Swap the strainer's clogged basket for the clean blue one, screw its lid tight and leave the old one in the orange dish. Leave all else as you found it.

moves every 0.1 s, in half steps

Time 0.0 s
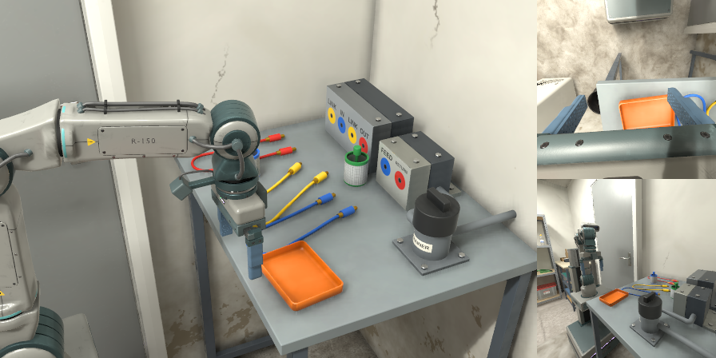C534 R486668448500600500457500591110e399610433

hold
R500496500
R500484500e500484500
R500468500e500466500
R500454500e500454500
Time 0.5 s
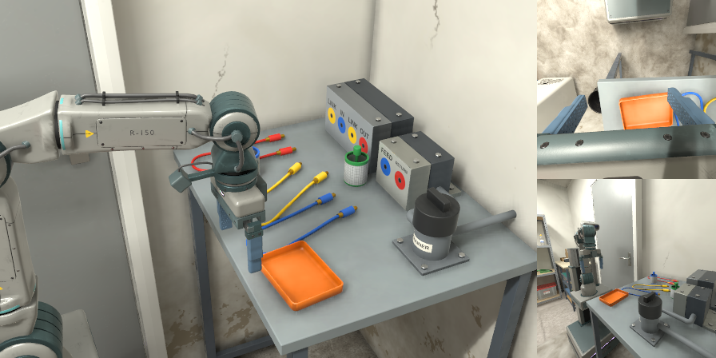C534 R486663448500600500457500591110e399607433

R500444500e500454500
R500444500e500456500
R500452500e500456500
R500460500e500456500
R500458500e500456500
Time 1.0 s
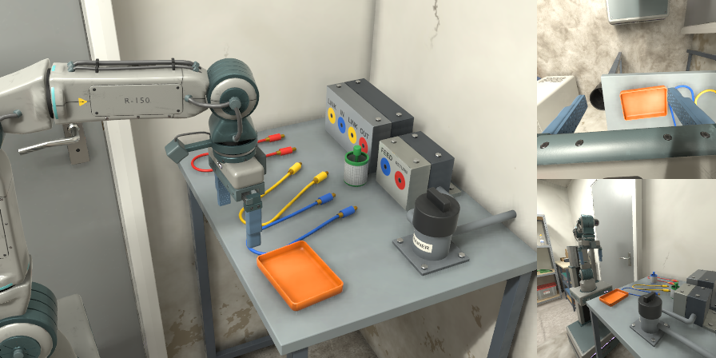C534 R486651448500600500457500591110e399596433

R500456500e500456500
R500456500e500456500
R500458500e500456500
R500466500e500456500
R500480500e500466500
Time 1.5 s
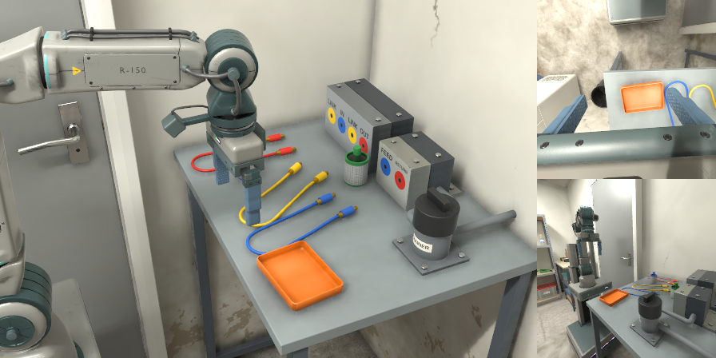C534 R486641448500600500457500591110e399585433

hold
hold
hold
hold
hold
B501500500
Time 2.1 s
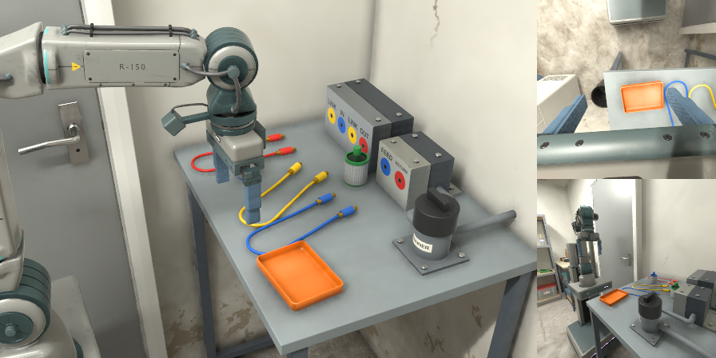C534 R486641448500600500457500591110e399583433

B509500498
B523500496
R504500501 B539500492
B552499489
B559499487
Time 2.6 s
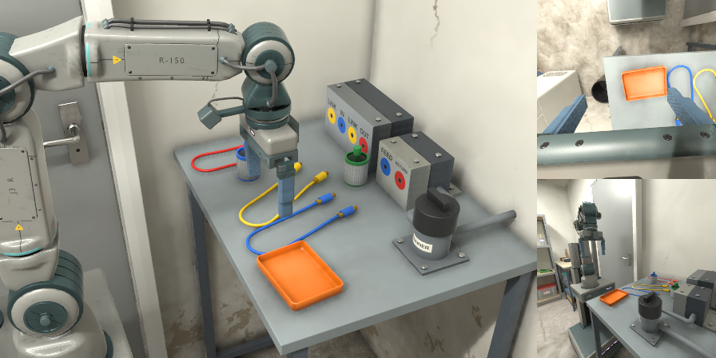C534 R501640452500600500460500591110e412583438

B559499488
B552500492
B539500493
B523500496
hold
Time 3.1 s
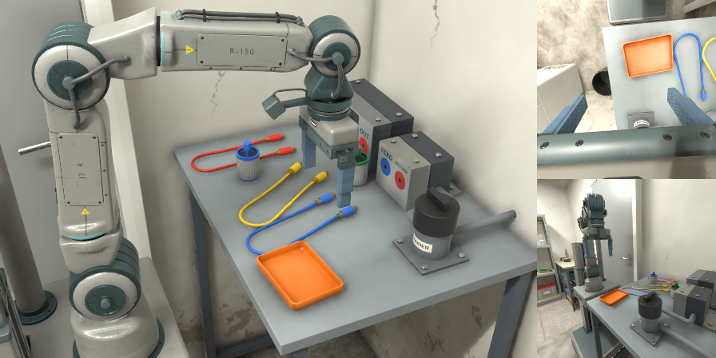C534 R521641458500600500462500592110e433583447

hold
hold
hold
hold
hold
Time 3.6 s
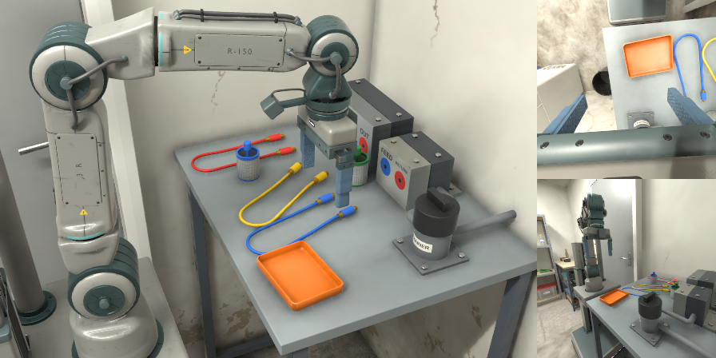C534 R520640457500600500462500592110e433583447

R509502506500516500500
R520508512500534500500
R538514524500562500500
R551518530500586500500
R562520537500600500500
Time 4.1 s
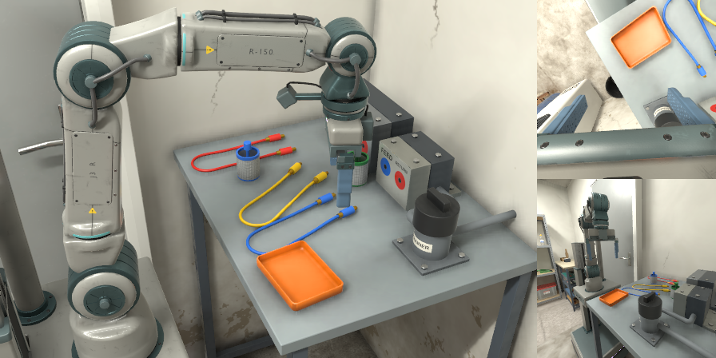C534 R529643462500600499509501600110e440583449

R564522539500604500500
R564522539502606500500
R564522537502608500500
R564524537500608500500
R564524539500606500500
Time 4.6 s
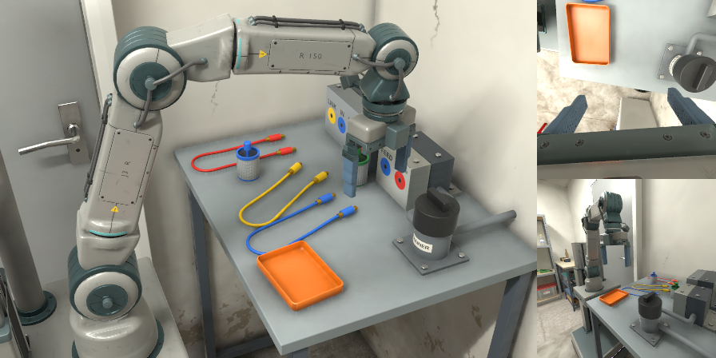C534 R545649471499600500585501553110e457587454

R564522539500606500500
R564520537500608498500
R564522537500608498500
R562522539500606500500
R564524537500606500500
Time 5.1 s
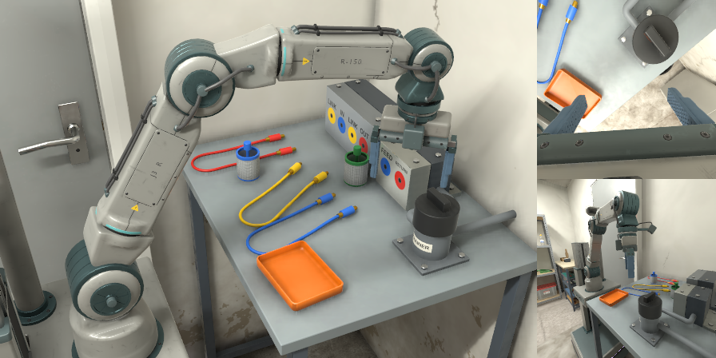C534 R561654481499600500593501464110e473595463

R564524537500606500500
R562522537500606500500
R559520534500600500500
R546516527500578498500
R531510518500552498500
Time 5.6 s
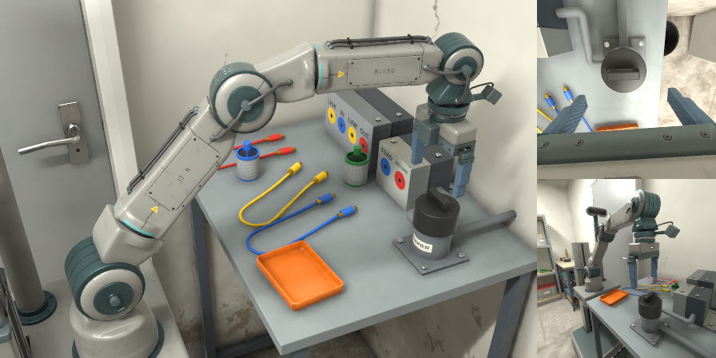C534 R575659489500600500542500409110e488608473

R515504509500526500500
hold
R500500500
hold
hold
hold
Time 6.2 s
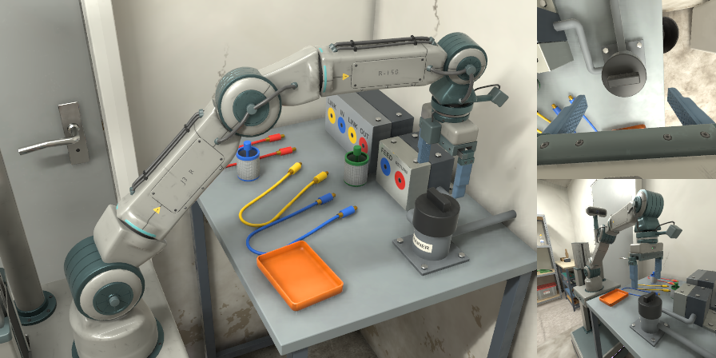C534 R576660490500600500532500405110e490611474

hold
R498498498
hold
R500500498
hold
hold
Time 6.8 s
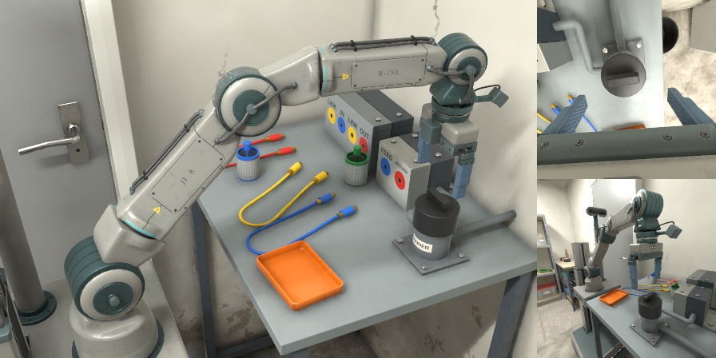C534 R576660489500600500532500405110e490610474

hold
R500512502
R503526505
R507550507
R509568508
R507580507
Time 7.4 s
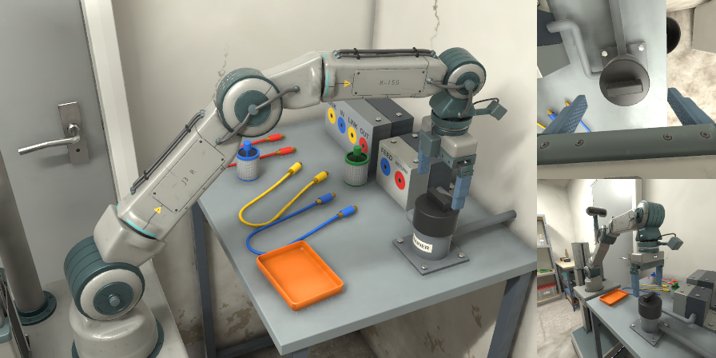C534 R578669490500600500532500405110e491612475

R505578507
R502560502500500498500
R500540500
R500518500
hold
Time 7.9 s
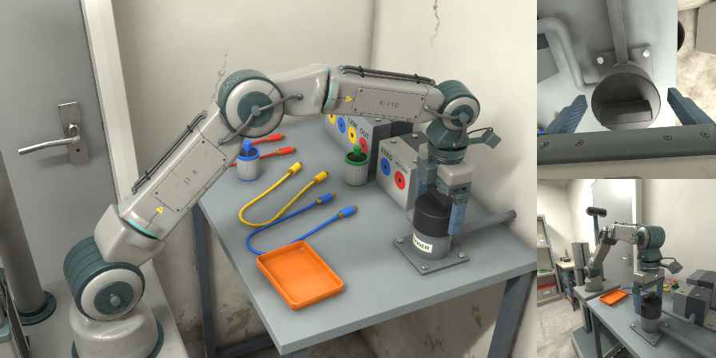C534 R578682491500600500532500405110e492613477

R500502500
R498500498500500500462
hold
hold
hold
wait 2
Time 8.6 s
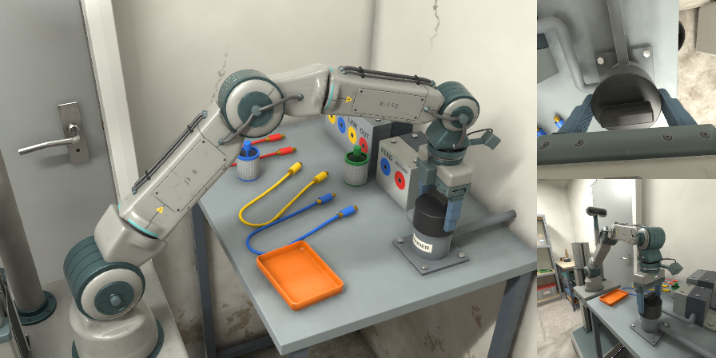C534 R578682491500600500532500405083e491613477

R500498500500472500500
R500498500500438500500
R500498500500406500500
R500498498500390500500
R500496498500382500500
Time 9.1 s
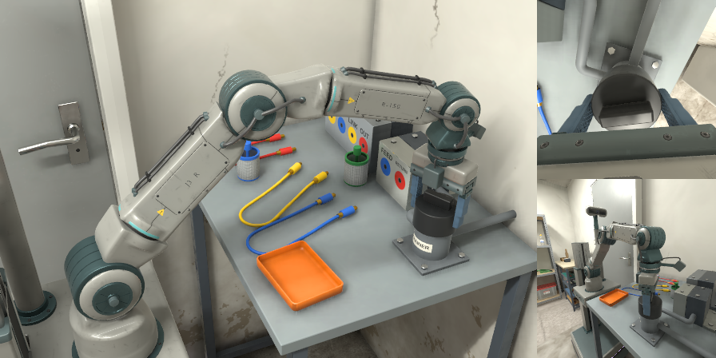C534 R578682491500600500577500437083e492613474

R500496498500380500500
R500496498500380498500
R500496498500380498500
R500496498500380498500
R502496498500380498500
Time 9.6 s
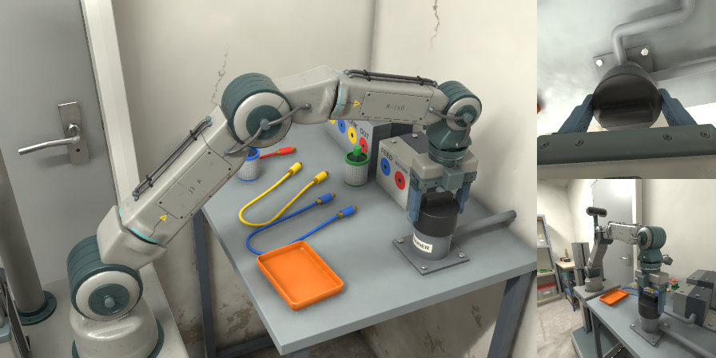C534 R578682491499600500594501535083e494612469

R502496498500380498500
R502496498500380498500
R502494498502380498500
R502494498502380498500e508500471
R502494498502380498500
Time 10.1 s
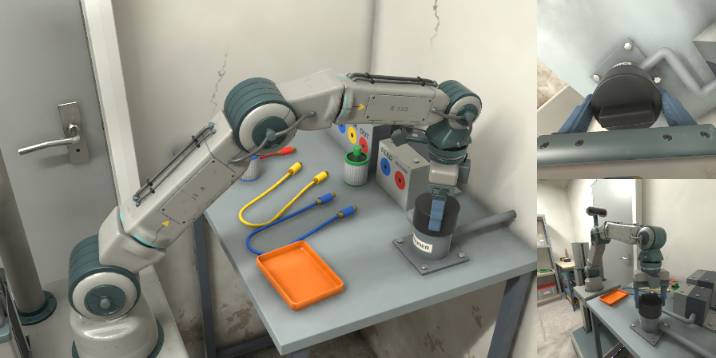C534 R578682491499600499517501599083e496612463

R502494498502380498500
R502494498502380498500
R502494500502380498500
R502494500502380498500
R502492500502380500500
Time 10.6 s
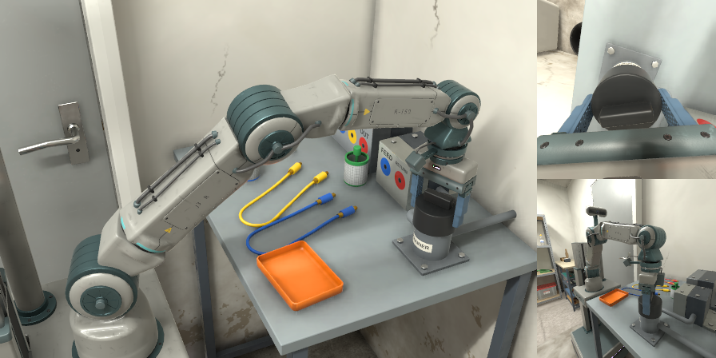C534 R578682491500600498423501564083e497613458

R502492500502380500500
R502492500502380500500
R502492500502380500500
R502492500502380500500e514510470
R500492500502380500500e514512470
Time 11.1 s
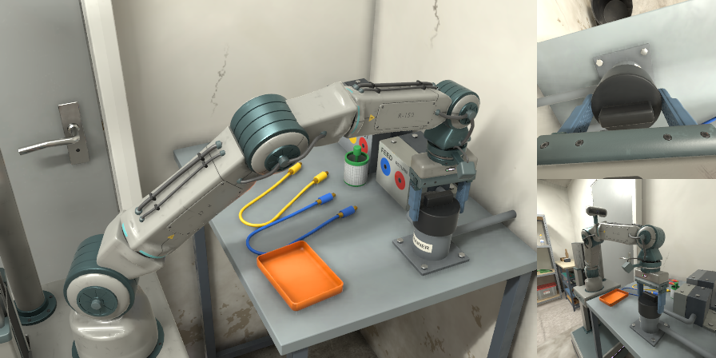C534 R578682491501600499406500466083e499614452

R500492498502380500500
R500492498500380500500
R500490498500380500500
R500490500500380500500
R500490500500384500500
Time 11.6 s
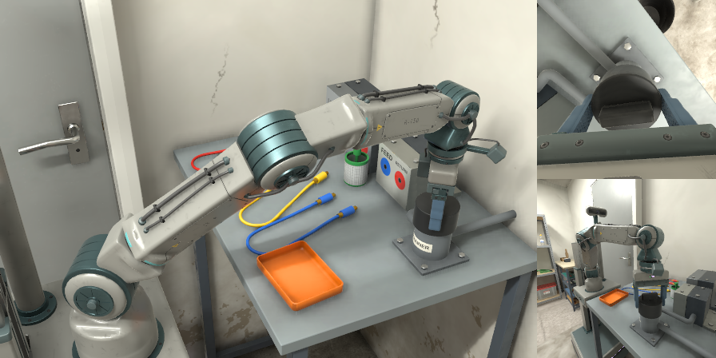C534 R578682491501600500482500402083e502617446

R500490498500398500500
R500490498500416500500
R500490498500450500500
hold
hold
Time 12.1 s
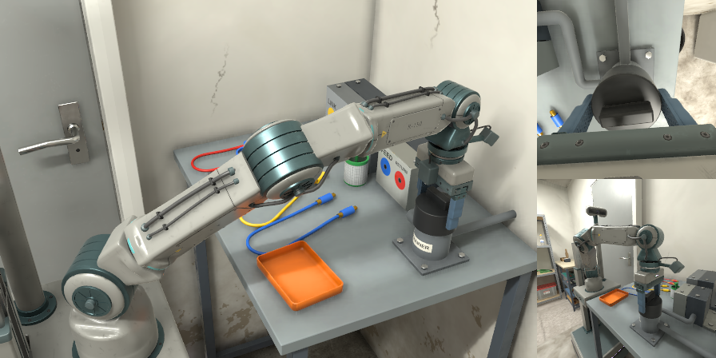C534 R578682491500600500540500408083e504619444

hold
R498498500500500500500
hold
hold
hold
R500500500500500500500
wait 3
R500500498500500500512
hold
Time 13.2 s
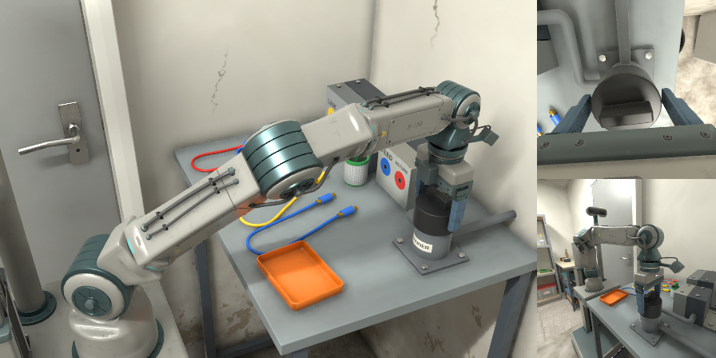C534 R578682491500600500541500409095e504619444

hold
hold
R498498502500508500500
R500494500500540500500
R500492498500572500500
R500494498500598500500
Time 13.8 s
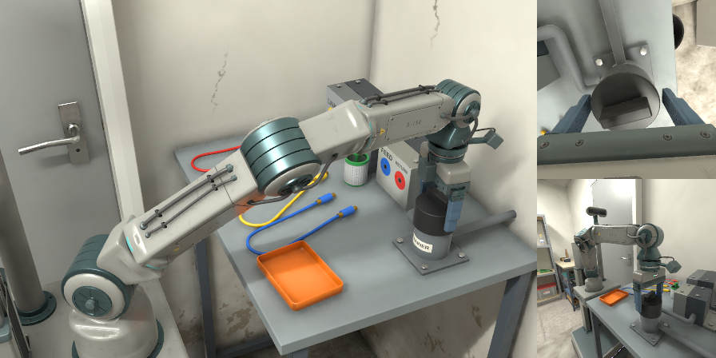C534 R578681491500600500517500401095e503618445

R500498500500612500500
R500500502500620500500
R500500500500620502500
R500500498500620502500
R500500500500620500500
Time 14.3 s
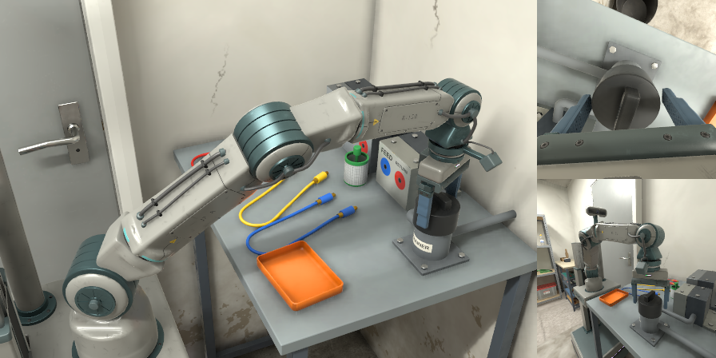C534 R578681491500600500426500433095e500615451

R500500500500620500500
R500500500500620500500
R500500500500620500500
R500500500500620500500e493496515
R500500500500620500500
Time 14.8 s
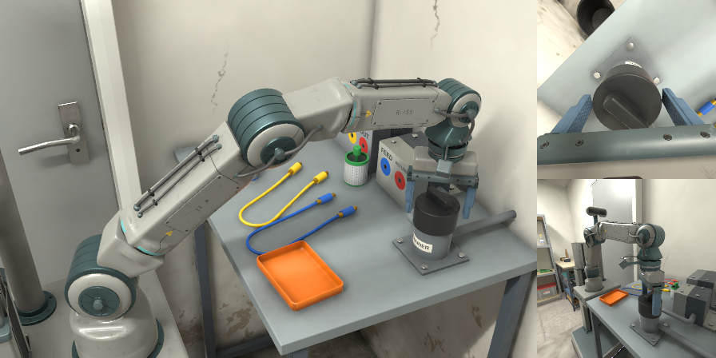C534 R578681491500600500405501531095e498613456

R500500500500620502500
R500500500500620502500
R500500500500618500500
R500500500500618500500
R498500500500620500500
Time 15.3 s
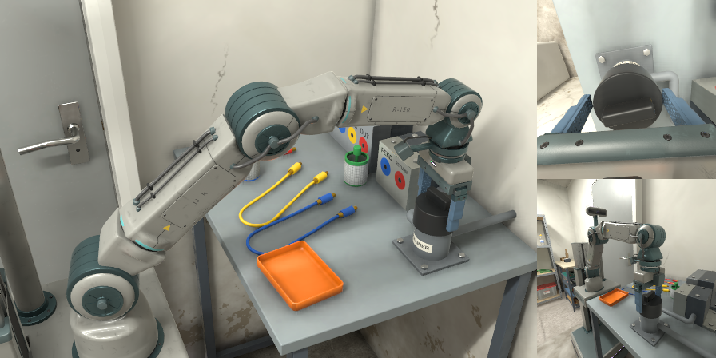C534 R578681491500600500478500598095e496612461

R500500500500620500500
R500502500500620500500
R500500500500620500500
R500502500500620500500
R500500500500620500500
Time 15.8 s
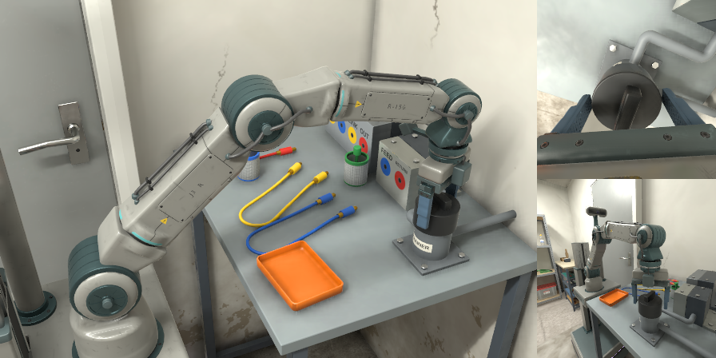C534 R578681491500600500574500568095e494612467

R500500500502620500500
R500500500502620500500
R500500500500620502500
R500502500500620502500
R500502500500620500500
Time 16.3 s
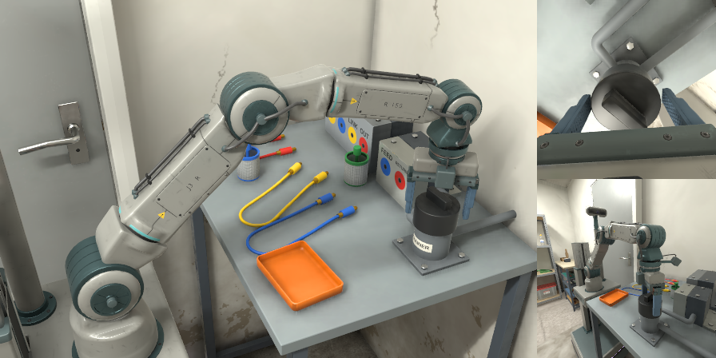C534 R578681491499600500595501470095e493613473

R500500498500620500500e493498515
R500500500500614500500
R500502500500596500500
R500500500500570500500
R500498500500538500500
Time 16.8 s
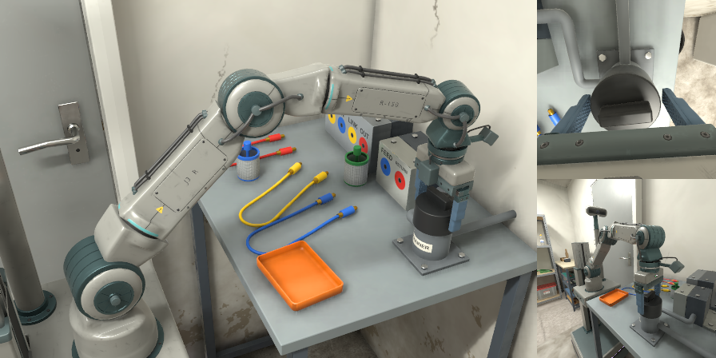C534 R578682491500600500542500409095e491613477

R500500500500514500500
hold
R500500500500500500477
hold
hold
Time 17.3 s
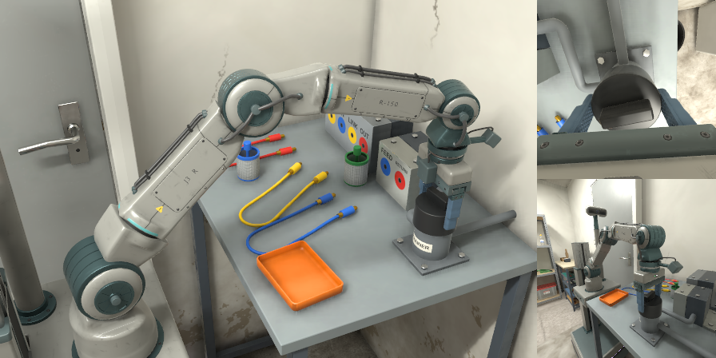C534 R578682491500600500532500405082e491613477

R500500498
R500500498500492500500
R500500498500468500500
R500500498500438500500
R500498498500408500500
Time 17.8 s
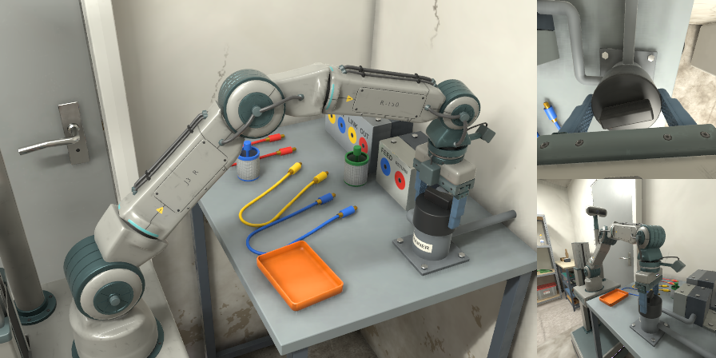C534 R578682491500600501557500418083e492613476

R500498498500390500500
R500498498500382500500
R500498498500380498500
R500498498500380498500
R500498498500380498500
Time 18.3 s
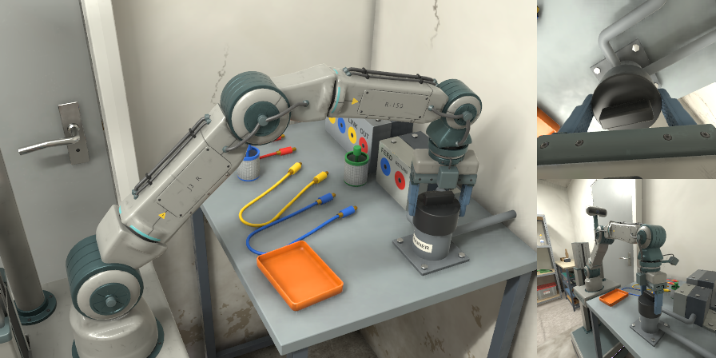C534 R578681491499600500600501506083e493612471

R500498498500380498500
R500496498500380498500
R500496498500380498500
R500496498500380498500
R500496498502380498500
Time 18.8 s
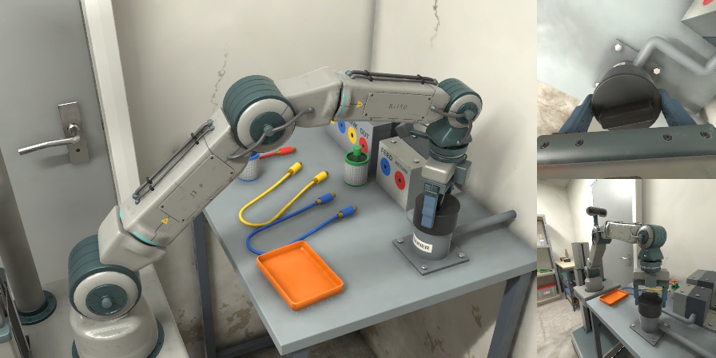C534 R578681491499600499554501584083e495612466

R500496498502380498500
R500496498502380498500
R500496498502380498500e508502469
R500496498502380498500
R500496498502380498500
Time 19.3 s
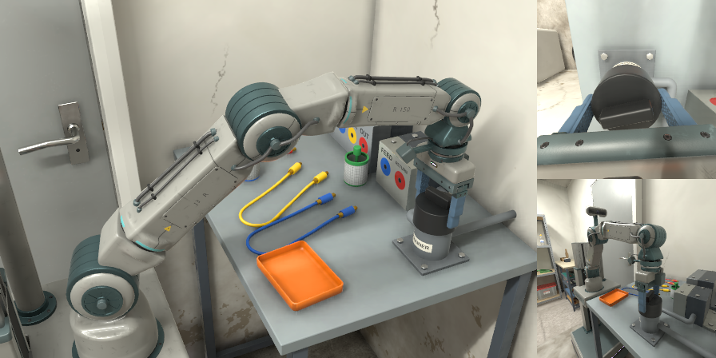C534 R578681491500600498445501584083e497613460

R500494498502380500500
R500494498502380500500
R500494498502380500500
R500494500502380500500
R500494500502380500500
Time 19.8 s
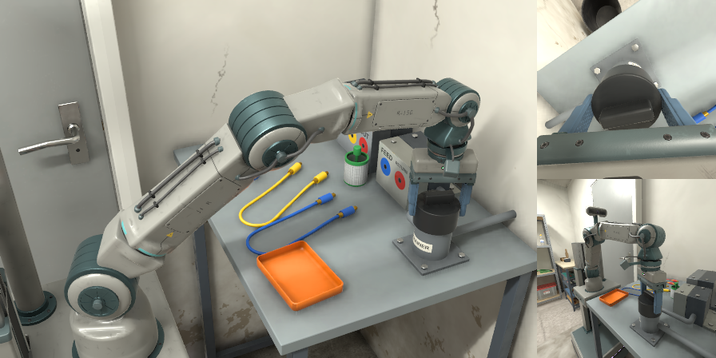C534 R578681491501600499400501495083e498613455

R498494500502380500500
R498494500502380500500
R498494500502380500500
R498494498502380500500
R498492498500380500500
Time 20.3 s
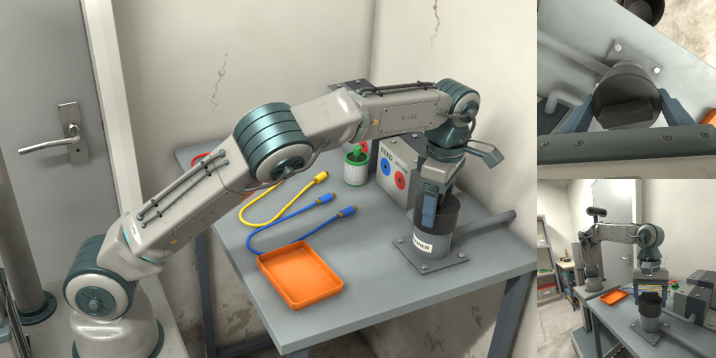C534 R578681491501600500454500411083e500615449

R498492498500380500500e515516474
R498492498500384500500
R498492498500398500500
R498492498500420500500
R498492498500454500500
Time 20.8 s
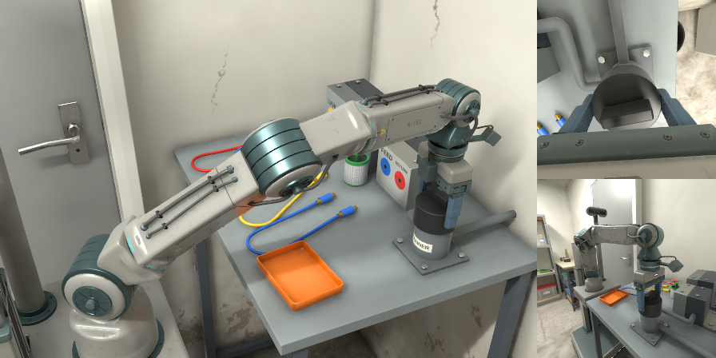C534 R578681491500600501537500407083e503619444

hold
hold
R498498500500500500500
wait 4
R500500500500500500500
hold
hold
hold
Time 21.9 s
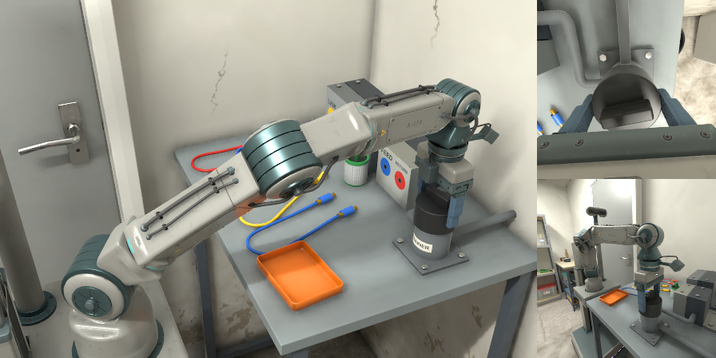C534 R578681491500600501541500409083e504619444

R500500500500500500512
hold
hold
hold
R498498500500512500500
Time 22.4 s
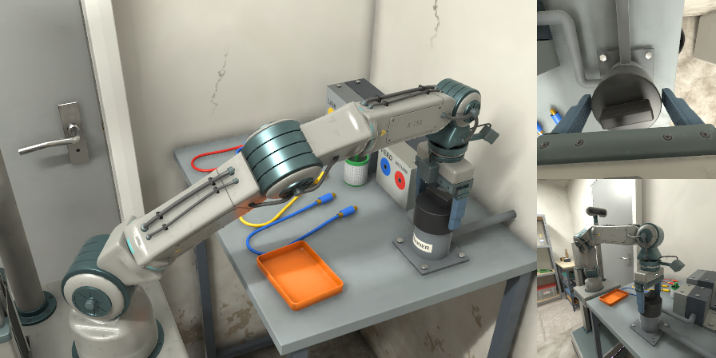C534 R578681491500600501541500409095e504619444

R498496498500544500500
R498494498500576500500
R498496500500600502500
R500498500500612502500
R500500500500618500500
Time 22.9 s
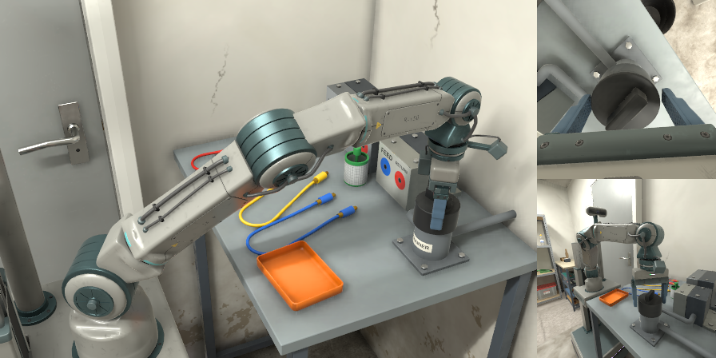C534 R578680491500600500467500406095e501617448

R500500500500620500500
R500498500500620500500
R500500500500620500500
R500500500500620500500
R500500500500620500500
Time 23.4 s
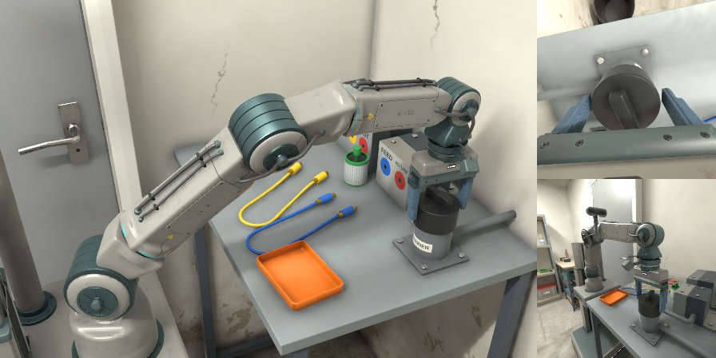C534 R578680491501600500402501481095e498614453

R500500500500620502500
R500502500500620502500e495498515
R500500500500620500500
R500500500500620500500
R500500500500620500500
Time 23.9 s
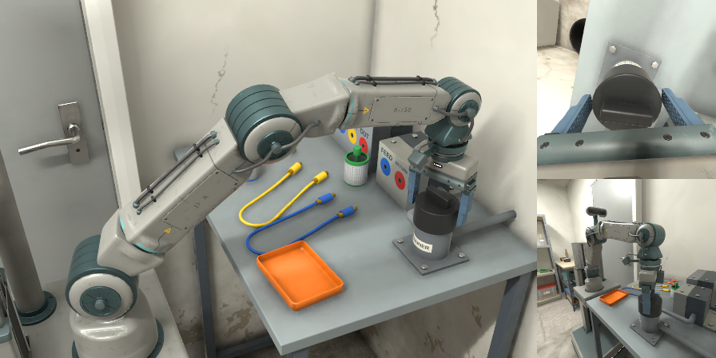C534 R578680491500600499434500576095e497612458

R500500500500620500500
R500500500500620500500
R500500500500620500500
R500500500502620500500
R500500500502620500500
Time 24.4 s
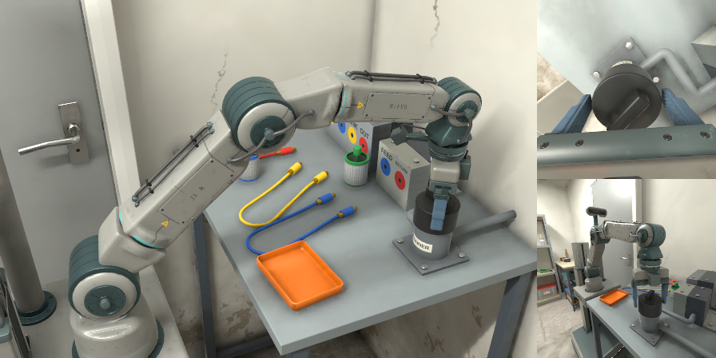C534 R578680491500600500532500595095e495612464

R500500500500620502500
R500502500500618502500
R500502500500618500500
R500500498500620500500
R500500500500620500500
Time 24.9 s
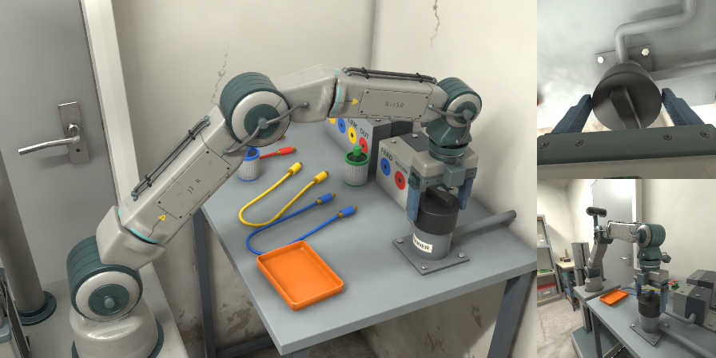C534 R578680491500600500598500520095e493612469

R502502500500620500500
R500500500500620500500
R500500500500620500500
R500500500500620500500e497502516
R500500500500614500500
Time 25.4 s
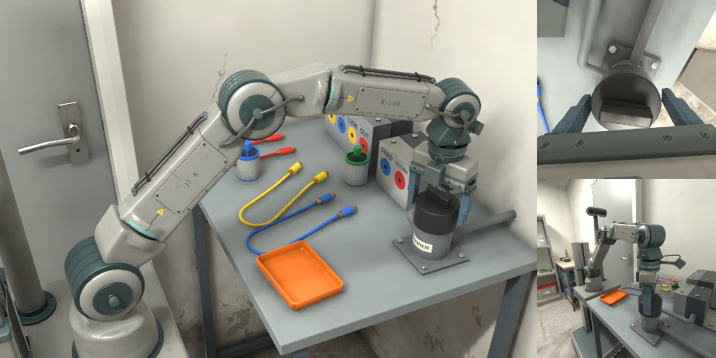C534 R578681491500600500567500426095e492612475

R500500500502594500500
R500500500500568500500
R500500500500536500500
hold
hold
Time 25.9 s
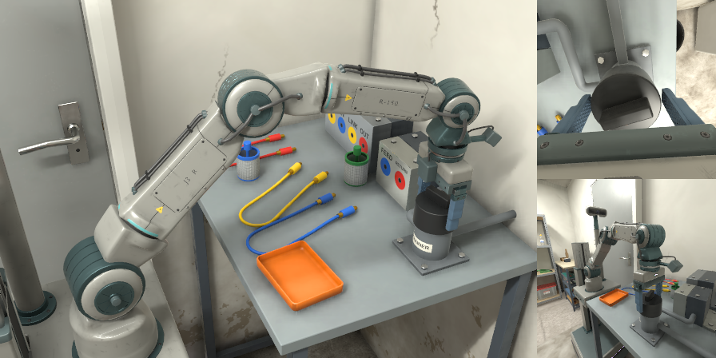C534 R578681491500600500531500405095e491613477

R500500500500498500478
R500500500
hold
hold
hold
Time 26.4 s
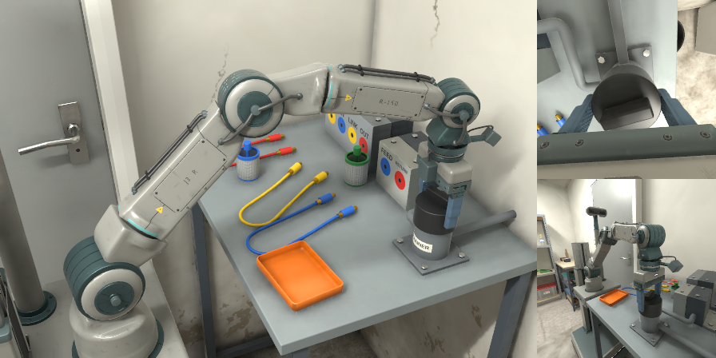C534 R578681491500600500532500405083e491613477

hold
R500500498500492500500
R500500498500466500500
R500498498500434500500
R500498498500406500500
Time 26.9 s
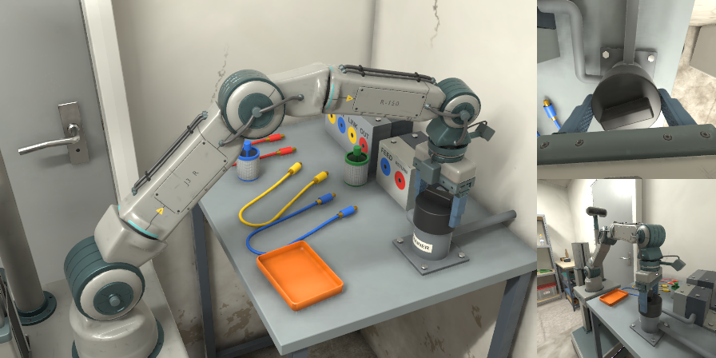C534 R578681491500600501559500419083e492613476

R500498498500390500500
R500498498500382500500
R500498498500380498500
R500498498500380498500
R500498498500380498500
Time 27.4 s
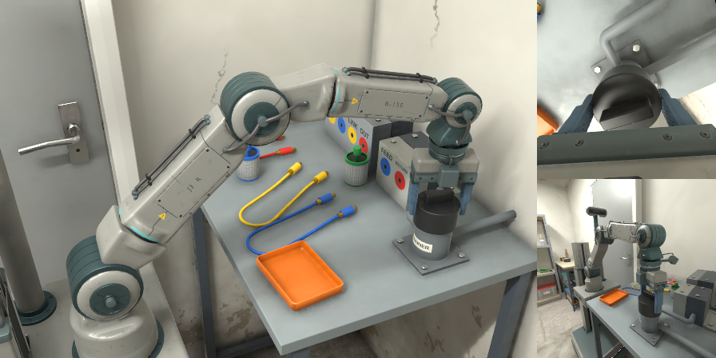C534 R578681491499600500600501508083e493612471

R500496498500380498500
R500496498500380498500
R500496498500380498500
R500496498500380498500
R500496498500380498500
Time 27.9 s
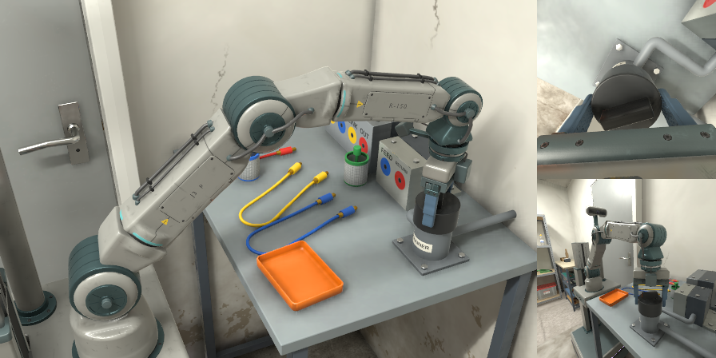C534 R578681491499600499543501590083e495612466

R500496498502380498500
R500496498502380498500
R500494498502380498500
R500494498502380498500e508502471
R500494498502380498500
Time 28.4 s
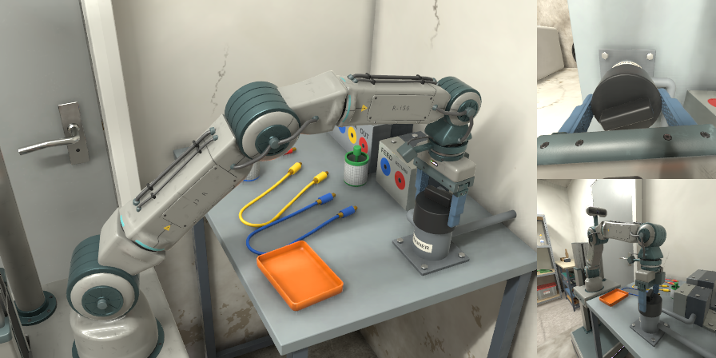C534 R578680491500600499443501582083e496612460

R500494500502380500500
R500494500502380500500
R500494500502380500500
R500494498502380500500
R498494498500380500500
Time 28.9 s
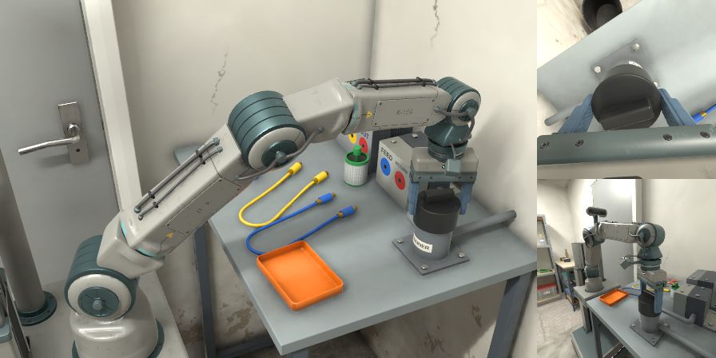C534 R578680491501600500400501493083e498613455

R498494498500380500500
R498492498500380500500
R498492498500380500500
R498492500500380500500
R498492500500380500500e513512474
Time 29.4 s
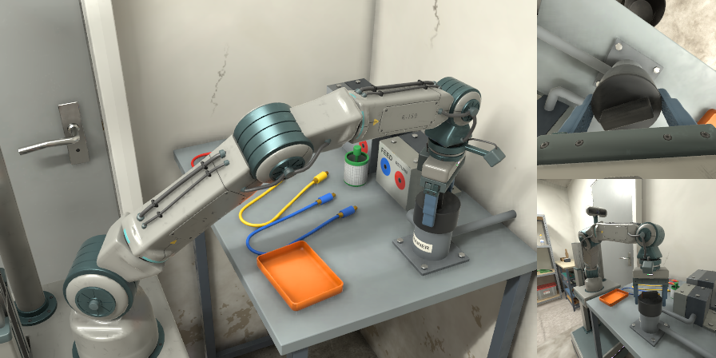C534 R578680491500600500456500410083e500615450

R498492498500380500500
R498492498500386500500
R498492498500400500500
R498492498500424500500
R498496500500458500500
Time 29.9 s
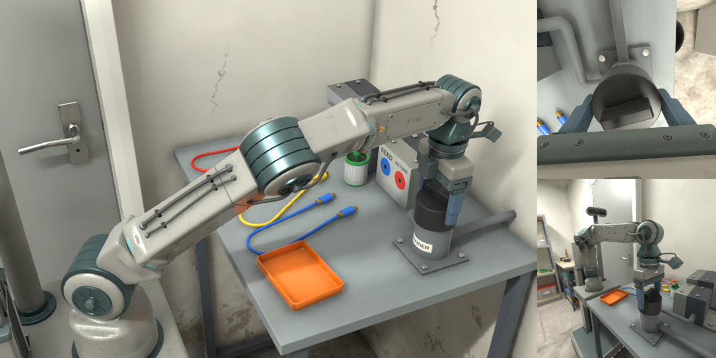C534 R578679491500600501537500407083e503618445

R498502500500484500500
hold
hold
R500486500
R498472500
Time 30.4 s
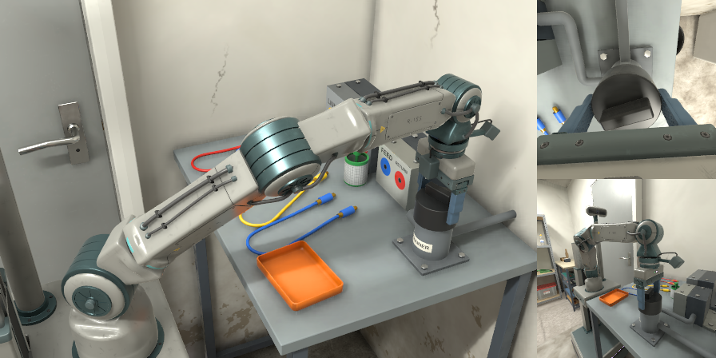C534 R578678491500600501540500408083e503618444

R490452498
R478444498
R454452493
R429474490
R403492487
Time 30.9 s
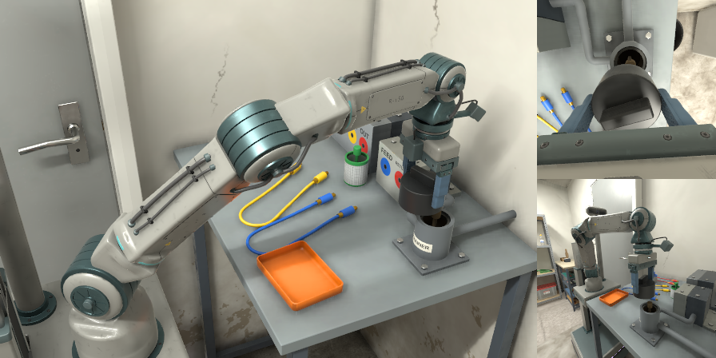C534 R567668490501600501540500408083e495610442

R391502487
R392518487
R409536488
R436564492
R464586495e498502487
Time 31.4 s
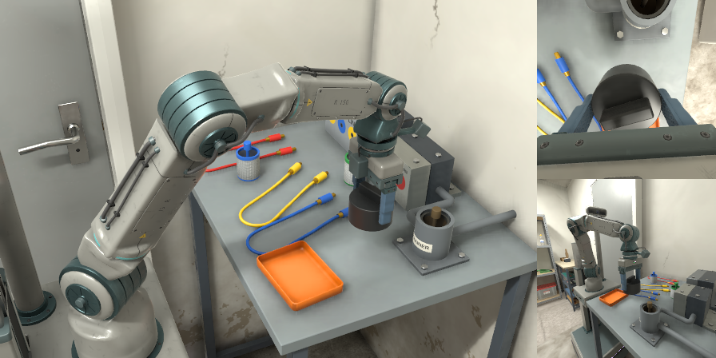C534 R545677488500600501540500408083e477597436

R486600497e525518489
R496598499
R500580500
R500558500
R500538500
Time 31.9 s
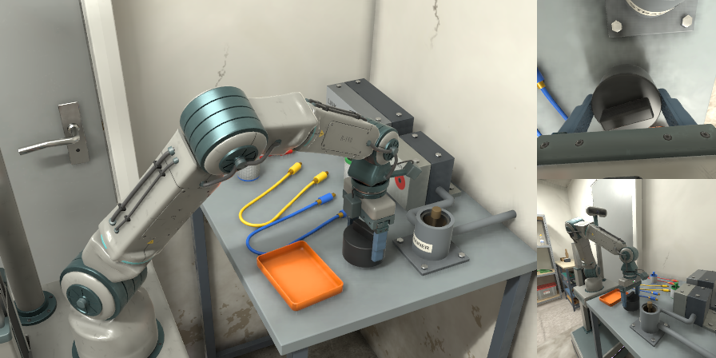C534 R544698487500600501540501408083e484601434

R500526500
R500514500
hold
hold
R500502500500500500515
hold
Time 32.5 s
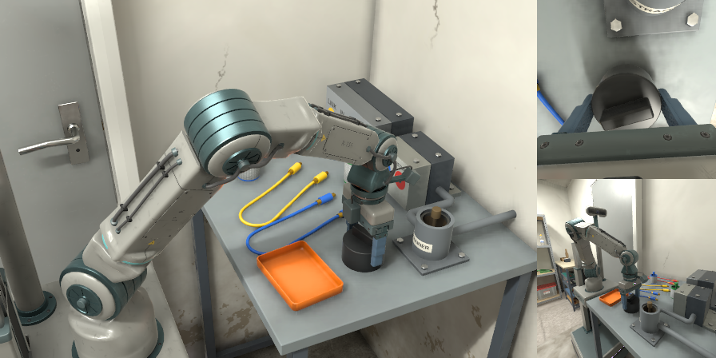C534 R544700487500600501540501408084e485602434

hold
hold
R500492500
R500482500
R500460500
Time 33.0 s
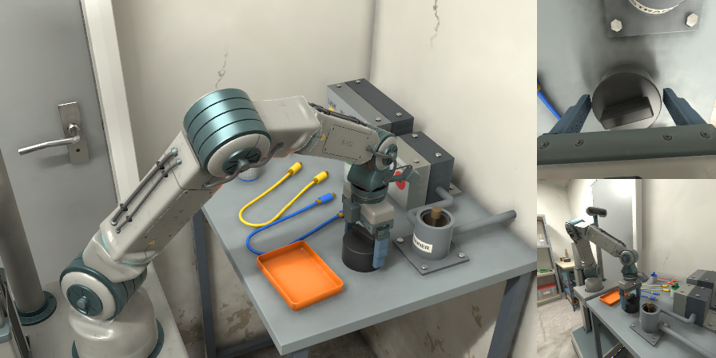C534 R544699487500600501540500408098e485602434

R500434500
R504412499
R512402502
R532414504500500500460
R556434507500500500460
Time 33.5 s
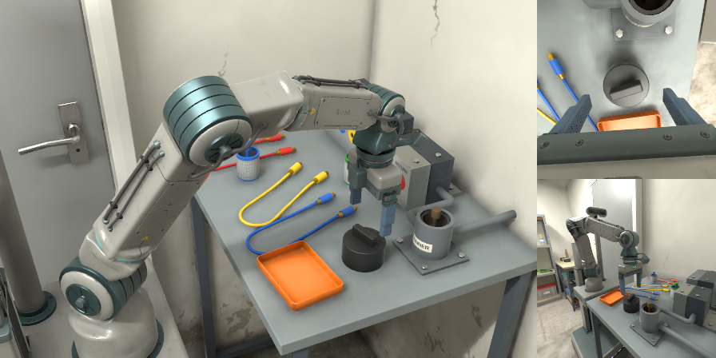C534 R547679488501600501540500408098e479598435

R582458510500500502460
R601476514500500502470
R607488515
R601492514
R580492509
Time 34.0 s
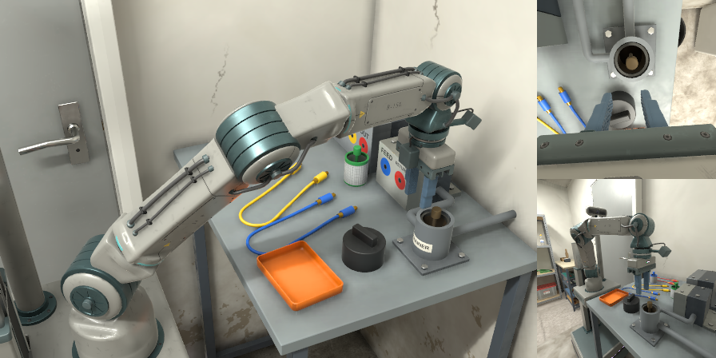C534 R570672490499600501540501408038e497612442

R554494506
R530498504
hold
hold
R500498500
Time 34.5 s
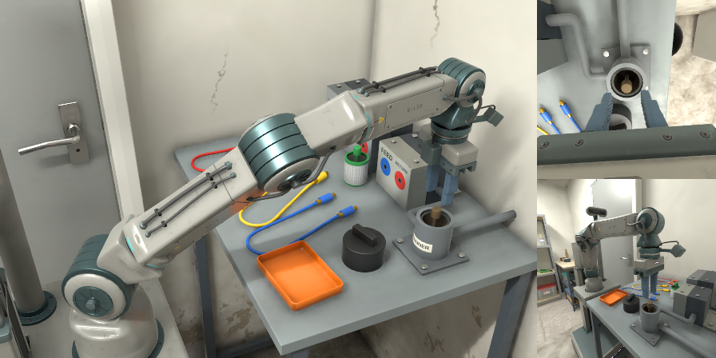C534 R578671491499600501540501408038e502618446

hold
R500502500
R500510500
R500522500
R500542500
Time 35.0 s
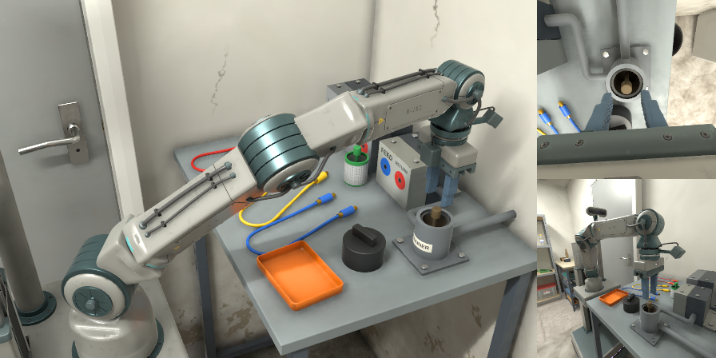C534 R578673491500600501540501408038e502618446

R500554500
R500548500
R500534500
R500518500
hold
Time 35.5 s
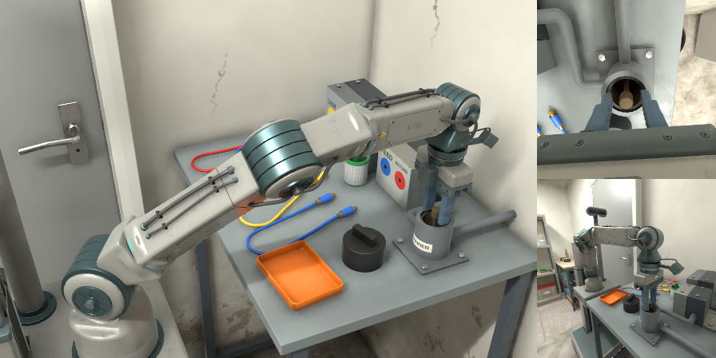C534 R578683491500600500540501408038e504619444

hold
R500498500500500498471
hold
hold
hold
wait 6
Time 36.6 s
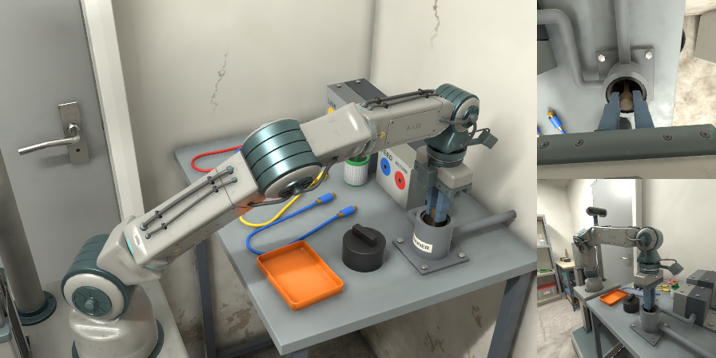C534 R578683491501600501540500408017e503619444

R500486500
R500470500
R500440502
R500416500500500500500
R498396500
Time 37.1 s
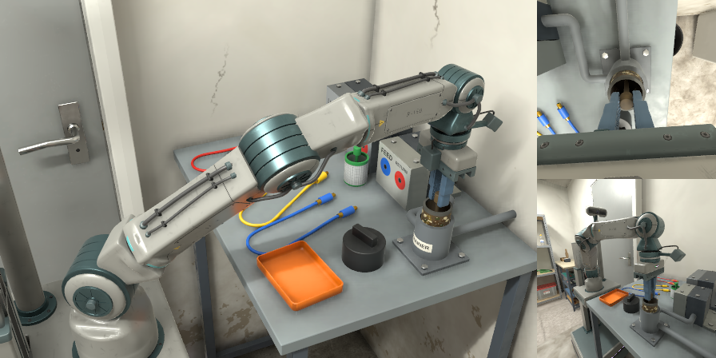C534 R578672491500600501540501408017e502618446

R496386499
R482402497
R465430491
R440478482e452450456
R418500474e431434438
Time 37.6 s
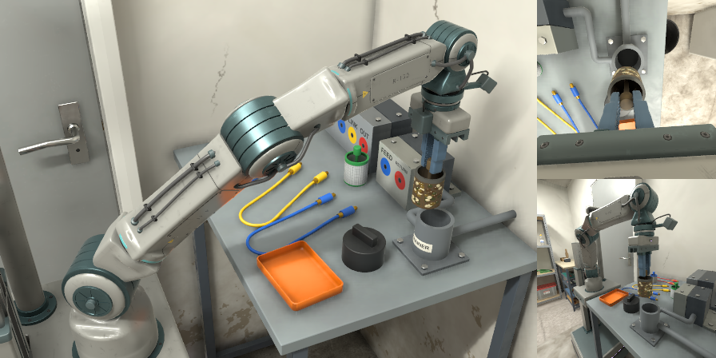C534 R570655489500600500540500408017e496611446

R398508470e410426438
R392504471e399426452
R390506470e392432467
R388506468e385438482
R390506468e382446487
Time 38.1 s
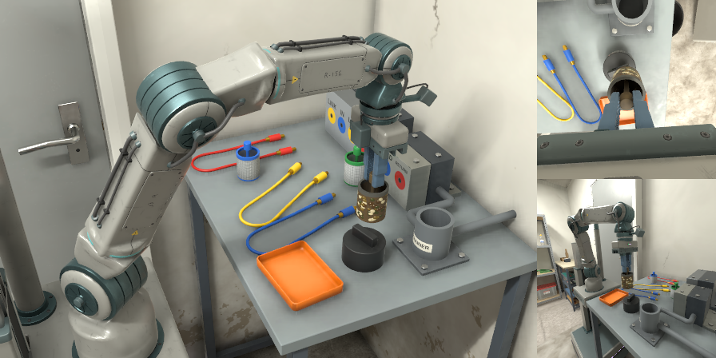C534 R545656483501600501540500408017e470593435

R394506471e385456496
R411508474e407470498
R430508480e430482492
R442508483e446488483
R442516483e457494471
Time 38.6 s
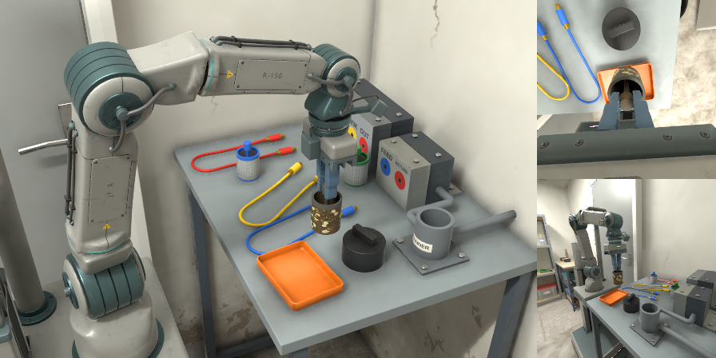C534 R524658477500600501540501408017e448585434

R438536482e475506438
R440556482e501520411
R458572486500500500500e527526416
R477574493e540526441
R492558500e537520468
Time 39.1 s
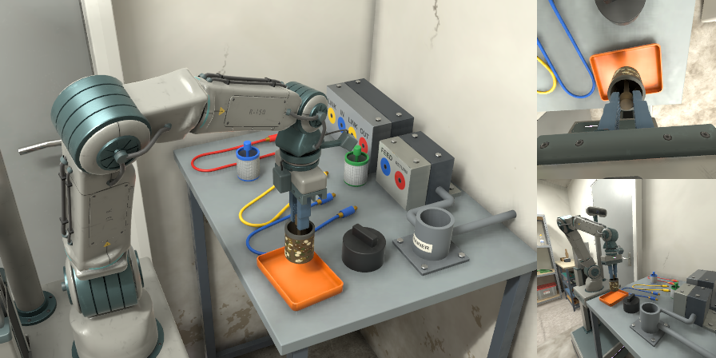C534 R512674474500600500540500408017e448589418

R498536500e524512482
R500516500e512506492
hold
hold
hold
R500508500
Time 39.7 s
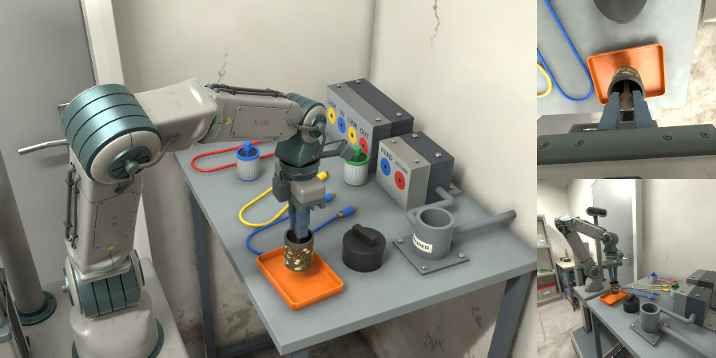C534 R512678474500600500540500408017e452591415

R500520500e516508489
R500530500e528516481
R500534498e527514485
R500530498
R500522502
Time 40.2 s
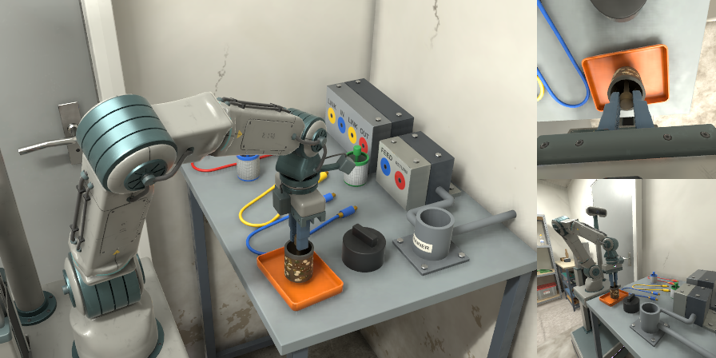C534 R512685474500600500540500408017e457593413

hold
R500504500
hold
hold
R500500500
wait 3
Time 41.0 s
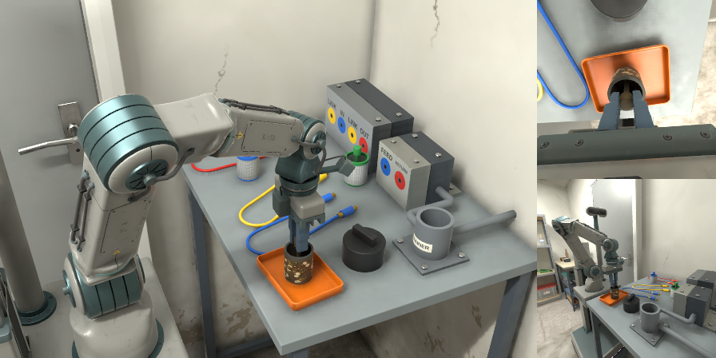C534 R511686474500600500540500408017e457594413

R500500500500500500524
hold
hold
hold
R500496500
R500484500
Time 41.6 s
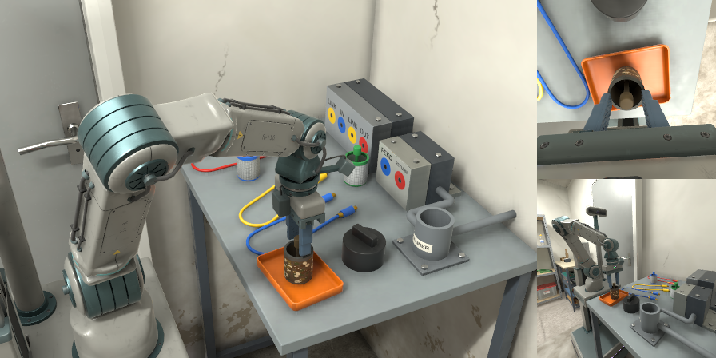C534 R511685474500600500540500408041e457593413

R500468502
R498448508
R494442521
R485454546e493486527
R478474571e500482551
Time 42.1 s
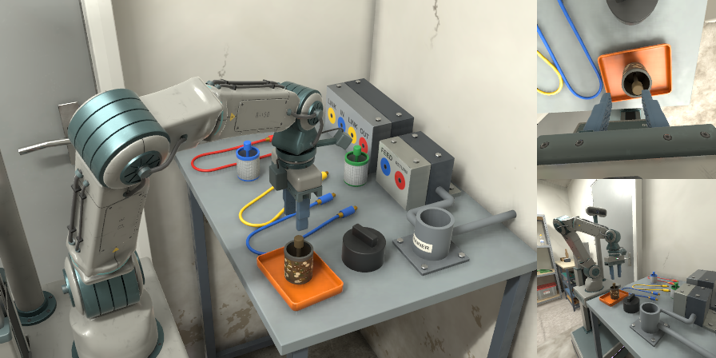C534 R510674480500600501540500408041e454592414

R471490594e509480571
R469496608e511482582
R466500614
R466500614
R466500612
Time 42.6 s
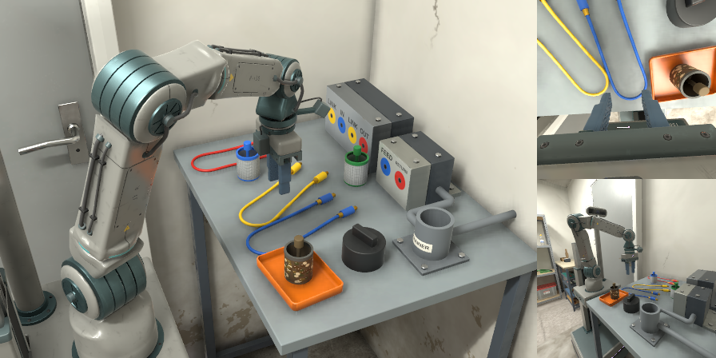C534 R502673507500600500540500408041e457588434

R466498612
R466500614
R466500614
R464500613
R464500613
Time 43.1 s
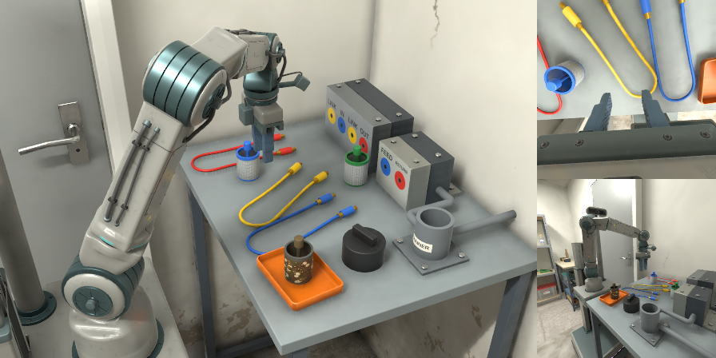C534 R494673536500600500540500408041e470592451

R464500613
R466500610
R468500602
R473500586
R482500562
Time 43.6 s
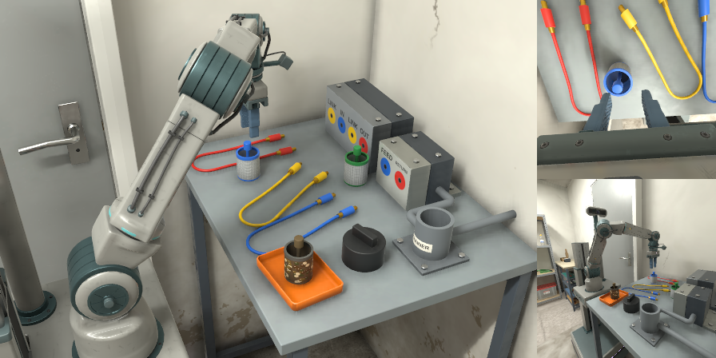C534 R487673561500600500540500408041e478601473

R489498537
hold
hold
R500500500
hold
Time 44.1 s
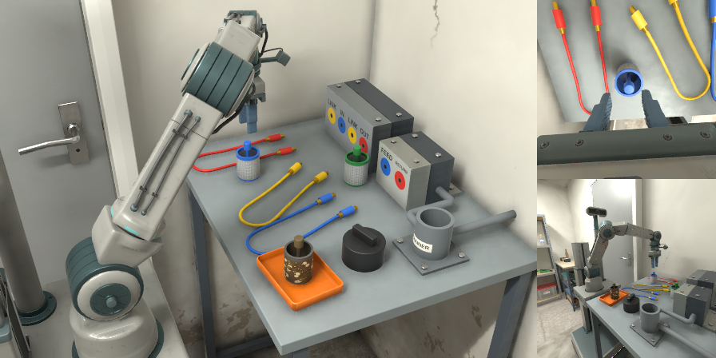C534 R486673564501600500540500408041e479603477

hold
R498510498
R499524496
R499544496
R499558494
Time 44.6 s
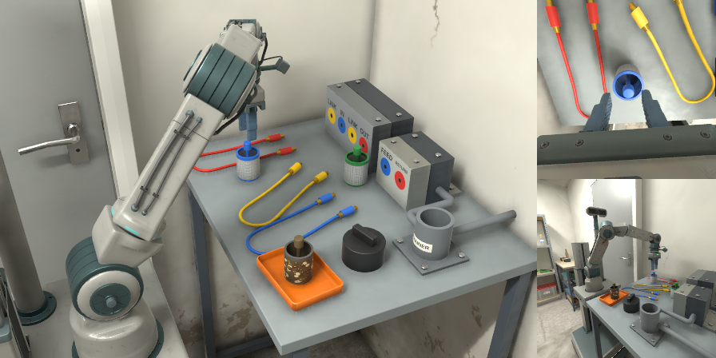C534 R486679563501600500540500408041e480603477

R499556494
R499542494
R498522498
R498510500
hold
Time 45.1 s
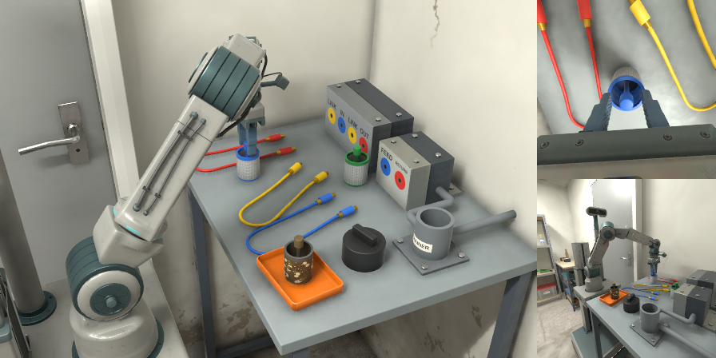C534 R485687563501600500540500408041e481605477

R500500500500500502469
hold
R500498500500500500500
hold
hold
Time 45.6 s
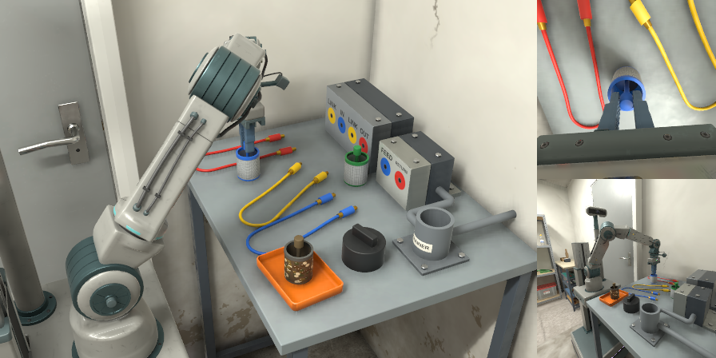C534 R485687563500600500540500408017e481605477

hold
R500486498
R500470498
R500438500
R502414500
R509398494e485482483
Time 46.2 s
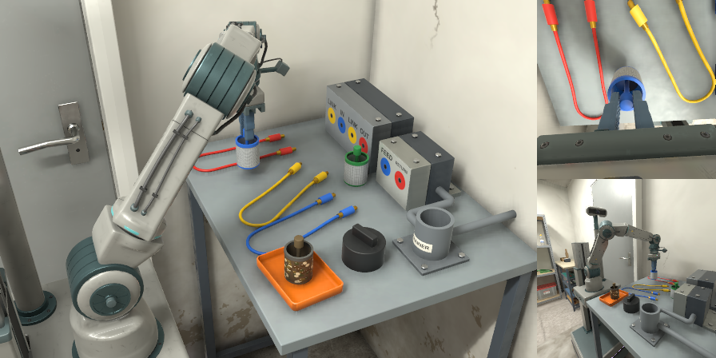C534 R486676563500600500540500408017e479602476

R522400484
R543422466
R563448451
R584474437
R593490433
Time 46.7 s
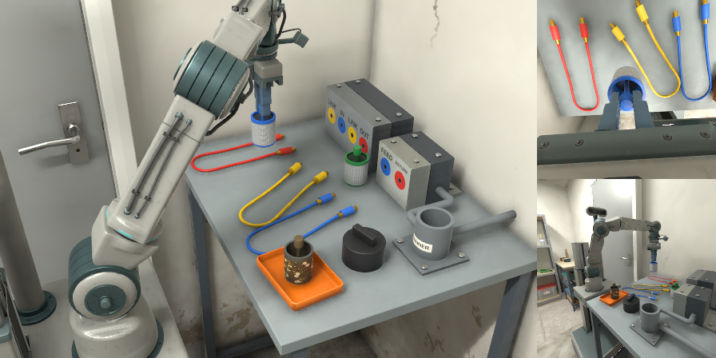C534 R498658553500600500540500408017e478599467

R597500429
R598500427
R598500427
R596500427
R597500429
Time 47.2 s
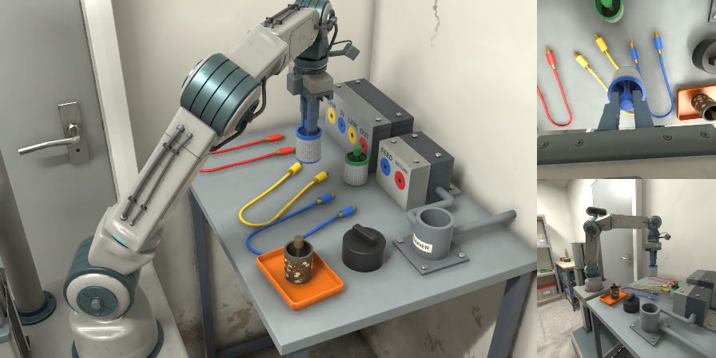C534 R522658535500600500540500408017e482599456

R598500427
R598500427e533524468
R598500427
R597500429
R595500429
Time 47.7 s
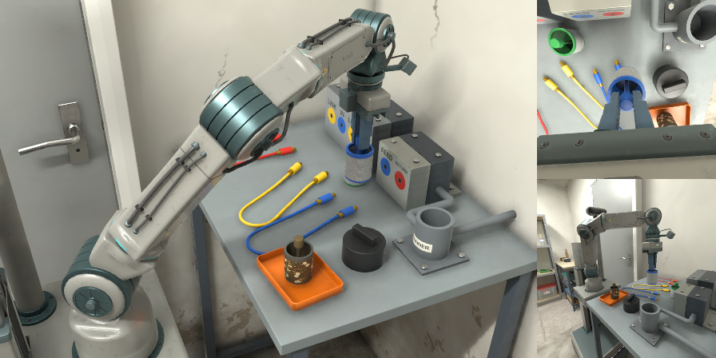C534 R546658516500600500540500408017e490605448

R596500427
R596500427
R597500429
R593500433
R579504442
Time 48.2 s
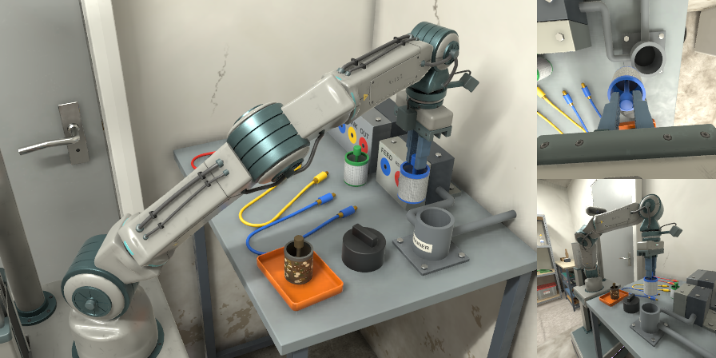C534 R570658498500600500540500408017e500615446

R558510454
R533518476
R514522489
R505516497
hold
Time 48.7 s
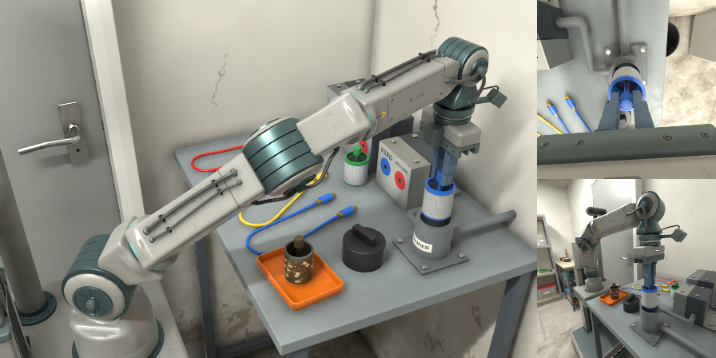C534 R578662491500600500540500408017e504620446

hold
hold
hold
R500506502
R501512504
R502518502
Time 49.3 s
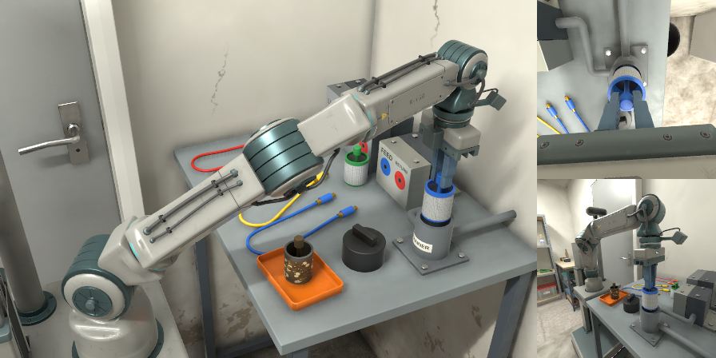C534 R578664492500600500540500408017e504620446

R500522502
R500532500
R500544500
R500554498e509510477
R500556500e509514477
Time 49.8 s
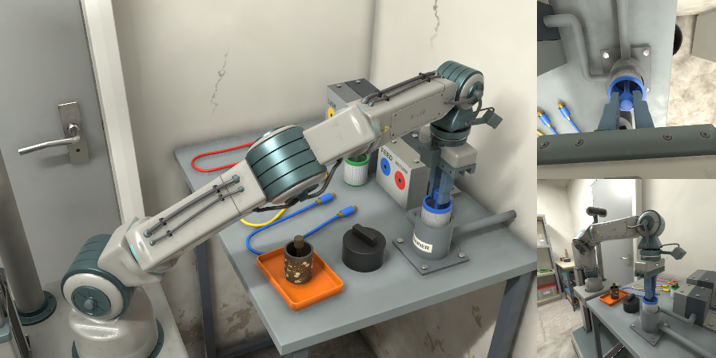C534 R578674492500600500540500408017e505621443

R500550500
R500542500
R500532500
R500524500
hold
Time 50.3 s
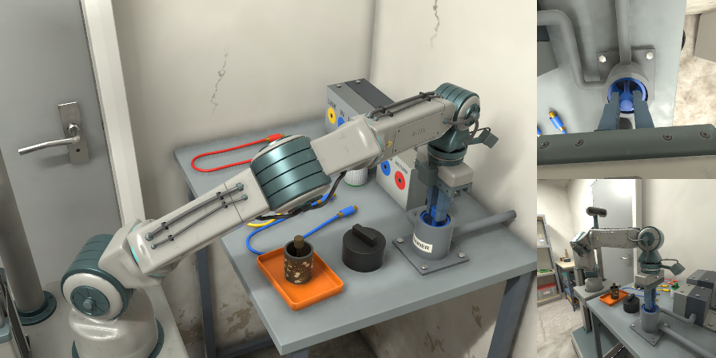C534 R578683492500600500540500408017e507623441

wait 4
R500502500
hold
hold
R498502500500500500519
hold
hold
hold
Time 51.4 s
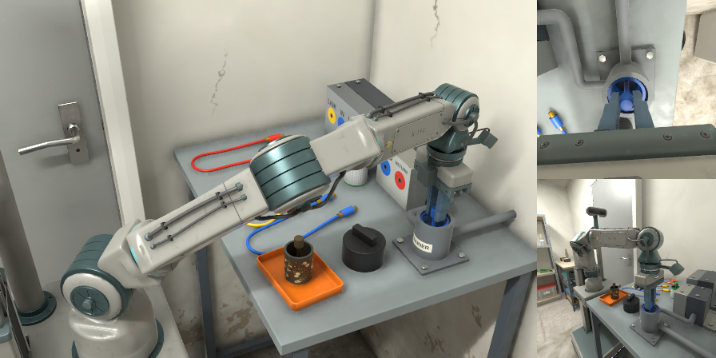C534 R578683492500600500540500408017e506623440

hold
hold
R500494500
R500482500
R496464499500500500540
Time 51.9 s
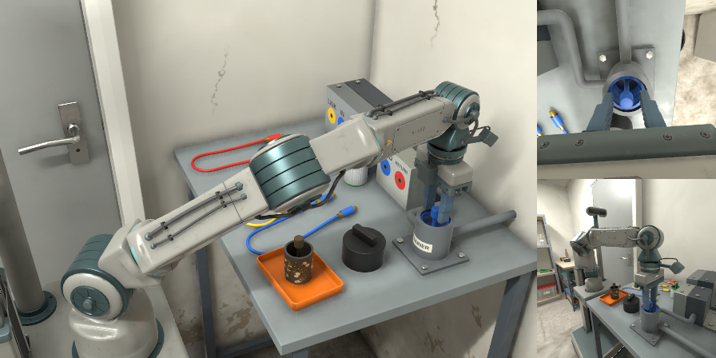C534 R578681492500600500540500408050e506623441

R490448498500500500540
R472450497500500500539
R448466494
R421484489
R401496485
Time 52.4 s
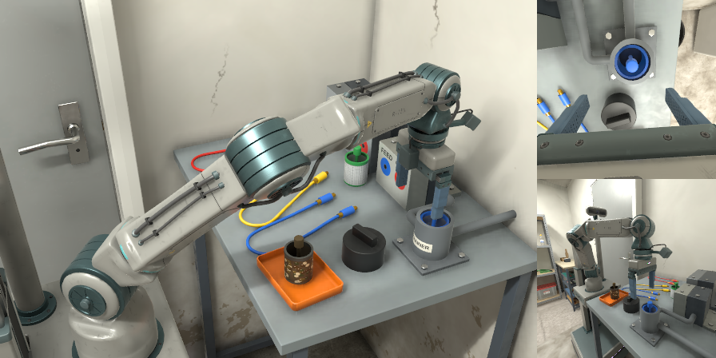C534 R566673490500600500540500408104e498614437

R395502484
R397506484
R415518487e441460468
R438534492
R466544495
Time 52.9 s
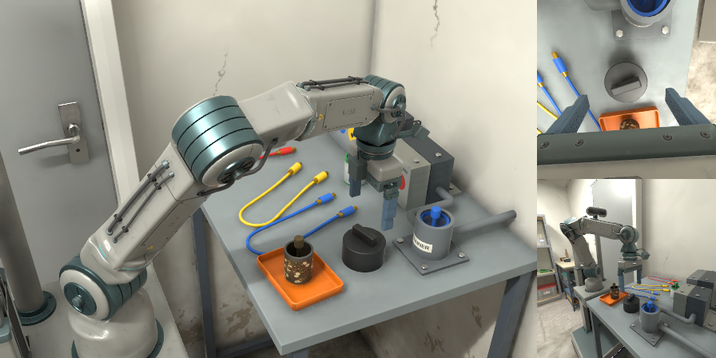C534 R545678487500600500540500408104e483602428

R486540497
R496526499
R500512500
hold
hold
hold
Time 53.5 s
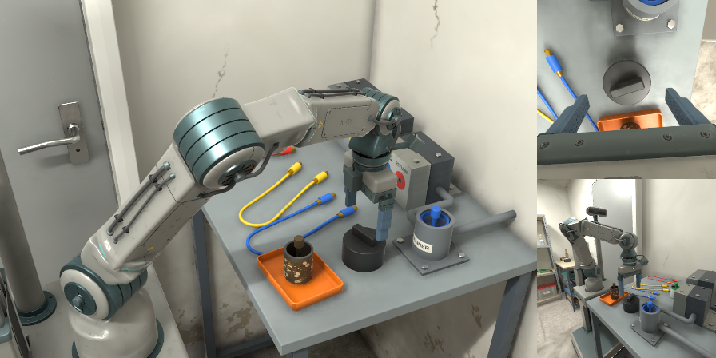C534 R544682487500600500540500408104e483602427

R500508500
R500520500
R500540500
R500554500
R502562500
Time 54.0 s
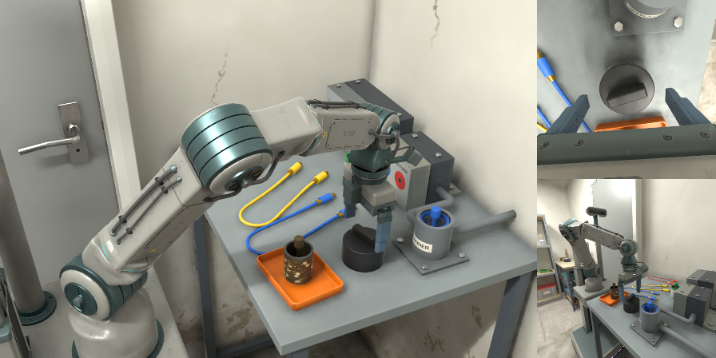C534 R544691487500600500540500408104e485604427

R502560500
R500548500
R500532500
hold
hold
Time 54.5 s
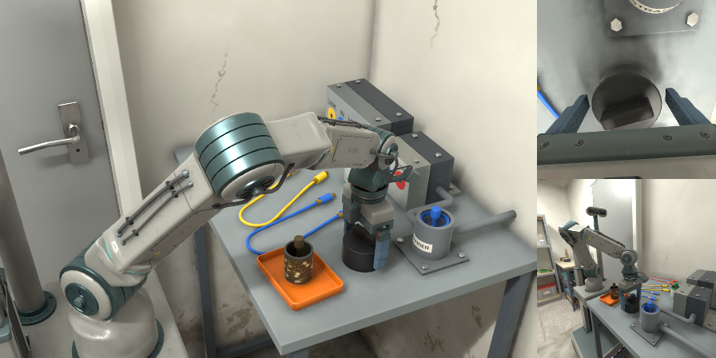C534 R544700487500600500540500408104e489607427

R500500500
R500500500500500500468
hold
hold
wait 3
R500488500
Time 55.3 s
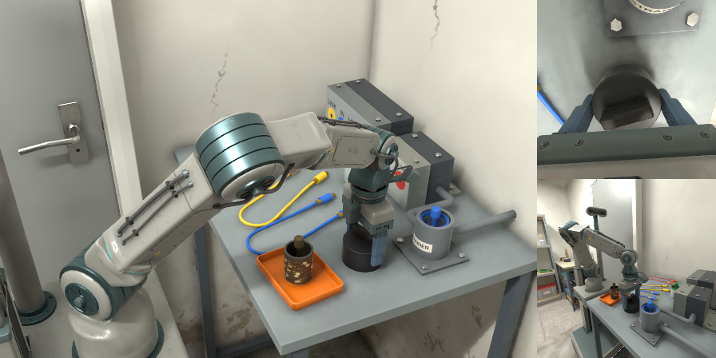C534 R544700487500600500540500408083e489607427

R500474500
R498448500
R498428500
R500406500
R502398500
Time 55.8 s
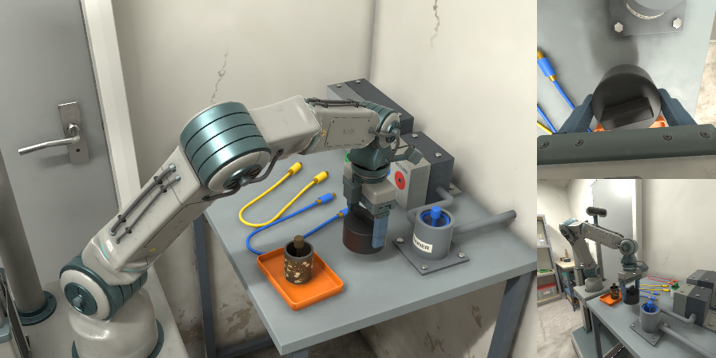C534 R544686487500600500540500408083e484603427

R514404501
R530420504
R555446509
R577468511
R595486513
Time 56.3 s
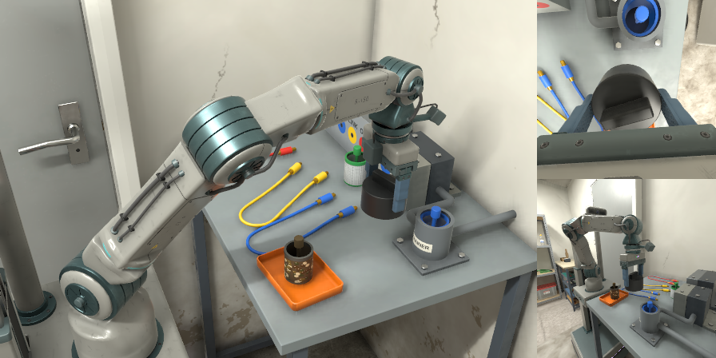C534 R554668489500600500540501408083e487604431

R601496514
R597504513
R586508511500500498500
R560524508
R536538505
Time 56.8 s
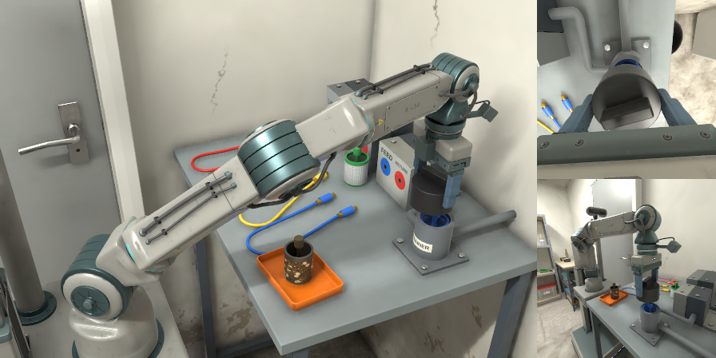C534 R576670491500600500540501408083e503619442

R514540503
R504530499e508512489
R500516498
R500506500
hold
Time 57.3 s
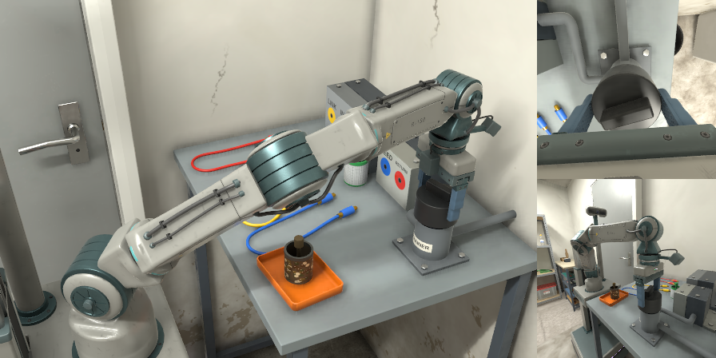C534 R578677491500600500540500408083e505622441

hold
hold
R500504500
R500508500
R500514500
R500514500
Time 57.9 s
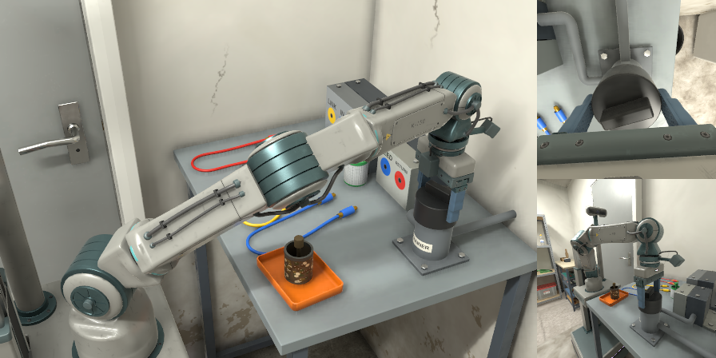C534 R578678491500600500540500408083e505622441

R500514500
R500512500
R500508498
hold
hold
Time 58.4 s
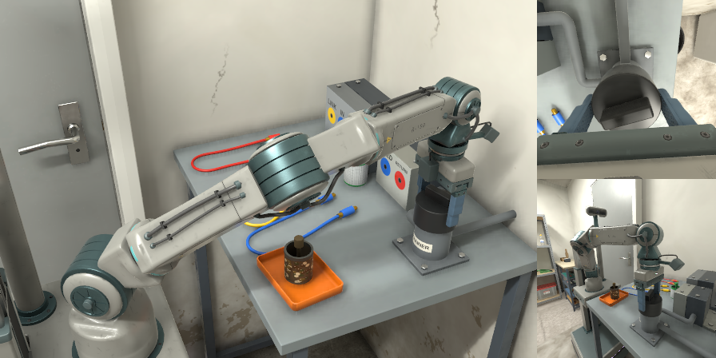C534 R578680491500600500540500408083e506622441

R498502500500530500500
R498504500500562500500
R498504500500592500500
R498504500500608502500
R498504500500618502500
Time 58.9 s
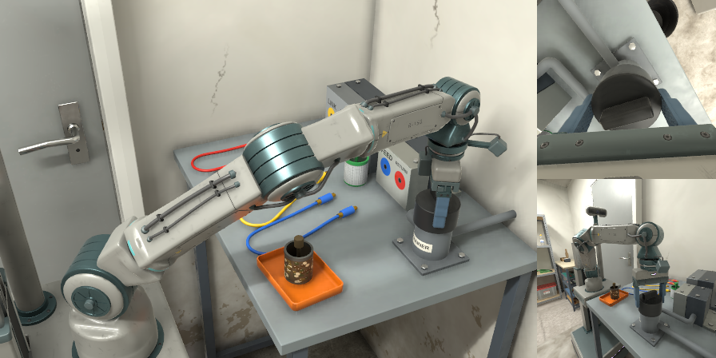C534 R578680491501600500476500403083e504620443

R498504500500622502500
R498504500500622500500e491488515
R498504500500622500500
R498504500500622500500
R498504500500622502500
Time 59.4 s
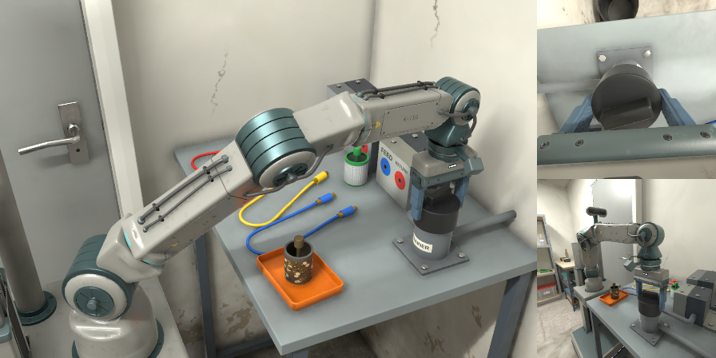C534 R578680491501600500404501473083e501617448

R498504500502620502500
R500504500500620502500
R500504500500622502500
R500504500500622502500
R500504500502622502500
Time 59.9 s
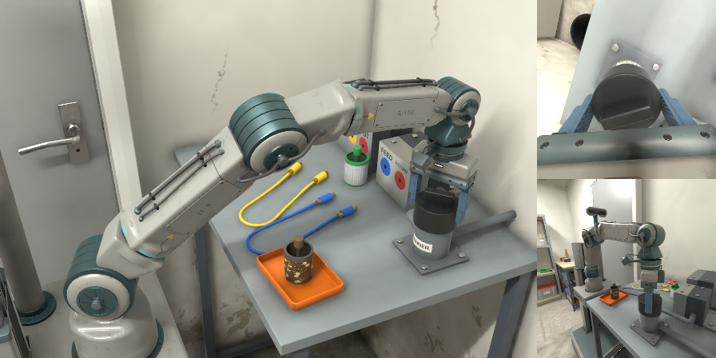C534 R578680491500600499428501569083e499614454

R500504500502622502500e495496515
R500504500502622502500
R500504500502622502500
R500504500502622500500
R500504500502620500500
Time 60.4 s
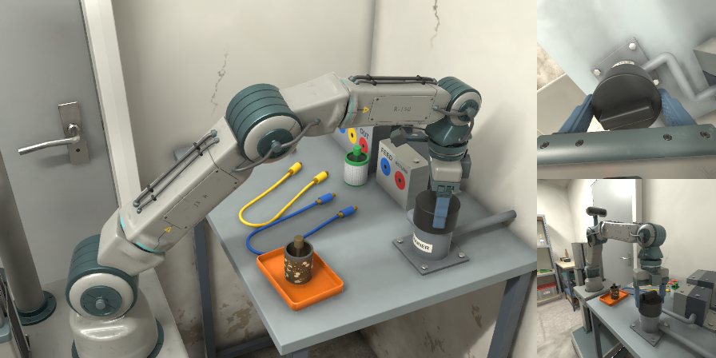C534 R578681491500600499524501597083e497613459

R500504500502620500500
R500504500502622500500
R500504500502622500500
R500504500502622500500e493498513
R502504500502622500500
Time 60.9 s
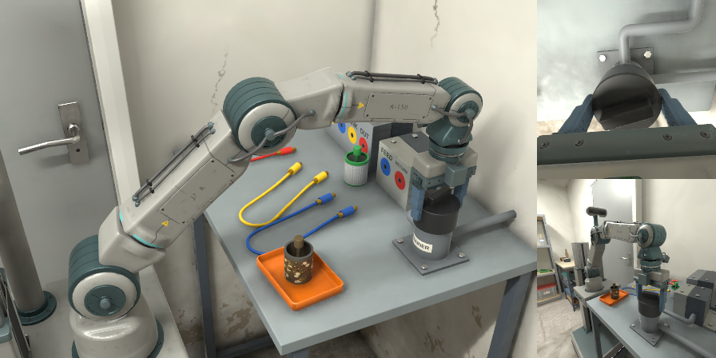C534 R578681491499600500596501529083e495612464

R502502500500622500500
R502502500500622500500
R502500500500622500500
R502500498500620500500
R502498498500616500500
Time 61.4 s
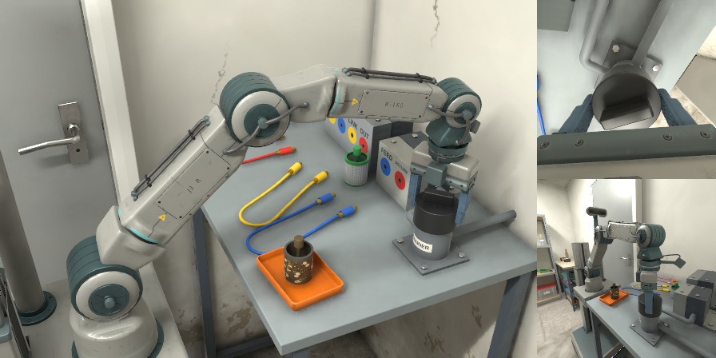C534 R578681491500600501573500432083e493612469

R500498498500604500500
R500496500500584500500
R500496500500548500500
R500496500500518500500
hold
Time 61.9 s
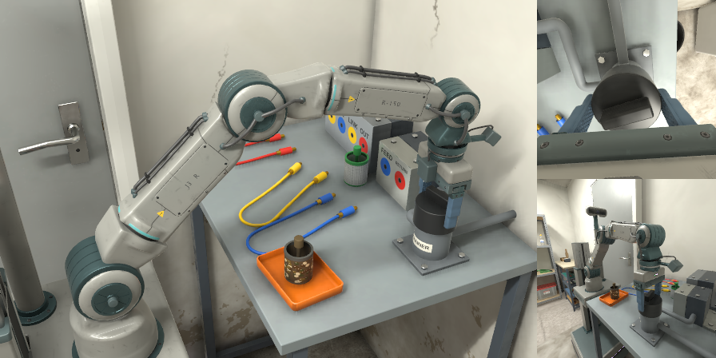C534 R578681491501600500532500405083e492612473

hold
R500498500
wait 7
R500500500500500500512
hold
hold
R500500500500480500500
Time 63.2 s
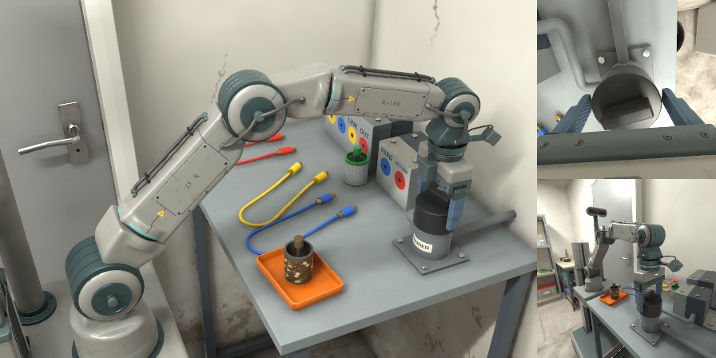C534 R578681491501600500533500405095e492612473

R500498500500446500500
R500496498500414500500
R500498498500394500500
R500500500500384500500
R500500500500380500500
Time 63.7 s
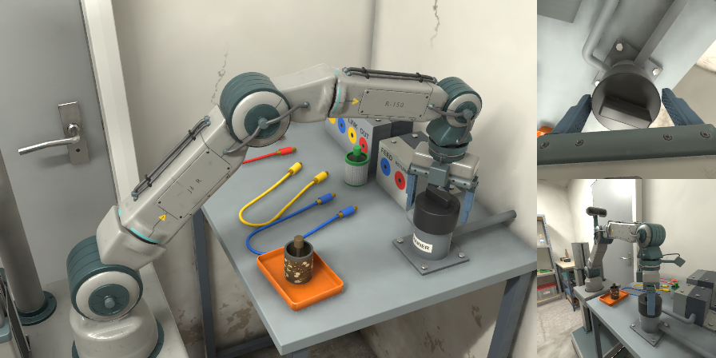C534 R578680491500600501591500460095e493612469

R500500500500380500500
R500500500500380500500
R498502500500380500500
R498500500500380498500
R500500498500380498500
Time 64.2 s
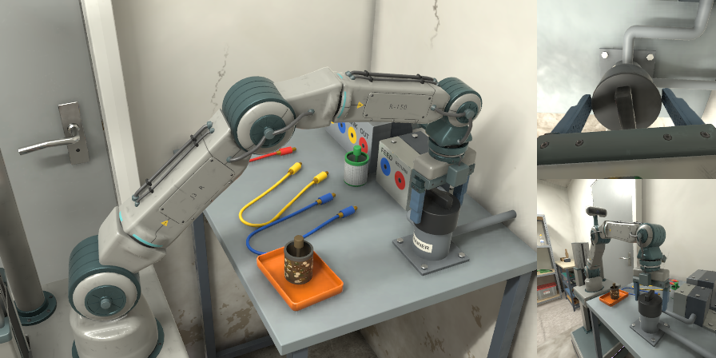C534 R578680491500600500581500559095e495612464

R500500500500380500500e509504473
R500502500500380500500
R500500500500380500500
R500498500500380500500
R500500500500380500500
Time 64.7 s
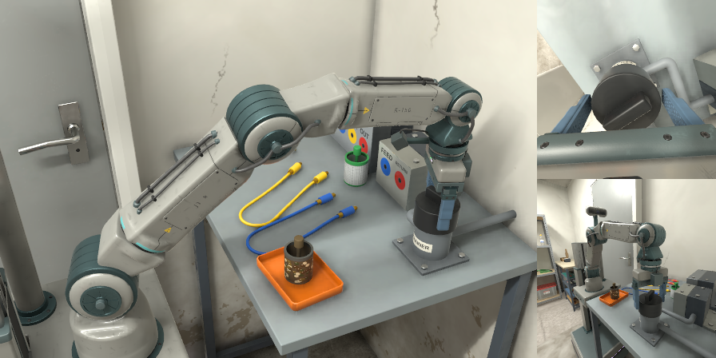C534 R578681491499600500490500599095e497613459

R500500498500380500500
R498500500500380498500
R498500500500380498500
R498500500500380500500
R500500500498380500500e513512474
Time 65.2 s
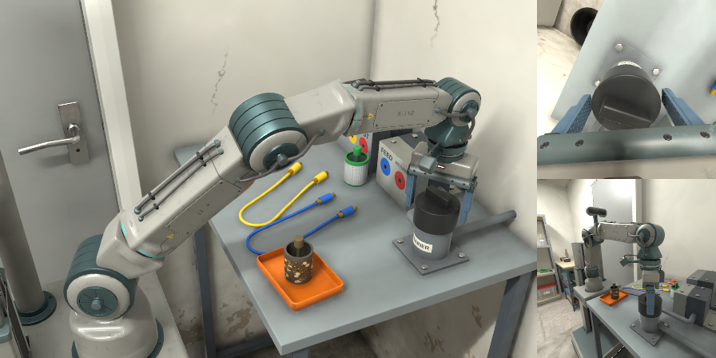C534 R578681491500600500409500541095e499614454

R502502500500380500500
R500500500500382498500
R500500500500382500500
R498500502500380500500
R500502500500380500500
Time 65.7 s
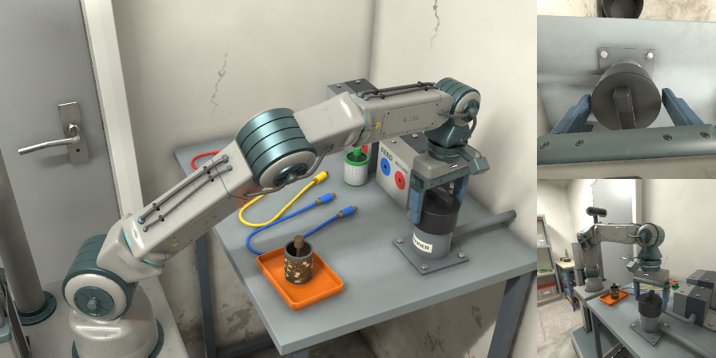C534 R578681491500600500418500442095e501617448

R500500498500380498500
R500500500500380498500
R500500500500380500500
R500500500500380500500
R500500500500394500500e514518480
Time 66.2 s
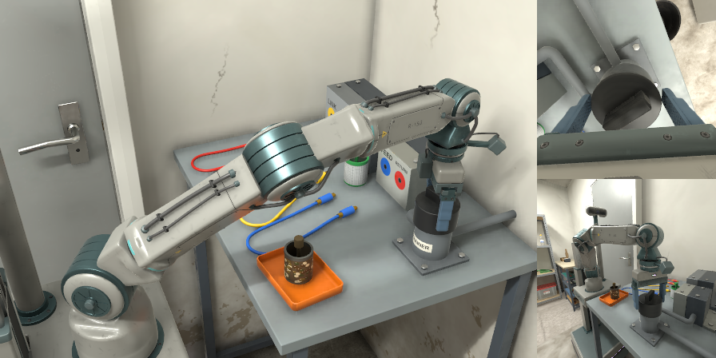C534 R578681491500600500508500400095e504620443

R500500500500414500500
R498500500500446500500
R500500500500476500500
hold
R500500500500500500478
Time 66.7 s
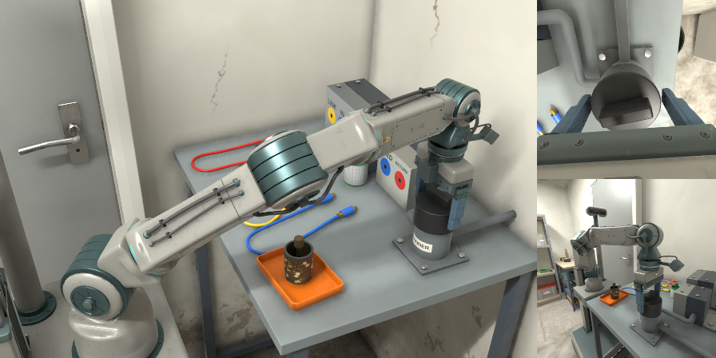C534 R578681491500600500540500408095e505622441

hold
hold
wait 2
R500500500500518500500
R500500500500548500500
R500500500500580500500
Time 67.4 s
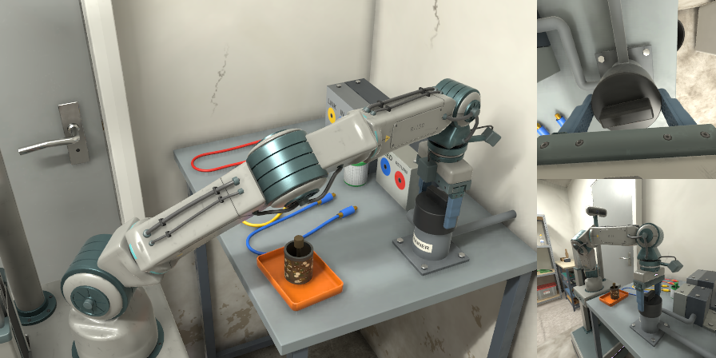C534 R578681491500600500527500404082e505621442

R500500500500602500500
R500500500500614500500
R500500500500618500500
R500500498500620500500e491490515
R500500498500620500500
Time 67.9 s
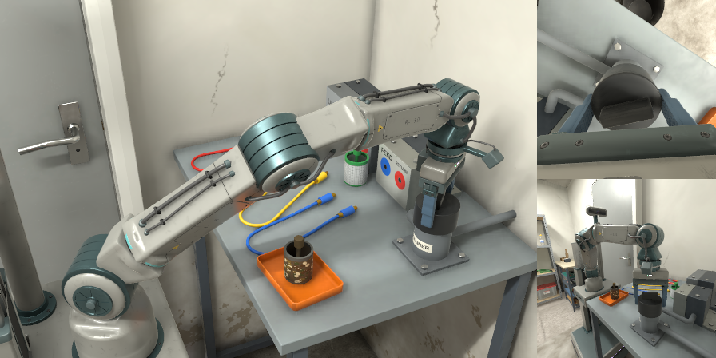C534 R578681491501600500436500423082e502617446

R500500498500620500500
R500500498500620500500
R500500498500620500500
R498500498502620500500
R498500498502620500500
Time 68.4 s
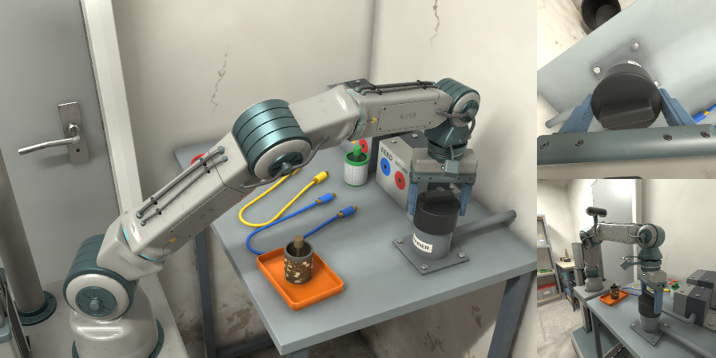C534 R578681491501600499401501516082e500615452

R498500498502620502500
R498500498500620502500
R498502498502620502500
R498502500502620502500e495496513
R498502500502620502500
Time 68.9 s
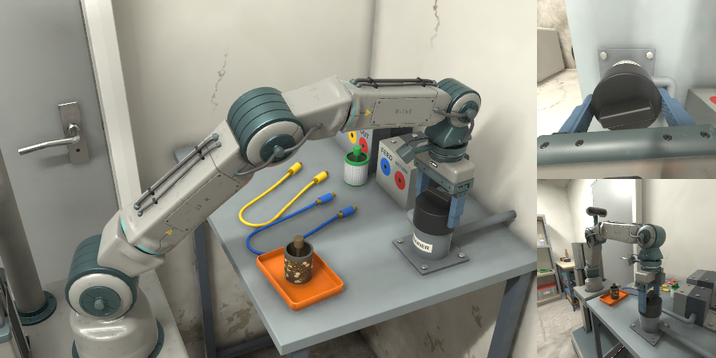C534 R578681491500600499464501593082e498613457

R498502500502620502500
R498502500502620500500
R498502500502620500500
R498502500502620500500
R498502500502620500500
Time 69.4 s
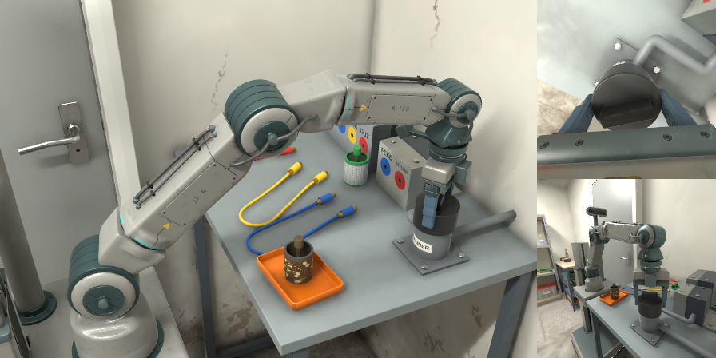C534 R578681491500600499563501578082e496612463

R500502500502620500500
R500502500502620500500
R500502500502620500500
R500502502502620500500e493498513
R500502502502620498500
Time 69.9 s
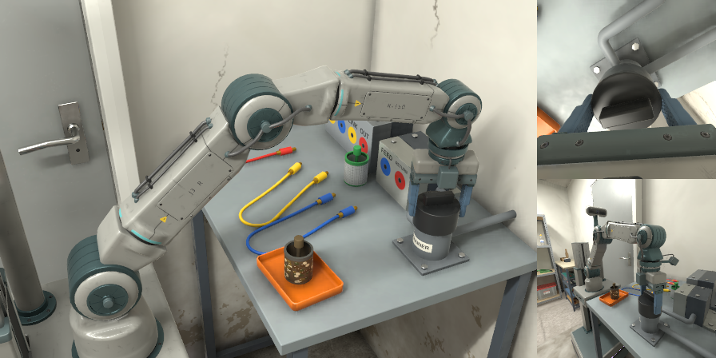C534 R578681491499600500599501485082e494612468

R502502500502620498500
R502502500500620500500
R502502500500610500500
R502502500500592500500
R502502500500562500500
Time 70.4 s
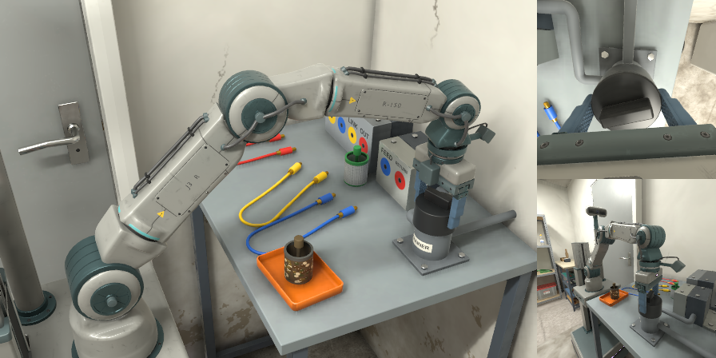C534 R578682491500600500544500410082e492612473

R502502500500530500500
hold
hold
R500500500500500500500
hold
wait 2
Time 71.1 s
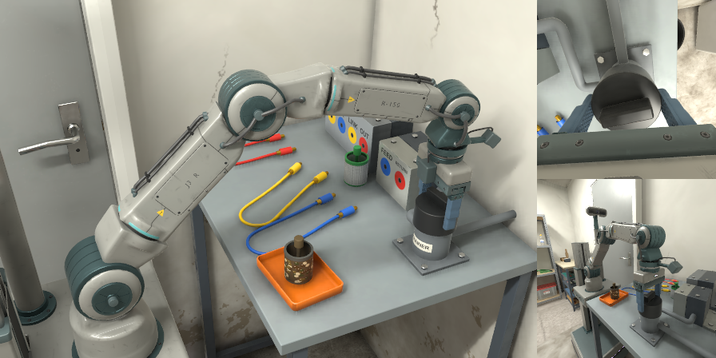C534 R578682491500600500531500405082e492612474

R502500500500500500513
hold
hold
hold
R498500500500496500500
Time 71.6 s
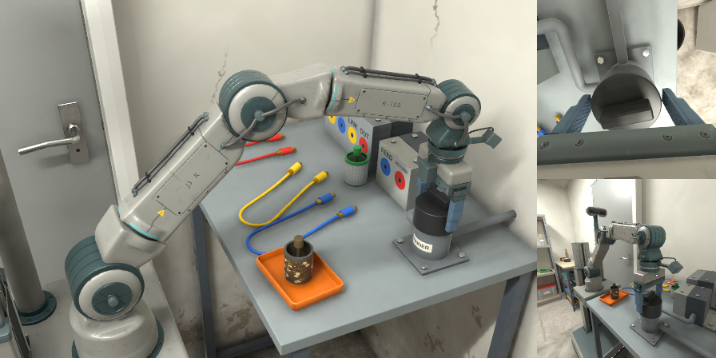C534 R578682491500600500531500405095e492612474

R500500500500470500500
R500500500500438500500
R502500498500410498500
R500500500500394498500
R500500500500386500500
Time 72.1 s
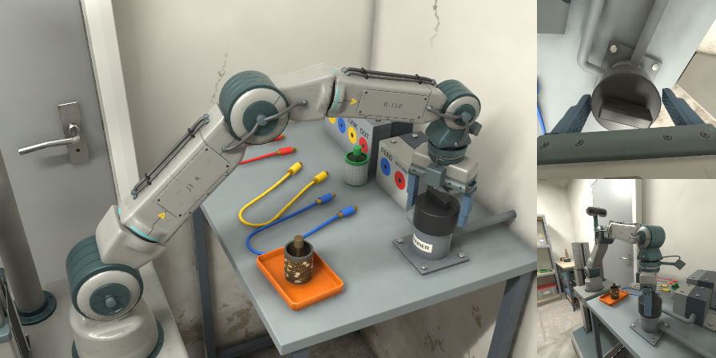C534 R578682491500600500583500444095e493612471

R500502500500384500500
R500502500500384500500
R498498498500384500500
R500498500500382500500
R500500500500382500500
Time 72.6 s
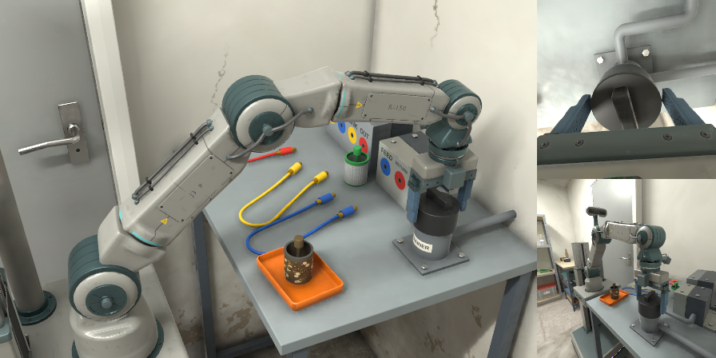C534 R578682491500600500591500541095e495612466

R500500500500384500500
R498500500500384500500e509502473
R500500498500384500500
R500500498500384500500
R500500500500384500500
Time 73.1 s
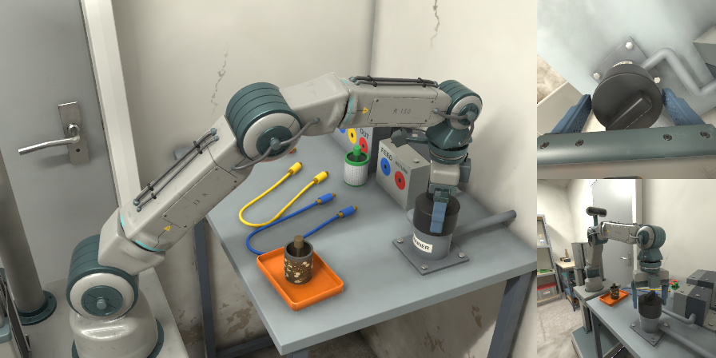C534 R578682491499600500514501599095e497612460

R500498502500384500500
R500498500500384500500
R500500500500384498500
R500500500500384498500
R500500500500384500500
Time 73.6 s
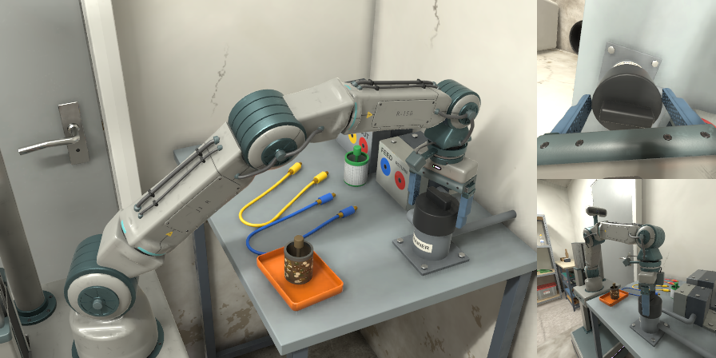C534 R578681491500600500423501564095e498613455

R498500500500382500500
R500502500500382500500e511510474
R498498500500384500500
R500500500500384500500
R500500500500384500500
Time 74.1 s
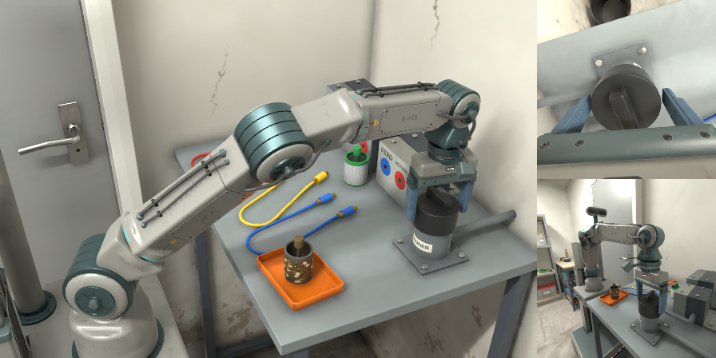C534 R578682491500600500405500469095e501615450

R500500500500384500500
R500500500500384498500
R500500500500384498500
R498500500500384500500e513516476
R500500500500386500500
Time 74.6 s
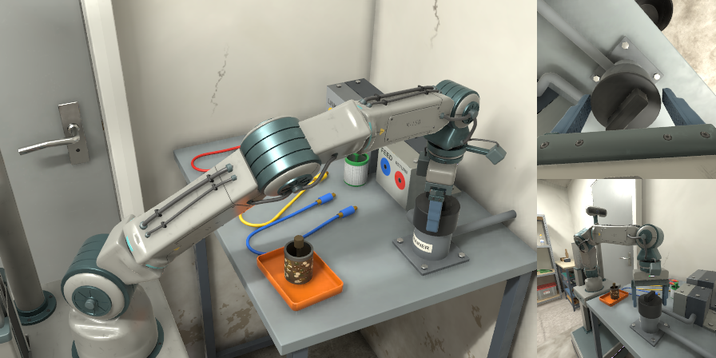C534 R578682491500600500476500403095e503618445

R500500500500404500500
R500500500500428500500
R500500500500458500500
hold
hold
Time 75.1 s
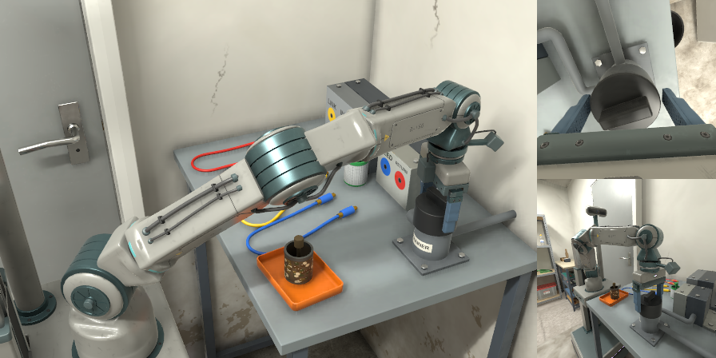C534 R578682491500600500520500402095e505621442

R500500502500500500477
hold
hold
hold
R500500500500504500500
R500500500500526500500
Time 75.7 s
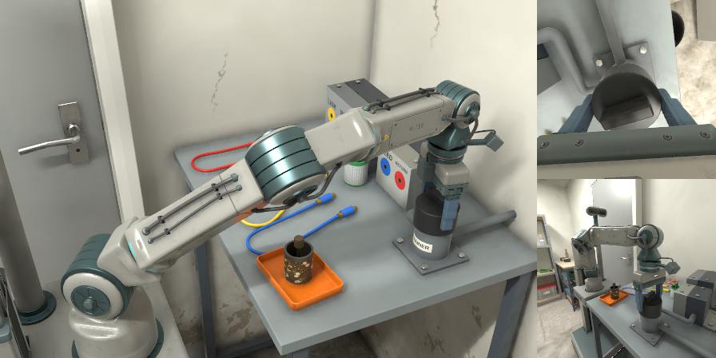C534 R578682491500600500518500402083e505621442

R500500500500554500500
R500500498500586500500
R500500498500606500500
R500500498500616500500
R500500498500620500500e491490517
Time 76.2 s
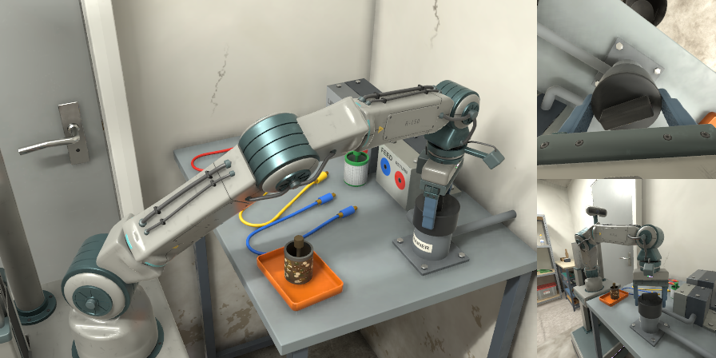C534 R578682491500600500441500419083e502617446

R500500498500620500500
R500500498500620500500
R500500498500620502500
R500500498500620502500
R498500498500620502500
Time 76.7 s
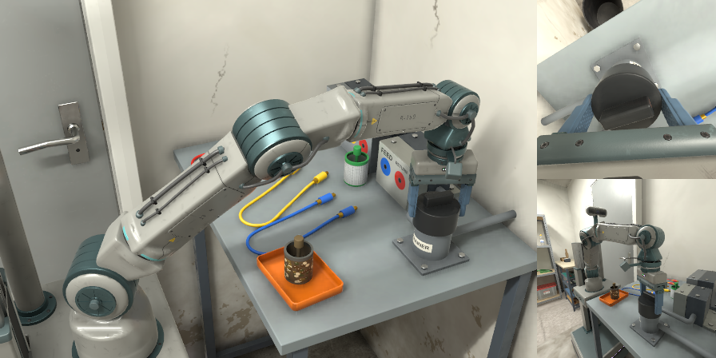C534 R578682492501600500401501511083e500615451

R498500498500620502500
R498500498500620502500
R498500498500620502500
R498500498502620502500e497496516
R498500498502620502500
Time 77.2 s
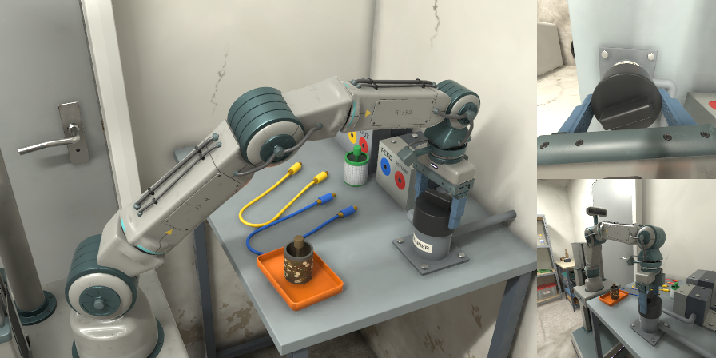C534 R578682491501600499450501587083e498613457

R498500500502620502500
R498500500502620502500
R498502500502620502500
R498502500502620500500
R498502500502620500500
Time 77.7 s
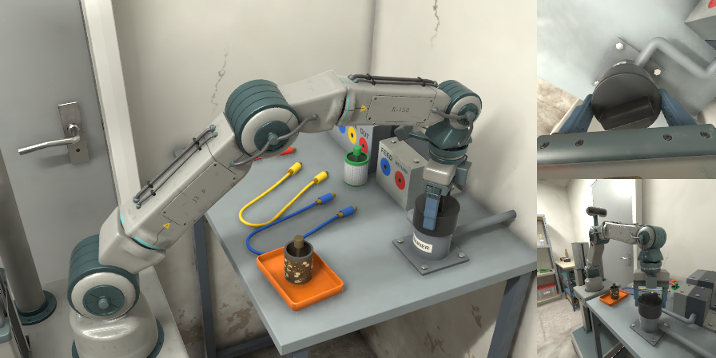C534 R578682491499600499558501581083e496612462

R500502500502620500500
R500502500502620498500
R500502500500620498500
R500502500500620498500e491496515
R500502500500620500500
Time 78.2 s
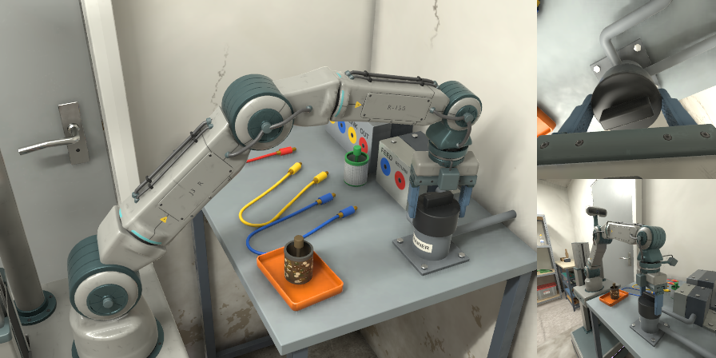C534 R578682491499600500600501490083e494612467

R502502500500620500500
R502502500500618500500
R502502500500602500500
R502502500500582500500
R502502500500562500500
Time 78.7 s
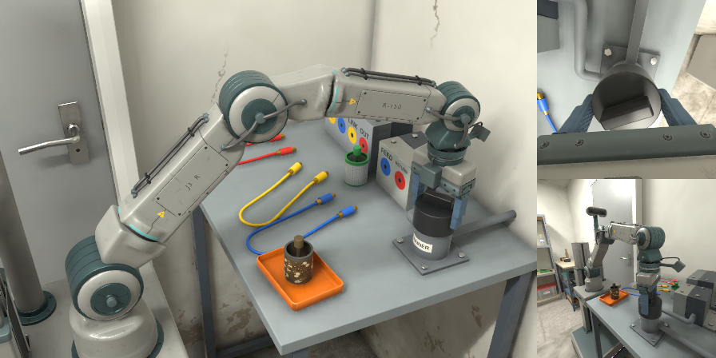C534 R578682491500600501561500421083e493612472

R502502500500548500500
R502502500500534500500
R502502500500526500500
R502502500500520500500
R502502500500516500500
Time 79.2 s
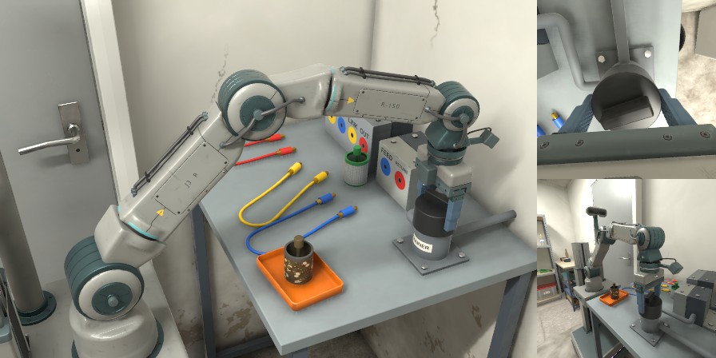C534 R578682491500600500535500406083e492612474

R502502500500510500500
hold
hold
R502502500500508500513
hold
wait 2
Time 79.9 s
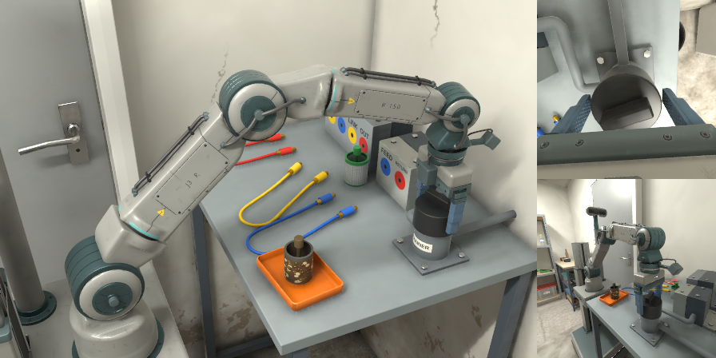C534 R578683491500600500533500406096e492612474

R500498500500502500514
R500488500
R500474500
R500446498
R500424498
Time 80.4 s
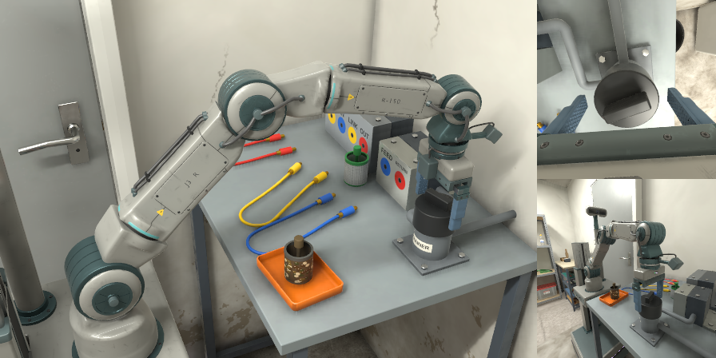C534 R578677491500600500532500405110e492612474

R500410500
R498410500
R500430500
R500454500
R500480500
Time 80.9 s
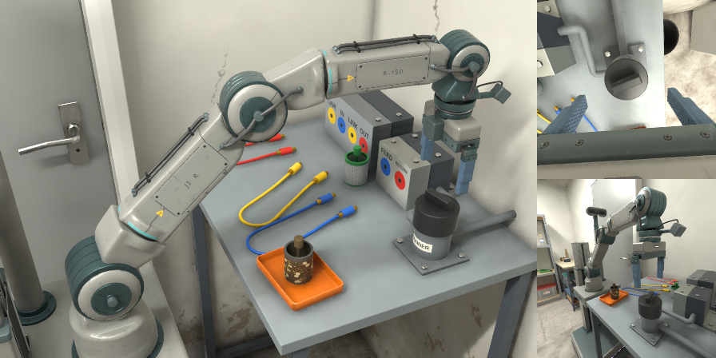C534 R578658491500600500532500405110e493612472

hold
hold
R500500500
hold
hold
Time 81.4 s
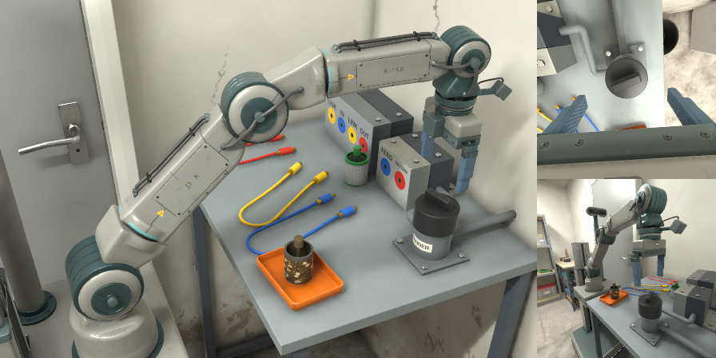C534 R578658491500600500532500405110e493612472

hold
hold
hold
hold
hold
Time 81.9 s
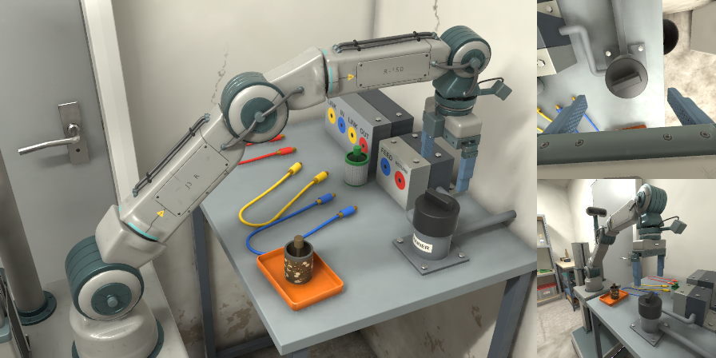C534 R578658491500600500532500405110e493612472

done
